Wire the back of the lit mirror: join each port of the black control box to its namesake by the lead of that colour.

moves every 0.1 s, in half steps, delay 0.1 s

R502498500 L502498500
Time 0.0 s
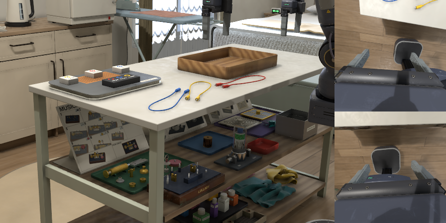C517 R619576759500600500561500579110e693491760 L539568677500600500561500579110e605494638

B502502503
B507507510
R500500498 B514514521
B521522532
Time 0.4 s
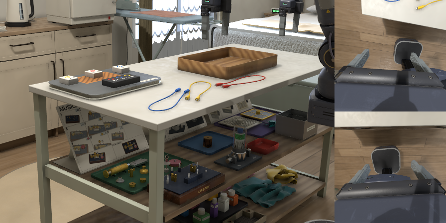C517 R613576757500600500558500581110e686491760 L536567673500600500558500581110e602494635

B527528541
B532534549
B537540557
B542546565
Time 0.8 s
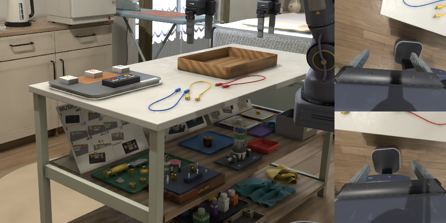C517 R589576746500600500548500588110e666491758 L522568654500600500548500588110e594494626

B544548569
B545550571
B545551572
B545551572
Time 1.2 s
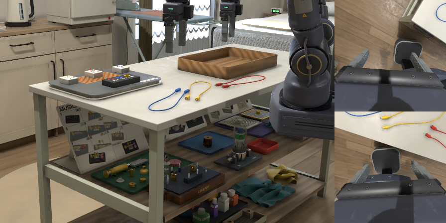C517 R546576716500600500527500596110e614491745 L502568611500600500527500596110e578494598

B545550571
B544548568
B540544563
B537540557
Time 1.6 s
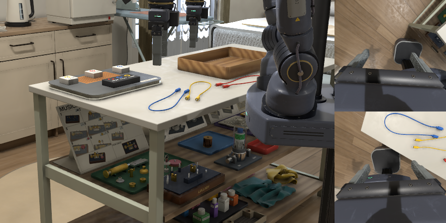C517 R515576683500600500507500600110e577491725 L494568571500600500507500600110e571494574

B531534549
B525527539
B519520529
B513512519
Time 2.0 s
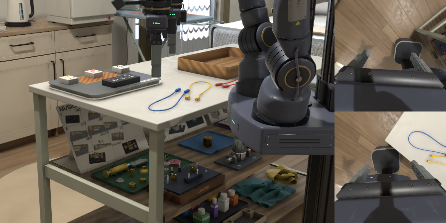C517 R501576660500600500494500600110e556491709 L493568546500600500494500600110e569494559

B506505509
hold
hold
hold
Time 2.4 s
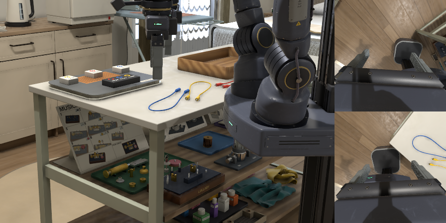C517 R499576658500600500493500600110e554491707 L493568544500600500493500600110e569494557

hold
R504502512500496498500
R508506530500492494491
R512512552502486488500
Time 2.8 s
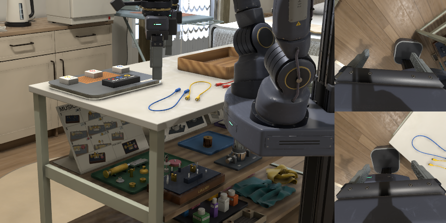C517 R499577659501600500491500600110e554491708 L493568543500600500493500600110e568494557

R516518572502480484483
R519522588504476480500 L502498502
R521524594506474478477
R521526596508472478500
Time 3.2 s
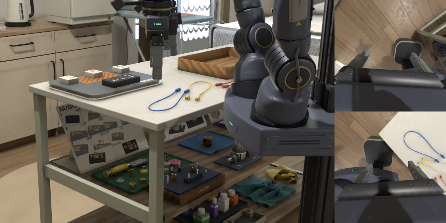C517 R503582678516599504473500596085e555492712 L493568544500600500493500600110e568494557

R521528596508472478492
R521528596510472478500
R521530594510472480492
R521532596512472480500
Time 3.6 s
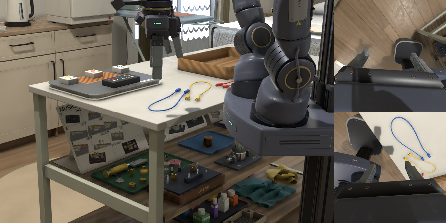C517 R507588698529594515454501589069e553493713 L493568544500600500493500600110e568494557

R521532596514472480492
R521534594514472482500
R521536594516472482492
R519538592516472484500
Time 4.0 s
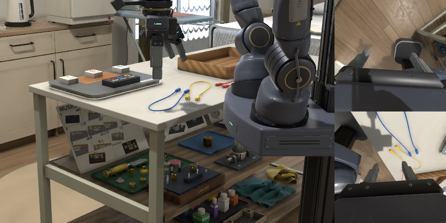C517 R511596718538587531437500577053e548495714 L493568544500600500493500600110e568494557

R519542590516470484492
R519544588518470486500
R519548586520472486492
R517556582520472486500
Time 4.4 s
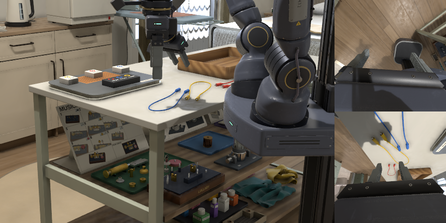C517 R515605737540578549422500563037e540498715 L493568544500600500493500600110e569494557

R514562574518472488495
R512564560518474492500
R510562544516478494500
R504546524510484496500
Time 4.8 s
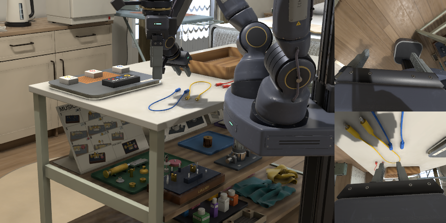C517 R518619750535567565412501547032e526506715 L493568544500600500493500600110e569494557

R502530512506490498500
R502514504
R502504500500500502497
R502500498500500502497
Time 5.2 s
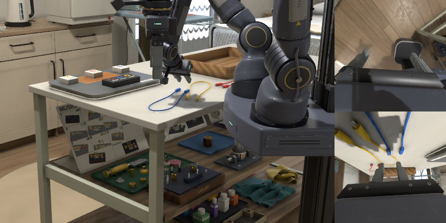C517 R518623752533565568410500543032e521510714 L493568544500600500493500600110e569494557

hold
hold
R502498500500500500497
hold
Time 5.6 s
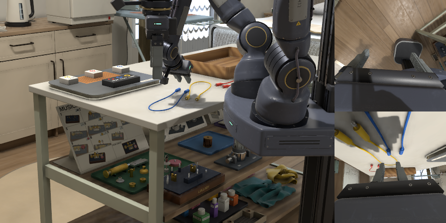C517 R518623752533565569410500543029e521510714 L493568544500600500493500600110e569494557

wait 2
R504514506500502500490
R508530510
R510540514502502498500
R510542516502502500500
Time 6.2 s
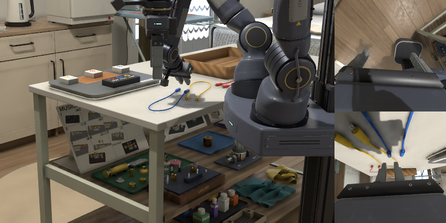C517 R519627753534565568410500544019e516514715 L493568544500600500493500600110e569494557

R508534514
R506522508
hold
R502502500
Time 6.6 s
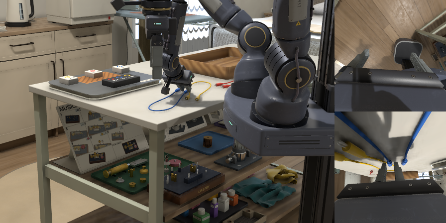C517 R520633755534564569411500545019e513518715 L493568544500600500493500600110e569494557

hold
R502500500500500500481
hold
hold
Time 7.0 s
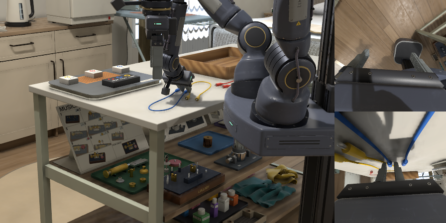C517 R520633755535564569411500545019e512519715 L493568544500600500493500600110e569494557

hold
hold
hold
hold
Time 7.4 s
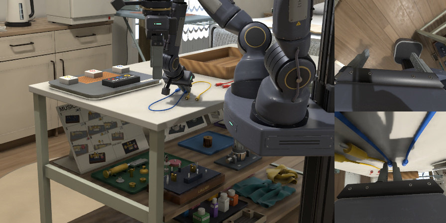C517 R520633755535564569411500545011e512519715 L493568544500600500493500600110e569494557

hold
R498490502496500502500
R494478502492500504500
R488462502486500508500
R480450502478500512500
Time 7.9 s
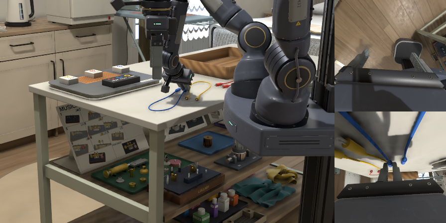C517 R519631756534566567411500545011e515516716 L493568544500600500493500600110e569494557

R470448506472502514500
R460452508466502516500
R452460508466500516500
R446466508466500518500
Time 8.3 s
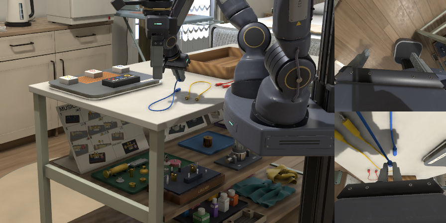C517 R512620757526583549411500546011e537503722 L493568544500600500493500600110e568494557

R444470510466500518500
R442474510466498518500
R440478510466498518500
R440480510466500518500
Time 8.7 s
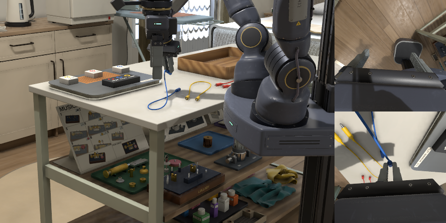C517 R499614759514595527411500545011e543502727 L493568544500600500493500600110e568494557

R440484510466500518500
R438486510466500518500
R438490510466500518500
R438492508466500518500
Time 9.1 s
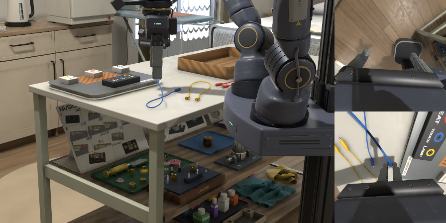C517 R485611761501600502411500545011e542507734 L493568544500600500493500600110e568494557

R438494508464500518500
R438494510466500518500
R438498510466500518500
R438500508466500518500
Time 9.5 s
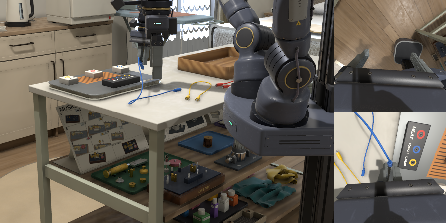C517 R474610763490597480411500545011e539514741 L493568544500600500493500600110e569494557

R438504508466500518500
R438508510466500518500
R444514508468500516500
R452520508470500514500
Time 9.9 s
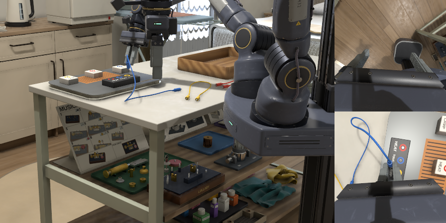C517 R460611766478587456411500545011e533530750 L493568544500600500493500600110e569494557

R466520504478500512500
R482514502488502508500
R494504500
R500500498
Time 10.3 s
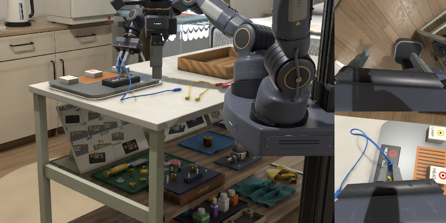C517 R452615767471577443411500545011e528545755 L493568544500600500493500600110e569494557

hold
hold
hold
hold
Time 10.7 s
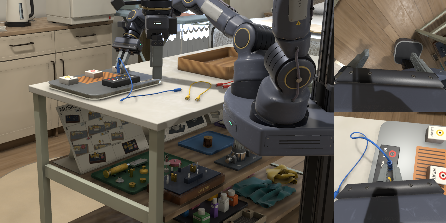C517 R452615767471577443411500545011e528545755 L493568544500600500493500600110e569494557

R502496498
R502494496
hold
hold
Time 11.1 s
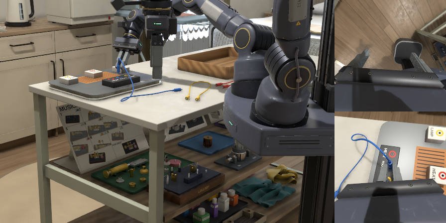C517 R452615767471577443411500545011e528545755 L493568544500600500493500600110e569494557

hold
R504502500494500504500
R506508500488500506500
R506510500486500506500
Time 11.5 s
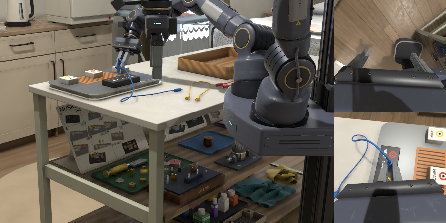C517 R452616767469574440411500545011e529547756 L493568544500600500493500600110e569494557

R504508500488500506500
R504508498
R504508498498500502500
R502510498
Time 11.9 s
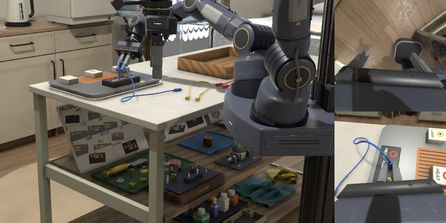C517 R453618767467569436411500545011e529551758 L493568544500600500493500600110e569494557

R502508498
R502506498
hold
hold
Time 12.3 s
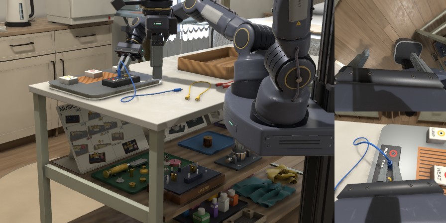C517 R453619767467569435411500545011e529552758 L493568544500600500493500600110e569494557

R502508498
R502514498
R502522498
R504526498
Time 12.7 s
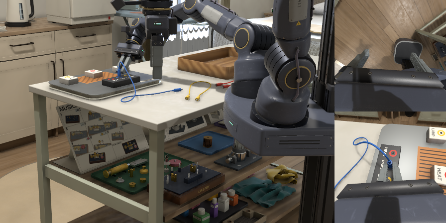C517 R452620767467569435411499545011e529552758 L493568544500600500493500600110e568494557

R504524498
hold
R504506498
R504498498
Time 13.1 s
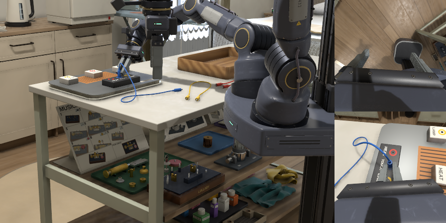C517 R452621767466568435411499545011e529553759 L493568544500600500493500600110e568494557

R504496498
hold
hold
hold
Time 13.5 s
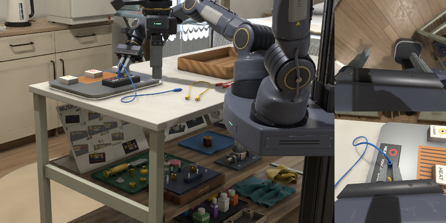C517 R452621767467569436411500545011e529552758 L493568544500600500493500600110e569494557

R502496498500500500512
hold
hold
hold
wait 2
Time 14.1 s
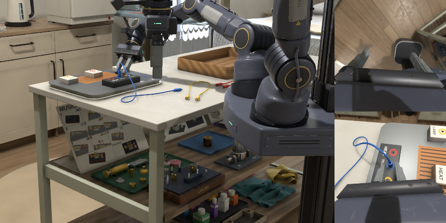C517 R452620767467569436411500546023e529552758 L493568544500600500493500600110e569494557

hold
hold
R506490504
R510480512
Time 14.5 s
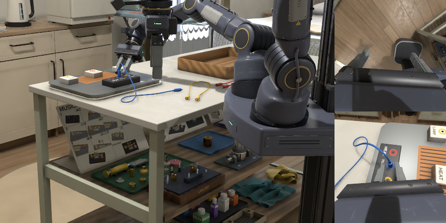C517 R452620767467569436411500545023e529552758 L493568544500600500493500600110e569494557

R514466520504502498500
R518458524510504494500
R524456520518506490500
R528460512526508486500
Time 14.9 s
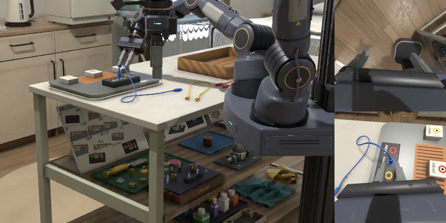C517 R456612772469575442412500548023e532544757 L493568544500600500493500600110e569494557

R536468504530512484500
R542474498530514482500
R546482494530512480500
R546488492532512480503
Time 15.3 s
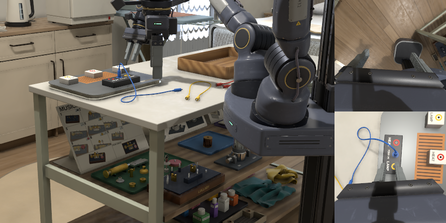C517 R464607772475589462417500556023e537525750 L493568544500600500493500600110e569494557

R548492490530512480500
R548496488530512478500
R548498486528514476500
R546500486528514476500
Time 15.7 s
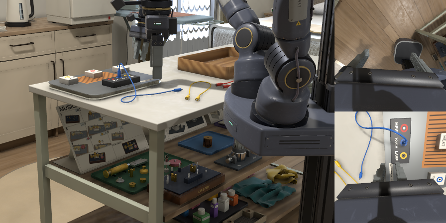C517 R474607770488598485423500564026e540513740 L493568544500600500493500600110e569494557

R548502486528512476500
R548504484528512474500
R546508484526512474500
R544508484526512474500
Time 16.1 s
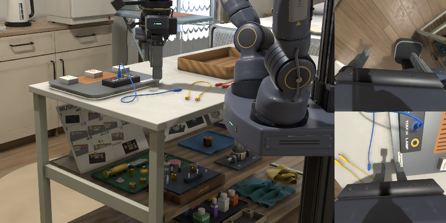C517 R484608766506600506429500571026e539507732 L493568544500600500493500600110e569494557

R544510484526514474500
R546512484526514472503
R544514484524512472500
R544514484522512472500
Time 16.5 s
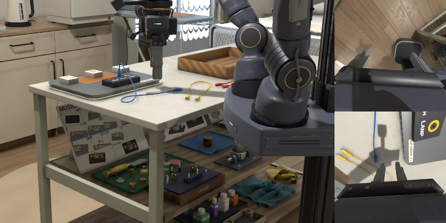C517 R493611763527594522437500577026e534507726 L493568544500600500493500600110e569494557

R542516484522514470500
R540520486522514470500
R538524486520512470500
R538526486520512470500
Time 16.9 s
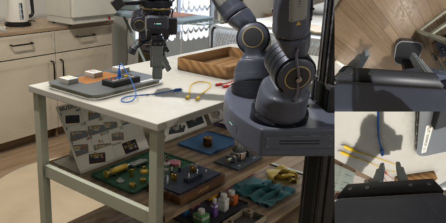C517 R500614760546583531444500583029e527509723 L493568544500600500493500600110e569494557

R534528486518512472500
R526528488516510474500
R518524492512508480500
R510518496508506488500
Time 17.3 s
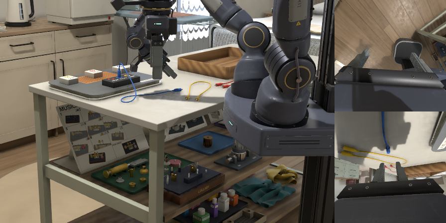C517 R507621757565566537451500587029e513520719 L493568544500600500493500600110e569494557

R506510498
hold
hold
hold
hold
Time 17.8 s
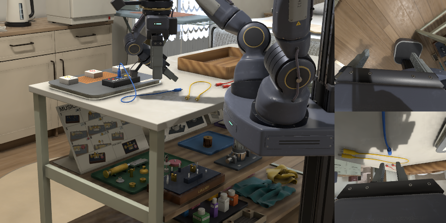C517 R507622757567565537452500588029e512522719 L493568544500600500493500600110e569494557

hold
R502500502
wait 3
R506516502
R512532504
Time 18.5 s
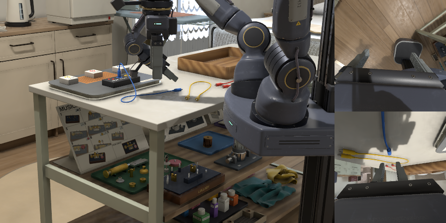C517 R507623757567565537452500588029e511522719 L493568544500600500493500600110e569494557

R518544508
R518546510
R516538508
R510522504
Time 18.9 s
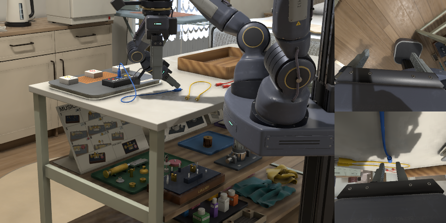C517 R510631759567564537452500588029e509527721 L493568544500600500493500600110e569494557

R506510502500500500500
hold
hold
R502500500500498500471
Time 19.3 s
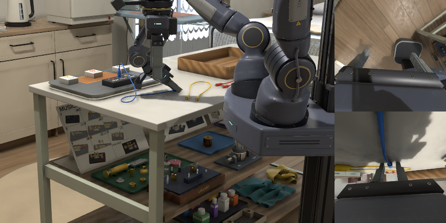C517 R511634759567564537452500588029e508529721 L493568544500600500493500600110e569494557

hold
R502500500500500500500
hold
R502500500
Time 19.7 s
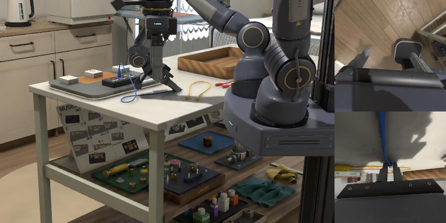C517 R511634759567564537452500588012e507529721 L493568544500600500493500600110e569494557

hold
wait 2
R500490502498502502500
R496476504496504506500
R488458512494506514500
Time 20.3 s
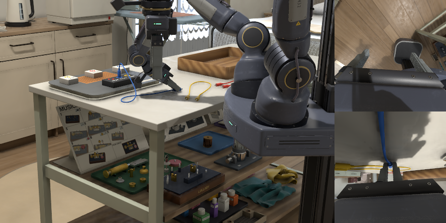C517 R511632760567566535453500588012e509527722 L493568544500600500493500600110e569494557

R482448518490510520500
R472448528486516526500
R464454534486518530500
R458460540488518532500
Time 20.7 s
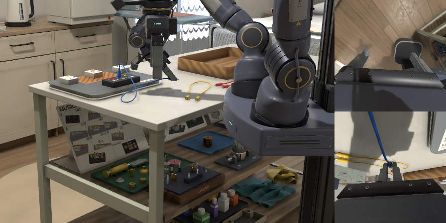C517 R506623765558578525461500592012e517520725 L493568544500600500493500600110e569494557

R454464542488516534500
R452470544488516534500
R452474544490518534500
R452478546492518534500
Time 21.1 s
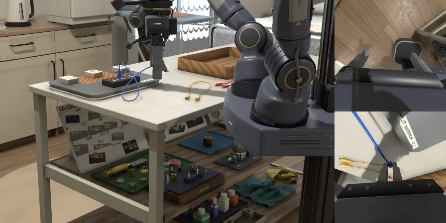C517 R494615775537592510474500597012e526517733 L493568544500600500493500600110e569494557

R450480546492518536500
R448482548494518536500
R450486546494516536500
R448488548496518536500
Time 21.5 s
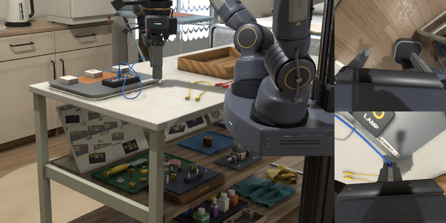C517 R485612784516599502486500599012e529518737 L493568544500600500493500600110e569494557

R448490548498518536500
R450492546498518536500
R450492548498518536500
R448494548500518536500
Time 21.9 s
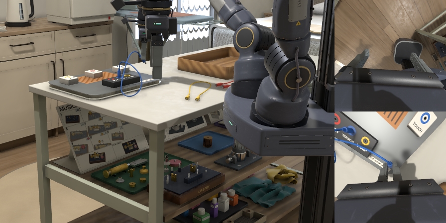C517 R472610796487599500501500600012e532523745 L493568544500600500493500600110e569494557

R448496546502516536500
R448498546504518536500
R448500546504518536500
R448502546506518536500
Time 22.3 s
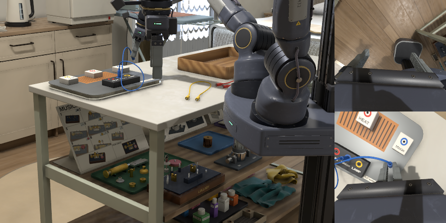C517 R460610806462592505513500599012e533528750 L493568544500600500493500600110e569494557

R450508546506518536500
R452514542508516534500
R460518536508514530500
R472516526506510522500
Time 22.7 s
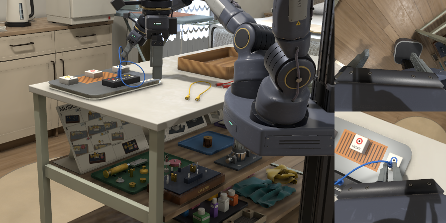C517 R451612814445582514524500597012e534533754 L493568544500600500493500600110e569494557

R484514514504506512500
R494508504502504506500
hold
hold
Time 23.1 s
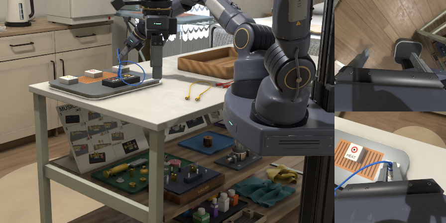C517 R448615818438577518528500596012e535538756 L493568544500600500493500600110e569494557

hold
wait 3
R502496496
hold
hold
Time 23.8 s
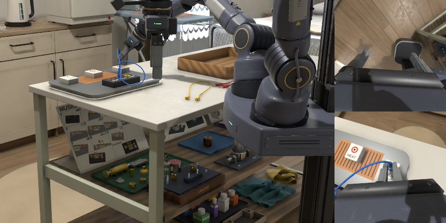C517 R448615817438577518528500596012e535537756 L493568544500600500493500600110e569494557

hold
R502506500
R502514502
R502514502
R502512500
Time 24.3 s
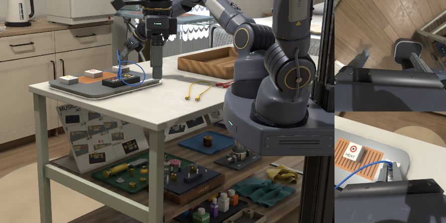C517 R448618818438577518528500596012e534539757 L493568544500600500493500600110e569494557

R502514498
R502518498
R502522498
R502526498
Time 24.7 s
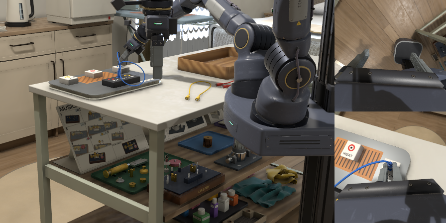C517 R448619818438576519528500596012e534540757 L493568544500600500493500600110e568494557

R502524498
hold
R502504498
R502496498
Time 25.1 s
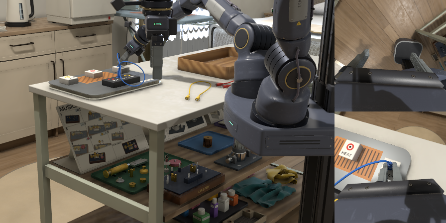C517 R448621818438576519528500596012e534541758 L493568544500600500493500600110e568494557

R502494498
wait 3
R502494498500500500511
hold
hold
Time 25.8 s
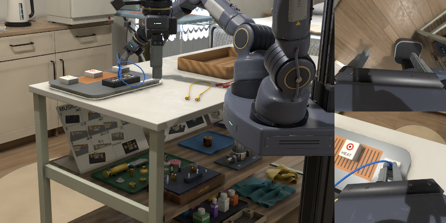C517 R448621818439577518528500596012e534541757 L493568544500600500493500600110e569494557

hold
hold
hold
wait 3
R508490498
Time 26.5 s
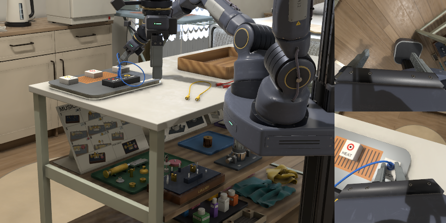C517 R448620818439577518528500596023e534540757 L493568544500600500493500600110e569494557

R516478494
R526462490500502498500
R534454484498506492500
R538454474494514486500
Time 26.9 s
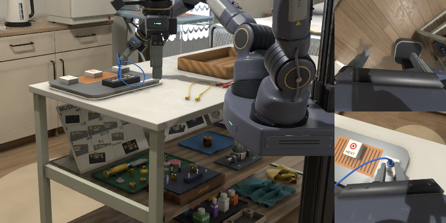C517 R453614816441578519530500595023e537533755 L493568544500600500493500600110e569494557

R542460466492522480500
R544470460490524476500
R546478454488526474503
R548484452488528474500
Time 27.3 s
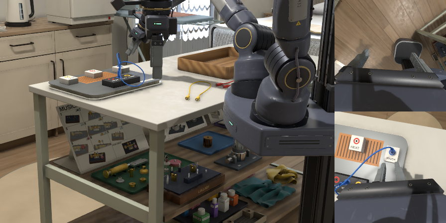C517 R460608809455587521544500590023e535523747 L493568544500600500493500600110e569494557

R548488450486528476500
R548492448484528476500
R548494448484528476500
R546498448482526478500
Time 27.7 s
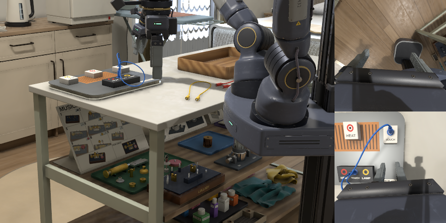C517 R471606797477596518563500577026e532514735 L493568544500600500493500600110e569494557

R546498446480526478500
R546500446480528478500
R544500446480528480500
R546504446478528482500
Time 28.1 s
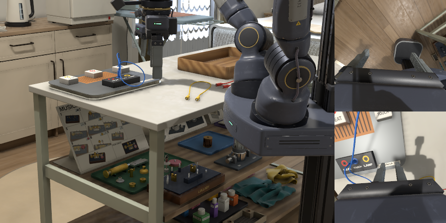C517 R480606786494600507578500563026e532511731 L493568544500600500493500600110e569494557

R546504448478526484500
R546504446476526484500
R542504448476526486500
R544506448474528488500
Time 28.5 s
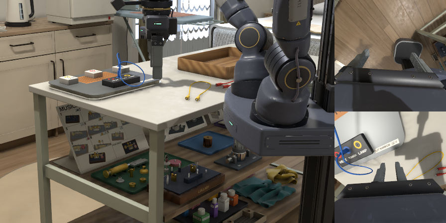C517 R489607775505599490588500547026e533510730 L493568544500600500493500600110e569494557

R546506448474528488503
R544508448474526490500
R544508446474526490500
R544510446472528492500
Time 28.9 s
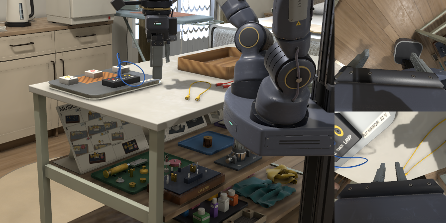C517 R497609765509596472595500530026e534509731 L493568544500600500493500600110e569494557

R542510448472528494500
R544512448472528496500
R542512450474526496500
R544514448472526498500
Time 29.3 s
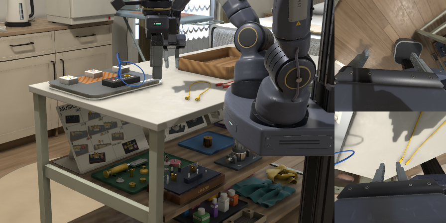C517 R506611754505588453600500510029e537509733 L493568544500600500493500600110e569494557

R542516448472526500500
R542520450472526500500
R540524452472526502500
R536528458474524504500
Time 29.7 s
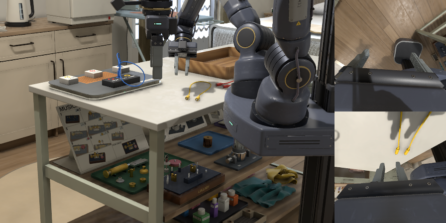C517 R516616742492575434599500488029e541510738 L493568544500600500493500600110e568494557

R530530464478522504500
R522524474484516502500
R514518484490510502500
hold
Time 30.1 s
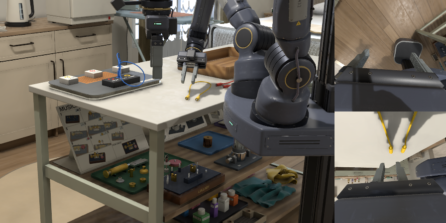C517 R520622736482565427597500476029e541515743 L493568544500600500493500600110e568494557

R504502498500502500500
hold
hold
hold
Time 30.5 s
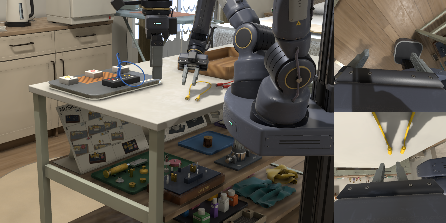C517 R521622736481565427597500475029e541515743 L493568544500600500493500600110e568494557

hold
hold
R502500502
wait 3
R502516494
R500532488498500500500
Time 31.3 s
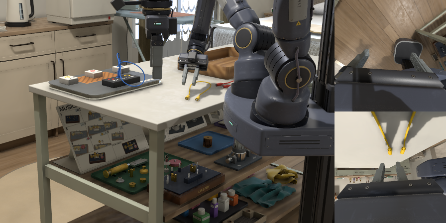C517 R521623736481565427597500475029e540516744 L493568544500600500493500600110e568494557

R500544484498502500500
R498546482
R500538484
R500522490
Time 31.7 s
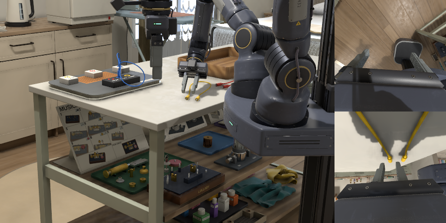C517 R520632733480564426597499474029e537522747 L493568544500600500493500600110e568494557

R502510496
hold
hold
R502500500500500500471
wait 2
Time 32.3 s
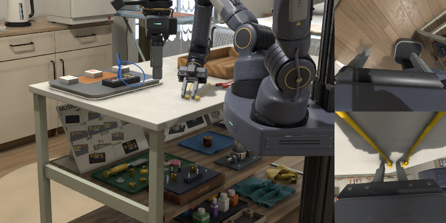C517 R520634732480564426597500474029e536523748 L493568544500600500493500600110e568494557

hold
R502500500500500500500
hold
hold
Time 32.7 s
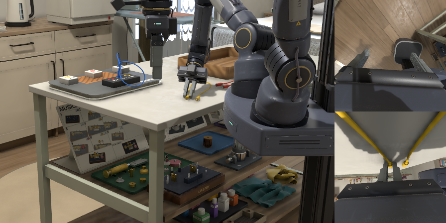C517 R520634732480564426597500474012e536523748 L493568544500600500493500600110e568494557

hold
R498488500502498500500
R490474502506496498500
R474456504512492496500
R458448508520486496500
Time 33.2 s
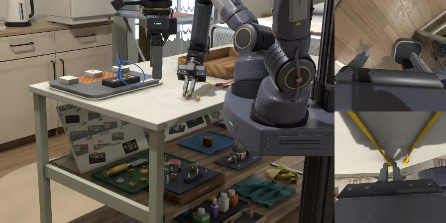C517 R518631732482567428597500476012e537518744 L493568544500600500493500600110e568494557

R442446514528480496500
R430452518530480496500
R422460520532480496500
R418468521532478498500
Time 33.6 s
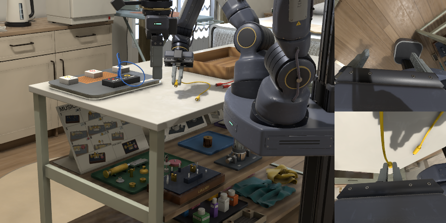C517 R507621735492579439599500487012e537510735 L493568544500600500493500600110e568494557

R414472521532478500500
R414476521532478502500
R414480523532478504500
R414482523534478504500
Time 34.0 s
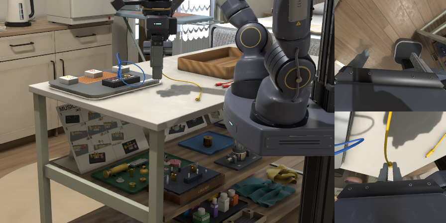C517 R487615740502592461600500506012e530509725 L493568544500600500493500600110e569494557

R412484523534478504500
R412486523532478506500
R414488523532480508500
R412490523532478510500
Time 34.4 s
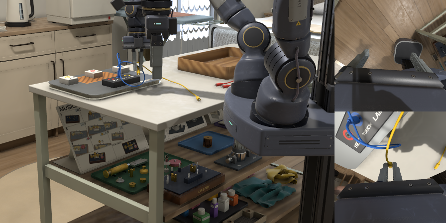C517 R467612746504599485598500522012e521512719 L493568544500600500493500600110e569494557

R412492523532478510500
R412492523532478512500
R414494521530480514500
R414494523530478514500
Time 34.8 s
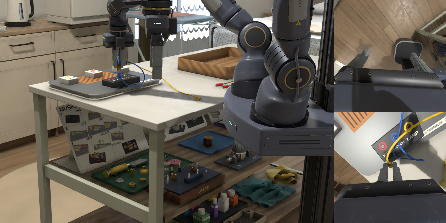C517 R448610750497600508593500537012e512518713 L493568544500600500493500600110e569494557

R412496525530478514500
R410498525530478516500
R412502523528478518500
R414502523528478520500
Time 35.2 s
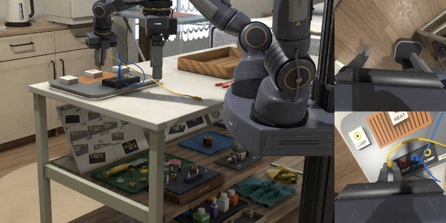C517 R431610755486596526587499550012e506524710 L493568544500600500493500600110e569494557

R412504525528478522500
R414508525526478522500
R422514522524480520500
R432518518520482518500
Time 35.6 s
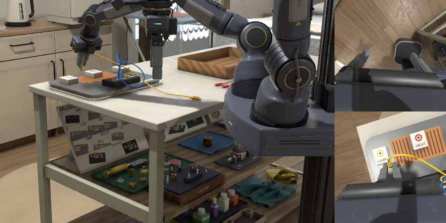C517 R410611760466584541577500564012e498537707 L493568544500600500493500600110e569494557

R452518514514488514500
R474514510508492510500
R490508504
R500502502
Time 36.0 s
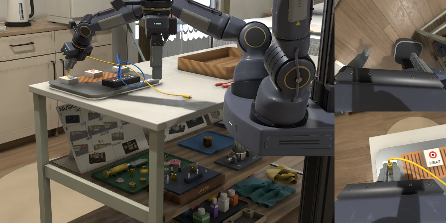C517 R401614762455577545571500570012e496543708 L493568544500600500493500600110e569494558

hold
hold
hold
R502508502506500506500
R504516502512500512500
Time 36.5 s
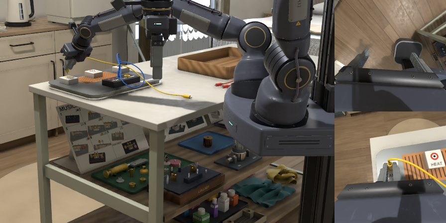C517 R400615763454576546571500571012e495543707 L493568544500600500493500600110e569494557

R504516500510500510500
R502512500
R502514500
R502518500
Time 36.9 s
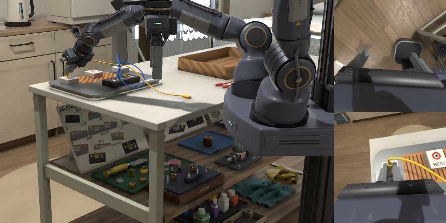C517 R400618763450571550571500571012e494544703 L493568544500600500493500600110e569494557

R502524500
R502528502
R502526502
R502520502
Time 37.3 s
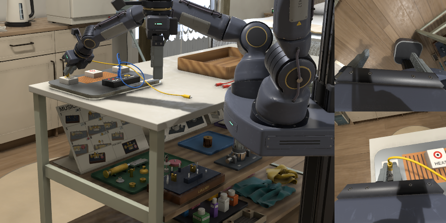C517 R401620763449570550571500571012e494545703 L493568543500600500493500600110e569494557

R504506500
R504498500
R504496500
hold
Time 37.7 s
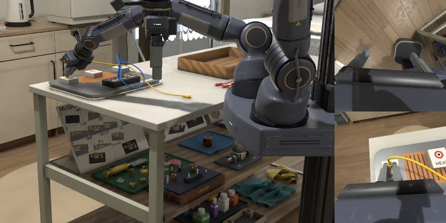C517 R400621763450571550571500571012e494545703 L493568544500600500493500600110e569494557

hold
R504496500500500500511
hold
hold
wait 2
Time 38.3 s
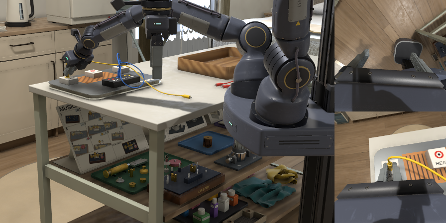C517 R400621763450571550571500571012e494545704 L493568544500600500493500600110e569494557

hold
hold
hold
R506490496
R512480490
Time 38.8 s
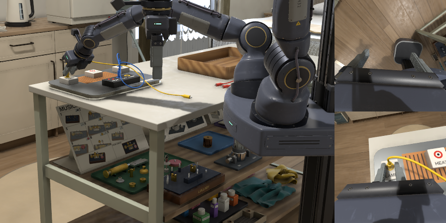C517 R401620763450571550571500571023e494544703 L493568544500600500493500600110e569494557

R524464482498500496500
R536456478494500492500
R550452474486498486500
R566458476480498480500
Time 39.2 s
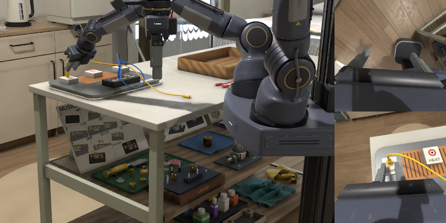C517 R406613759453574547571500571023e499532702 L493568544500600500493500600110e569494557

R578468478476498476500
R586480479474496474503
R590486479474496472500
R592490479474496472500
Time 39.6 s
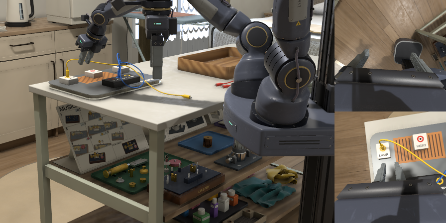C517 R422607754466588532569500573024e509520709 L493568544500600500493500600110e569494557

R594496481474496472500
R594498483474496472500
R594500485474498470500
R592502485474498470500
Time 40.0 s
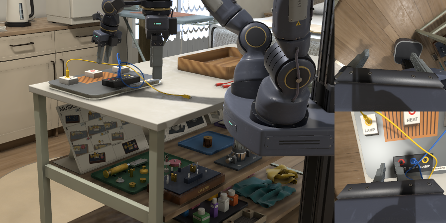C517 R439606750481597517567500574026e516515714 L493568544500600500493500600110e569494557

R594504483474496470500
R596506485476496470500
R594508485476496470500
R594510485476496470503
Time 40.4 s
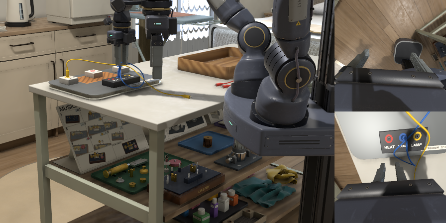C517 R461607747504600497565500576026e522512720 L493568544500600500493500600110e569494557

R594510485476498470500
R592510485476498470500
R592512485476496470500
R590516485476496472500
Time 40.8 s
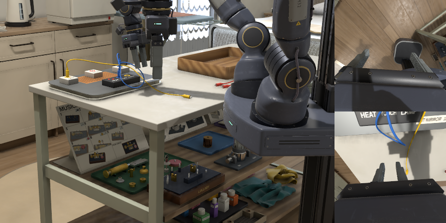C517 R480609744525595480563500578029e524512724 L493568544500600500493500600110e569494557

R592518485476496470500
R590518487478496470500
R588522487478496470500
R586526487478498470500
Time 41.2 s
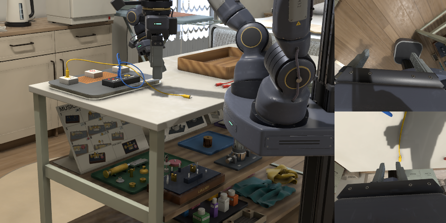C517 R497613741543584467561500580029e523515727 L493568544500600500493500600110e569494557

R576530488482498474500
R566534490484496476500
R544528494488498482500
R524520496494500490500
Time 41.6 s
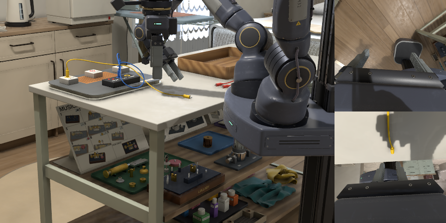C517 R514620738560567456559500581029e519523732 L493568544500600500493500600110e569494557

R512510498
hold
R502498500500498500500
hold
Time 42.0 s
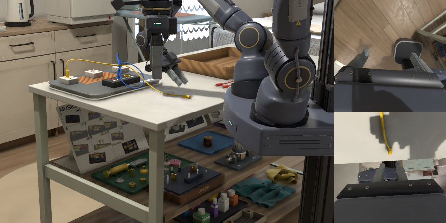C517 R516622738562564455559500581029e518524733 L493568544500600500493500600110e569494557

R502502500
R506516496
R510532494
R514542492
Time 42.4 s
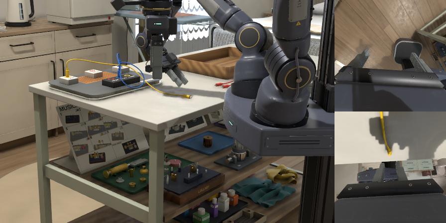C517 R517625737562564456558500581029e517526733 L493568544500600500493500600110e569494557

R516546490
R514536492
R508522494
R504510498
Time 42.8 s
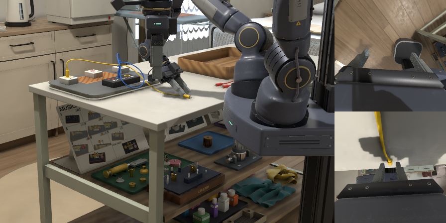C517 R519633736563564456558500581029e515530734 L493568544500600500493500600110e569494557

hold
hold
R502498500500500500471
hold
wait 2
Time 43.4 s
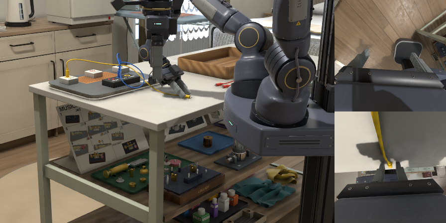C517 R519634736563564456558500581029e515530735 L493568544500600500493500600110e569494557

hold
hold
hold
hold
R500488500502500502500
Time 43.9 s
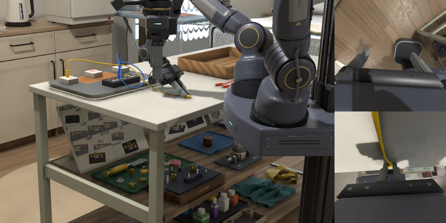C517 R519634736563564456558500581012e515530735 L493568544500600500493500600110e569494557

R496476502504502506500
R490460506508502514500
R482450512514504520500
R472446518520506526500
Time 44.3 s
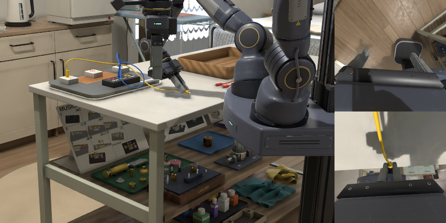C517 R517627737555572459560500580012e521521732 L493568544500600500493500600110e569494557

R464450522522506530500
R458458528522506530500
R456464530522506530500
R450470532524506530500
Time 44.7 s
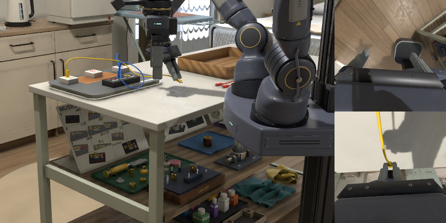C517 R508618743536588470563500577012e531509728 L493568544500600500493500600110e569494557

R450474532526506530500
R448476534526506530500
R448480534524506530500
R446482536526508530500
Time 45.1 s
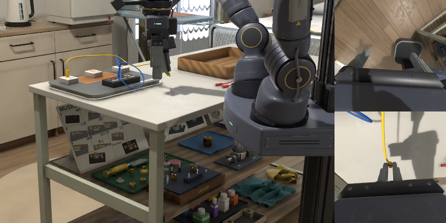C517 R498613749518597484566500575012e536505726 L493568544500600500493500600110e568494557

R446484536526506528500
R446488534526506528500
R444490534528506528500
R444492534528506528500
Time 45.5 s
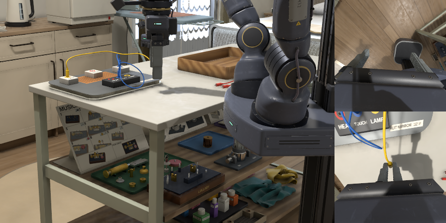C517 R486610757497600503570500571012e539502723 L493568544500600500493500600110e569494557

R446494536528506528500
R446498536528506528500
R446500536528506528500
R446504536528506526500
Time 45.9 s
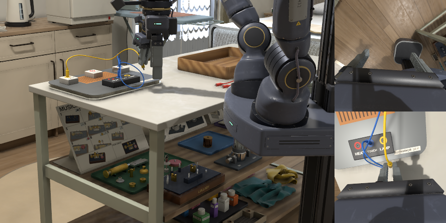C517 R474610765478595524573500568012e537502720 L493568544500600500493500600110e569494557

R446508536530508526500
R450514532528506524500
R456518526526504522500
R472516520518504516500
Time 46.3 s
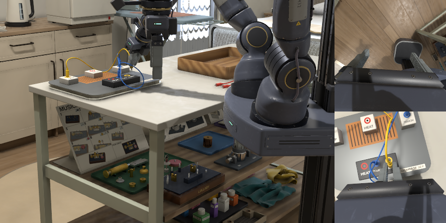C517 R463612772464583543576500565012e526505713 L493568544500600500493500600110e569494557

R484514512512504510500
hold
R500502502502500502500
hold
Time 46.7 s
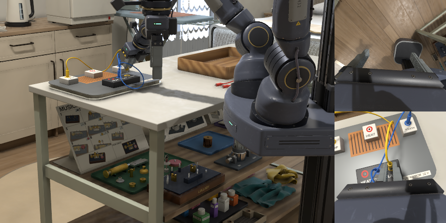C517 R459615774459577550577500563012e517511706 L493568544500600500493500600110e569494557

hold
R502508500
R504516500
R502516500
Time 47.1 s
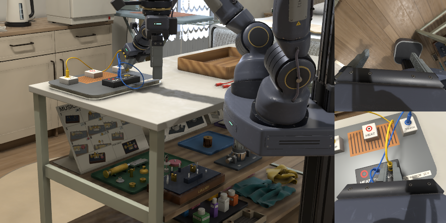C517 R459617774459577550577500564012e516512706 L493568544500600500493500600110e569494557

R502512500
R502510500
R502508500
hold
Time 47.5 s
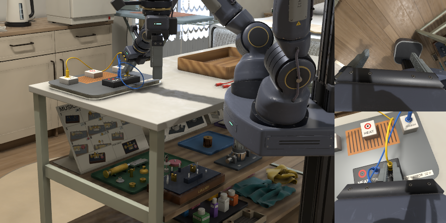C517 R459619774459576550577500564012e515513706 L493568544500600500493500600110e569494557

hold
R502510500
R502516500
R502522500
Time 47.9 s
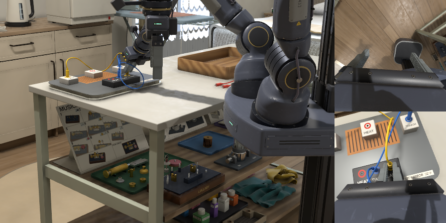C517 R459619774459576550577500564012e513514706 L493568544500600500493500600110e568494557

R502526500
R502524500
R502516500
R502508500
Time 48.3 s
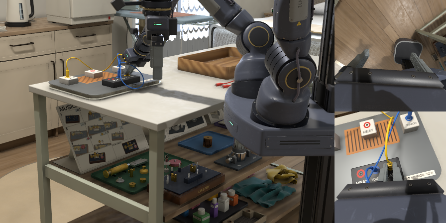C517 R459621774458575551577500563012e512515705 L493568543500600500493500600110e568494557

R502498500
hold
R504496500
hold
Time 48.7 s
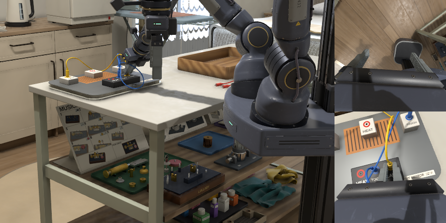C517 R459620774459577550577500563012e513514706 L493568544500600500493500600110e568494557

hold
R502496500500500500511
hold
hold
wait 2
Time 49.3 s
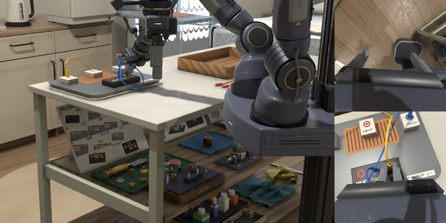C517 R459620774459577550577500564021e514514707 L493568544500600500493500600110e569494557

hold
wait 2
R506492494
R512480490
R518466484498504498500
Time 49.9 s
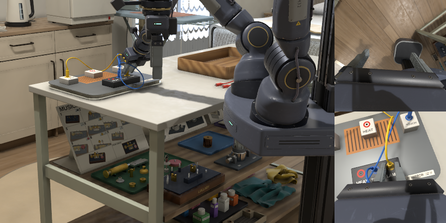C517 R460619774459577550577500564023e515512706 L493568544500600500493500600110e569494557

R526456482494508496500
R536456484490514492500
R544460490484520488500
R552470496480524486500
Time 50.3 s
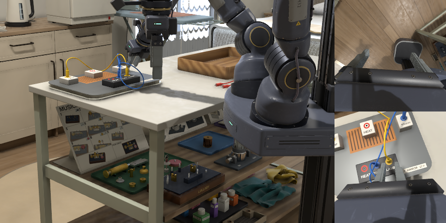C517 R466611770466581548582500557023e524504704 L493568544500600500493500600110e569494557

R558478502478528486500
R562486506478528488500
R562490508478528490500
R562494510476526490500
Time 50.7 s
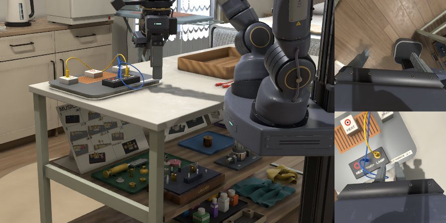C517 R478607771483590539592500540023e532500709 L493568544500600500493500600110e569494557

R564496512474528492503
R564498512474528492500
R562498512476526494500
R562500512476526496500
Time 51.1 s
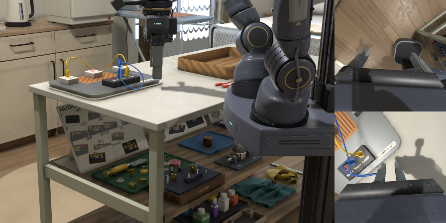C517 R491606773495597524598500521023e537500715 L493568544500600500493500600110e569494557

R566502512474528496500
R564502512474528498500
R562504514474528500500
R562504514474528500500
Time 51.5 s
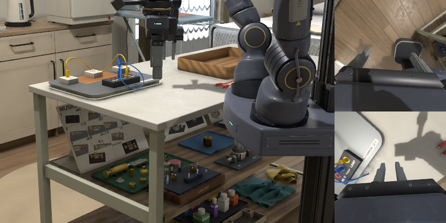C517 R505607775500600506600500500026e541501722 L493568544500600500493500600110e568494557

R562506514474526502500
R564506514474526502500
R562508512476526504503
R560508514476528506500
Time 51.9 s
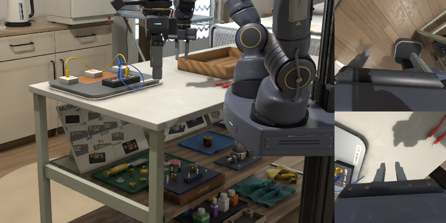C517 R518608779497599487598500481026e542503728 L493568544500600500493500600110e568494557

R562510514476528506500
R562510514476526508500
R560512512476526510500
R560512514476526510500
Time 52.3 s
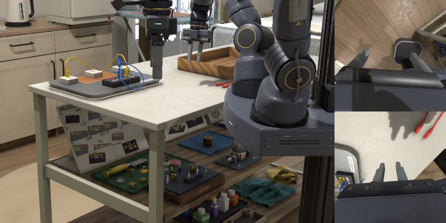C517 R531610781488595471592500461029e544509737 L493568544500600500493500600110e568494557

R562514514478528512500
R562516514478528514500
R562518514478528514500
R558520514480526514500
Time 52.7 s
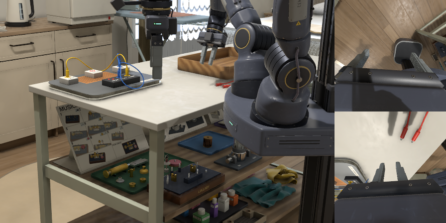C517 R543614784472587459582500443029e548517748 L493568544500600500493500600110e568494557

R556524512482526516500
R550528510482526516500
R542528510484522514500
R530526506490516510500
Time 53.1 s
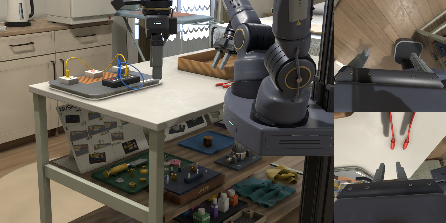C517 R554619787454577455570499428029e555528759 L493568544500600500493500600110e568494557

R518518502496510508500
R508508500498504504500
hold
hold
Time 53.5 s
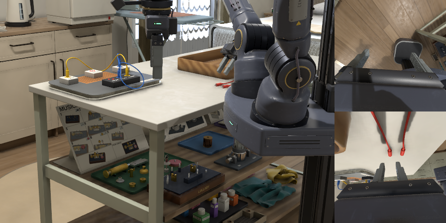C517 R558623788448573455565500424029e557532762 L493568544500600500493500600110e568494557

hold
hold
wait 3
R498514494500502500500
R494532490
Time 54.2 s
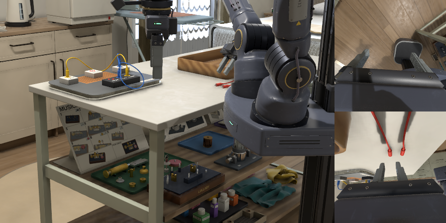C517 R557623788448573455565500424029e557532762 L493568544500600500493500600110e568494557

R490544486498502502500
R490544486
R494536490
R496522494
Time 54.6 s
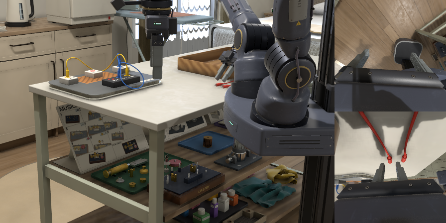C517 R555632785447572455564500423029e556537764 L493568544500600500493500600110e568494557

R498510496
hold
hold
R500498498500500500471
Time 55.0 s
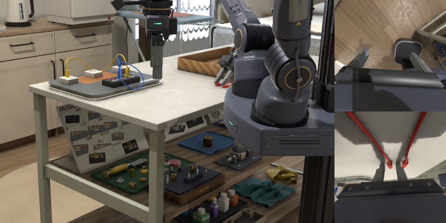C517 R555634785447572455564500423029e556537764 L493568544500600500493500600110e568494557

hold
hold
hold
hold
hold
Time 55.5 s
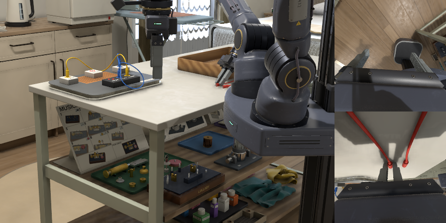C517 R555634785447572455564500423012e556537764 L493568544500600500493500600110e568494557

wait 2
R500486498502500498500
R498468498504498496500
R490444496510496490500
R480424494514492484500
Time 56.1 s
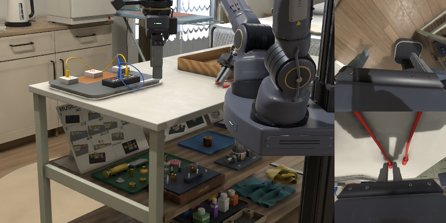C517 R554630785449574456565500424012e554531760 L493568544500600500493500600110e568494557

R466414488518490480500
R454414486520490478500
R440422482522490478500
R432430480524488478500
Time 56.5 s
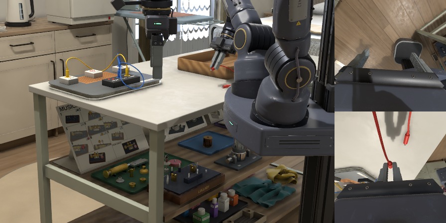C517 R546613783464586465570500428012e550511743 L493568544500600500493500600110e568494557

R422438478524488478500
R418446479524488478500
R414454479524488478500
R412462477524490480500e502474450
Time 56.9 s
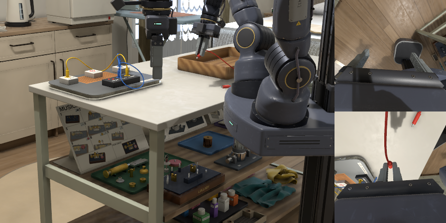C517 R529600778482596479576500435012e552499727 L493568544500600500493500600110e568494557

R408468475526490480500
R406472475526490480500
R404478475526490482500
R402484475528488482500
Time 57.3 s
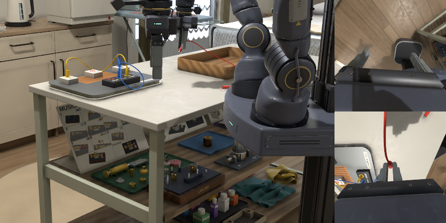C517 R511595774496600494580499440012e550497720 L493568544500600500493500600110e568494557

R404490475528488482500
R404494475528490484500
R402498475528490484500
R402504473528488484500
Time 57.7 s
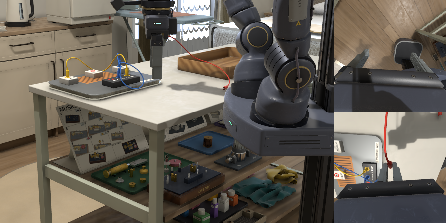C517 R490592769509599514585500447012e536499713 L493568544500600500493500600110e568494557

R404510473528488484500
R406516475530488486500
R406526477530488486500
R408534477530488486500
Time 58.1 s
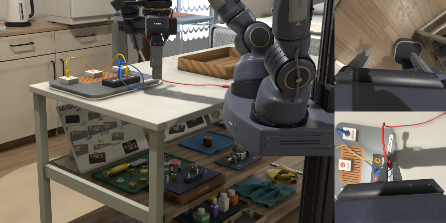C517 R466595763520590539589500455012e513513699 L493568544500600500493500600110e569494557

R418546479530490488500
R426556480530490488500
R444564486528490490500
R462562492524490492500
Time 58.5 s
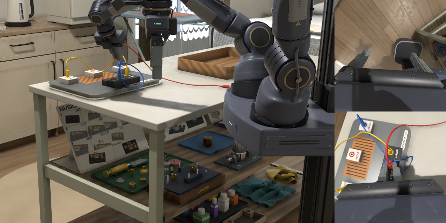C517 R448606758525577559592499462012e498533690 L493568544500600500493500600110e569494557

R480548496516492496500
R494528498508496498500
R500512498
hold
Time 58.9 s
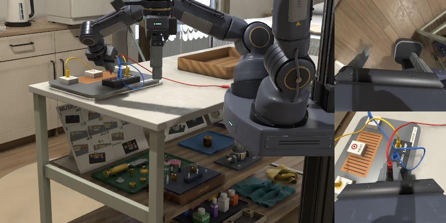C517 R444615757525570567594500466012e494541687 L493568544500600500493500600110e569494557

R502498500500500500500
hold
hold
hold
R502500502
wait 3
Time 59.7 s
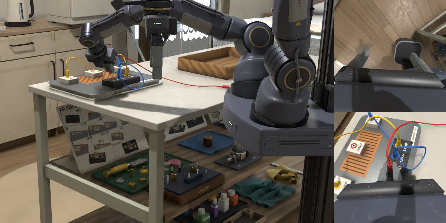C517 R444615757525570567594500466012e494541687 L493568544500600500493500600110e569494557

R504508502
R504516502
R504518500
R502516500
R502516500
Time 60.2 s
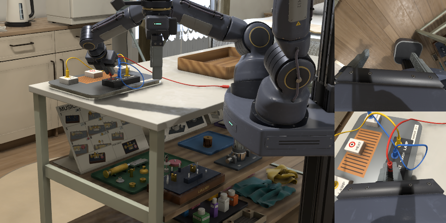C517 R445618757525570568594500466012e493543687 L493568544500600500493500600110e569494557

R502518500
R502522500
R502526500
hold
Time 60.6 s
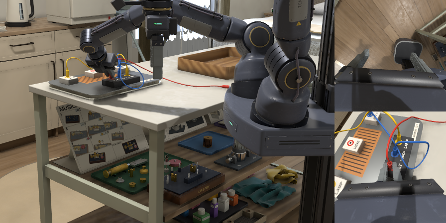C517 R444620757525568569594500466012e493545687 L493568543500600500493500600110e569494557

hold
R502506500
R502496500
hold
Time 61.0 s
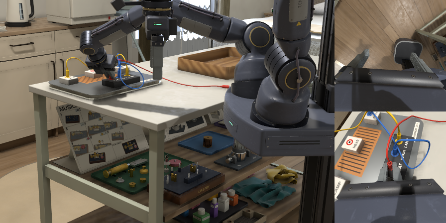C517 R444621757525569568594500466012e493545687 L493568544500600500493500600110e569494557

R502494500
hold
hold
R502494500500500500511
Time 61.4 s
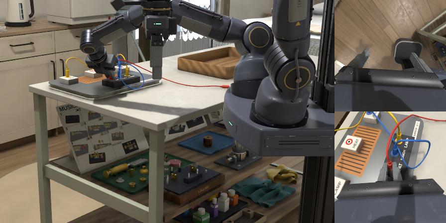C517 R444621757525570567594500466012e493544687 L493568544500600500493500600110e569494557

hold
hold
R502494500502500500500
hold
hold
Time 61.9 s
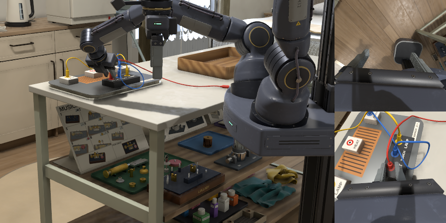C517 R444620757524570568594500466023e493544687 L493568544500600500493500600110e569494558

R502502500
hold
hold
hold
R500492494
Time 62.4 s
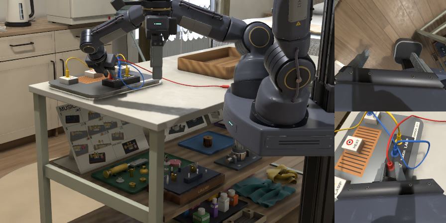C517 R444621757525569568594500466023e493544687 L493568544500600500493500600110e569494557

R498482486
R498466478496496502500
R504456476492492502500
R518454480486486504500
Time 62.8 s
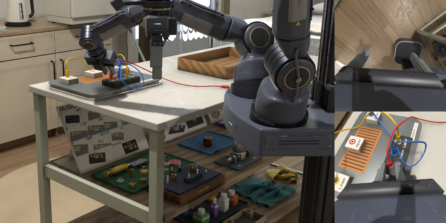C517 R444614753522572566595500469023e495538685 L493568544500600500493500600110e569494557

R534460490482480504500
R550470500478476506500
R562480506476474504500
R566486510474474504500
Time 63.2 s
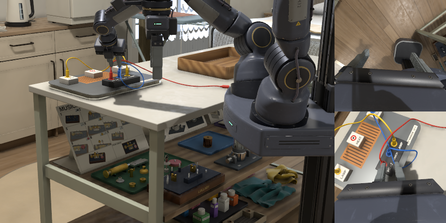C517 R454608752509582557599500485023e507518688 L493568544500600500493500600110e569494558

R566490512472474502503
R566494512472474500500
R568494514474474500500
R568496514474474498500
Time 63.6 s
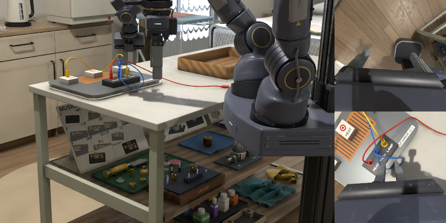C517 R467607755498591541600500505026e523505701 L493568544500600500493500600110e569494557

R568498516474472496500
R566500516474472496500
R566500514474474494500
R566500516474474492500
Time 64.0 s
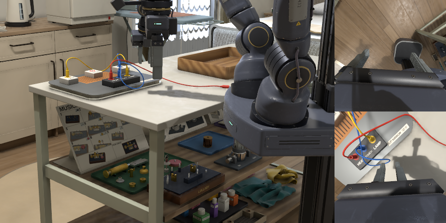C517 R480607758494597524597500523026e534500712 L493568544500600500493500600110e569494557

R566500516474474492500
R566502516476474490500
R566504516476472488500
R566504516476472488500
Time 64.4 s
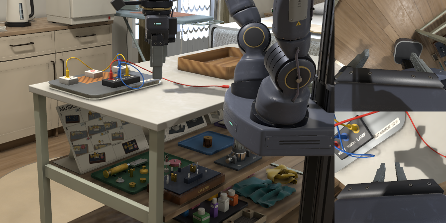C517 R495607761499600503590500544026e544499722 L493568544500600500493500600110e568494557

R564504516476472488500
R566506516478472486500
R566506516478472484500
R566506516480474482500
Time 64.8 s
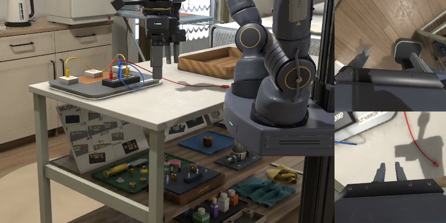C517 R507609764508599489580500559026e545501726 L493568544500600500493500600110e568494557

R566506516482474482503
R566508516482474482500
R566508518482472480500
R566510516484472480500
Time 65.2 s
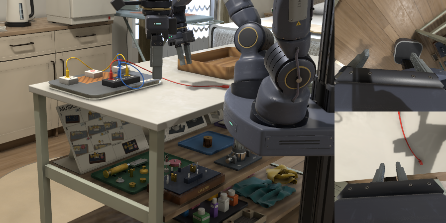C517 R521610768524594478567500574029e543505731 L493568544500600500493500600110e568494557

R566510516486474480500
R564510516486474478500
R564512516486474476500
R564514516488474476500
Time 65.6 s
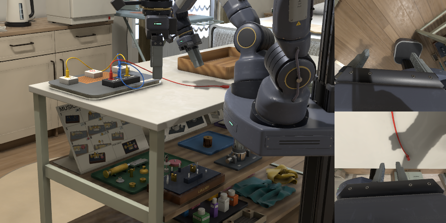C517 R535613771543586474551500586029e539509735 L493568544500600500493500600110e568494557

R562514516490472478500
R562516516492472476500
R560520516492474476500
R556524514494476478500
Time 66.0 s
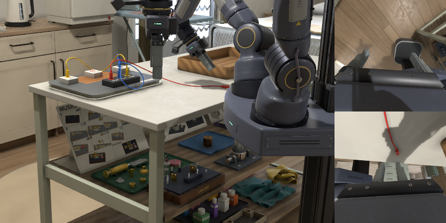C517 R548616775563575479532500595029e535515738 L493568544500600500493500600110e568494557

R548526512496478480500
R534522508496482484500
R520516504498490490500
R510508502500496496500
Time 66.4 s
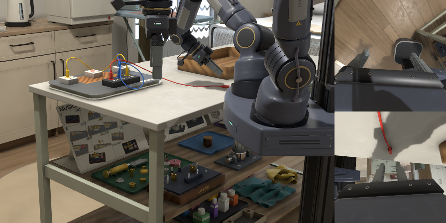C517 R557622777575565486518500598029e529522741 L493568544500600500493500600110e568494557

hold
hold
R506516498
R512532496
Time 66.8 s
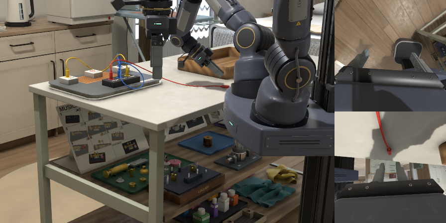C517 R558624777575564486518500598029e529523742 L493568544500600500493500600110e568494557

R518544496
R520546496
R516538496
R510524498
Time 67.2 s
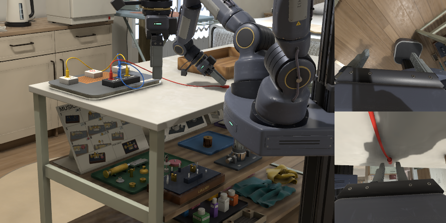C517 R561632777575564486518500598029e527527744 L493568544500600500493500600110e568494557

R506510498
hold
R502500498500500500471
hold
hold
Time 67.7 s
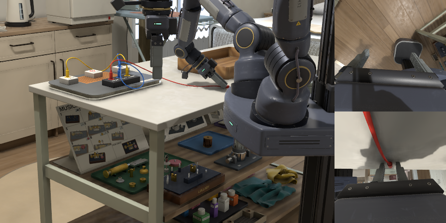C517 R561634777575564486518500598029e526529745 L493568544500600500493500600110e568494557

hold
hold
hold
hold
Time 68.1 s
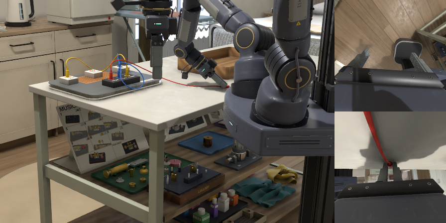C517 R561634777576564487518500598012e526529745 L493568544500600500493500600110e568494557

hold
R498486500500500502500
R492470500502500506500
R476448502502498514500
R456432504502496522500
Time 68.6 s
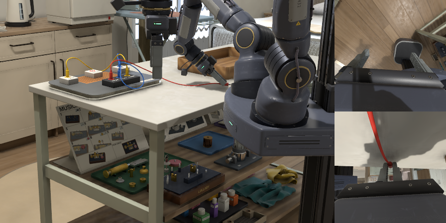C517 R560630777574567487517500598012e527527744 L493568544500600500493500600110e568494557

R434426506504494528500
R418432509504494530500
R404444511504496534500
R394452513504496536500
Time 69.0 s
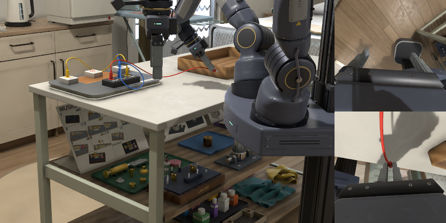C517 R541614779555583493513500599012e538510736 L493568544500600500493500600110e568494557

R392460513504494534500
R386466513504494536500
R384472513504494536500
R386476513504494536500
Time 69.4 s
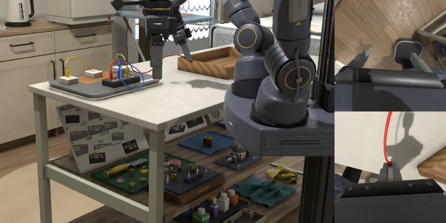C517 R517607782533594497509500600012e540508733 L493568544500600500493500600110e568494557

R382482513502494538500
R382484515502494538500
R378488515502494538500
R380490515502494538500
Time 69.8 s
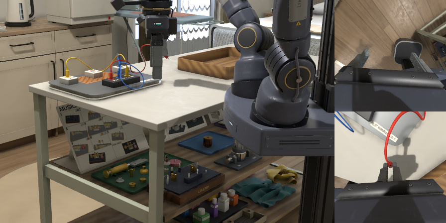C517 R491603785507600500504500600012e537510735 L493568544500600500493500600110e568494557

R380494515500494538500
R382496513500494538500
R378500513500494538500
R382504515500494538500
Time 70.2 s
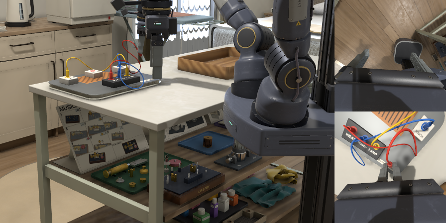C517 R465603788480598499499501600012e532517739 L493568544500600500493500600110e569494557

R382508515500494538500
R382512515500494538500
R386518513500496538500
R388528513498496538500
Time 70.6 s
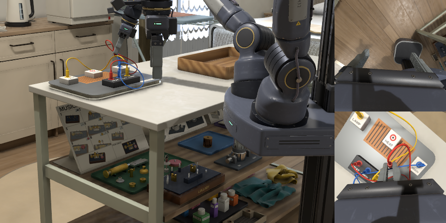C517 R440605791454589497495500600012e525530745 L493568544500600500493500600110e569494557

R404536511498496534500
R424542510498496528500
R452534506500496520500
R478526504500498512500
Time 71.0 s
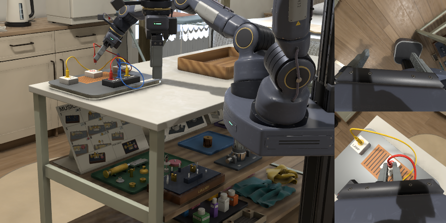C517 R423613793438578494491500600012e519547749 L493568544500600500493500600110e569494557

R494512500
hold
hold
hold
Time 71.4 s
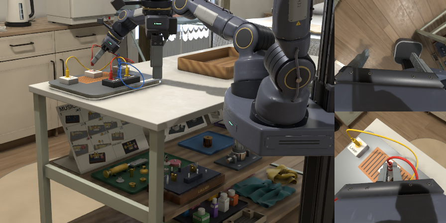C517 R422615793436576494491500600012e519549750 L493568544500600500493500600110e569494557

hold
R502498498
R502498496
hold
hold
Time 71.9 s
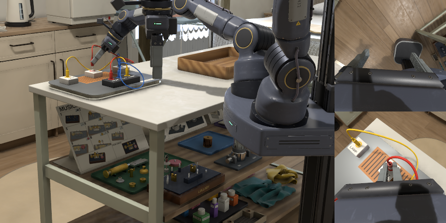C517 R422615793436577494491500600012e519549750 L493568544500600500493500600110e569494557

hold
R502506500
R502512500
R502514500
R502514500
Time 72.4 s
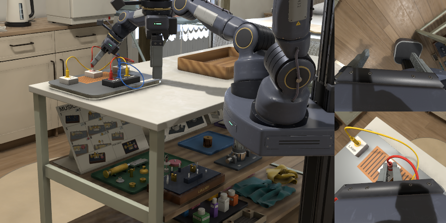C517 R421617793436577494491500600012e519550750 L493568544500600500493500600110e569494557

R502516498
R502518498
R502522498
R502526498
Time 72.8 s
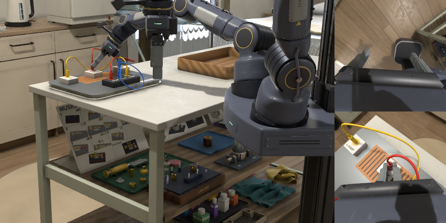C517 R421619793435576494491500600012e519552751 L493568544500600500493500600110e569494557

R502524498
hold
R502504498
R502496498
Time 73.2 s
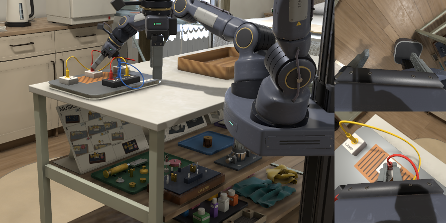C517 R421621793435576494491500600012e519552751 L493568544500600500493500600110e568494557

R502494498
hold
hold
R502494498500500500511
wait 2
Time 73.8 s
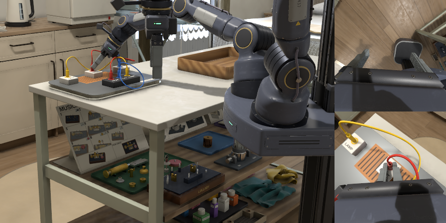C517 R421621793436577494491500600012e518552750 L493568544500600500493500600110e569494557

hold
hold
hold
hold
hold
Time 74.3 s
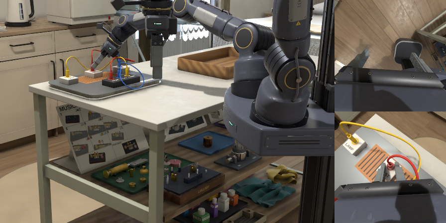C517 R421620793436577494491500600023e518552750 L493568544500600500493500600110e569494557

R508490500
R516478500
R524460502
R530446502
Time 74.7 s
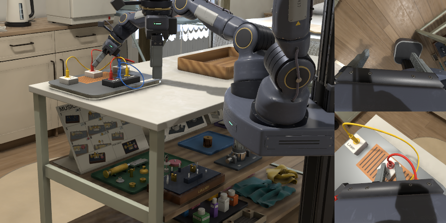C517 R424616793436577494491500600023e521547751 L493568544500600500493500600110e569494557

R532426502500500496500
R534414500500500494537
R542408500502500494500
R552412502502500494500
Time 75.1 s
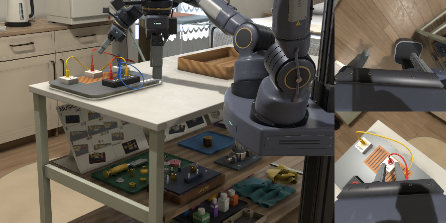C517 R431599794438579495492500600023e527534749 L493568544500600500493500600110e569494557

R564422506500500494500
R576436506500500492500
R582454505500498492500
R578468506500498494500
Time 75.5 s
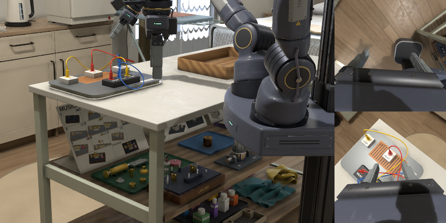C517 R446586795442582496492500600060e537521746 L493568544500600500493500600110e569494557

R556480504
R536486502500500498500
hold
R506498500
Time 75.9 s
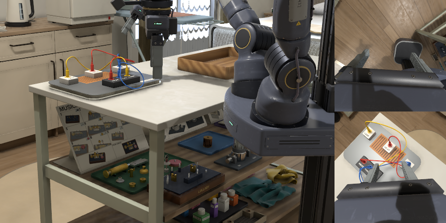C517 R454583796444583495491500600060e542517745 L493568544500600500493500600110e568494557

hold
hold
hold
hold
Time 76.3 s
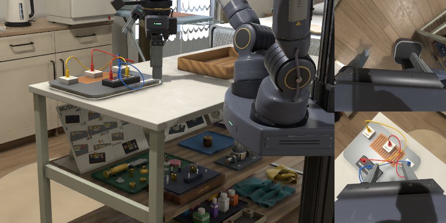C517 R454583796444583495491500600060e542517745 L493568544500600500493500600110e569494557

hold
hold
hold
hold
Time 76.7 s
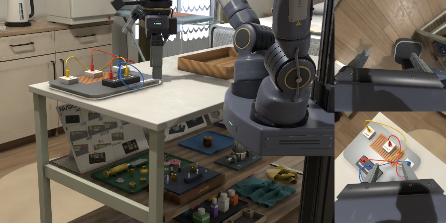C517 R454583796444583495491500600060e542517745 L493568544500600500493500600110e569494557

done
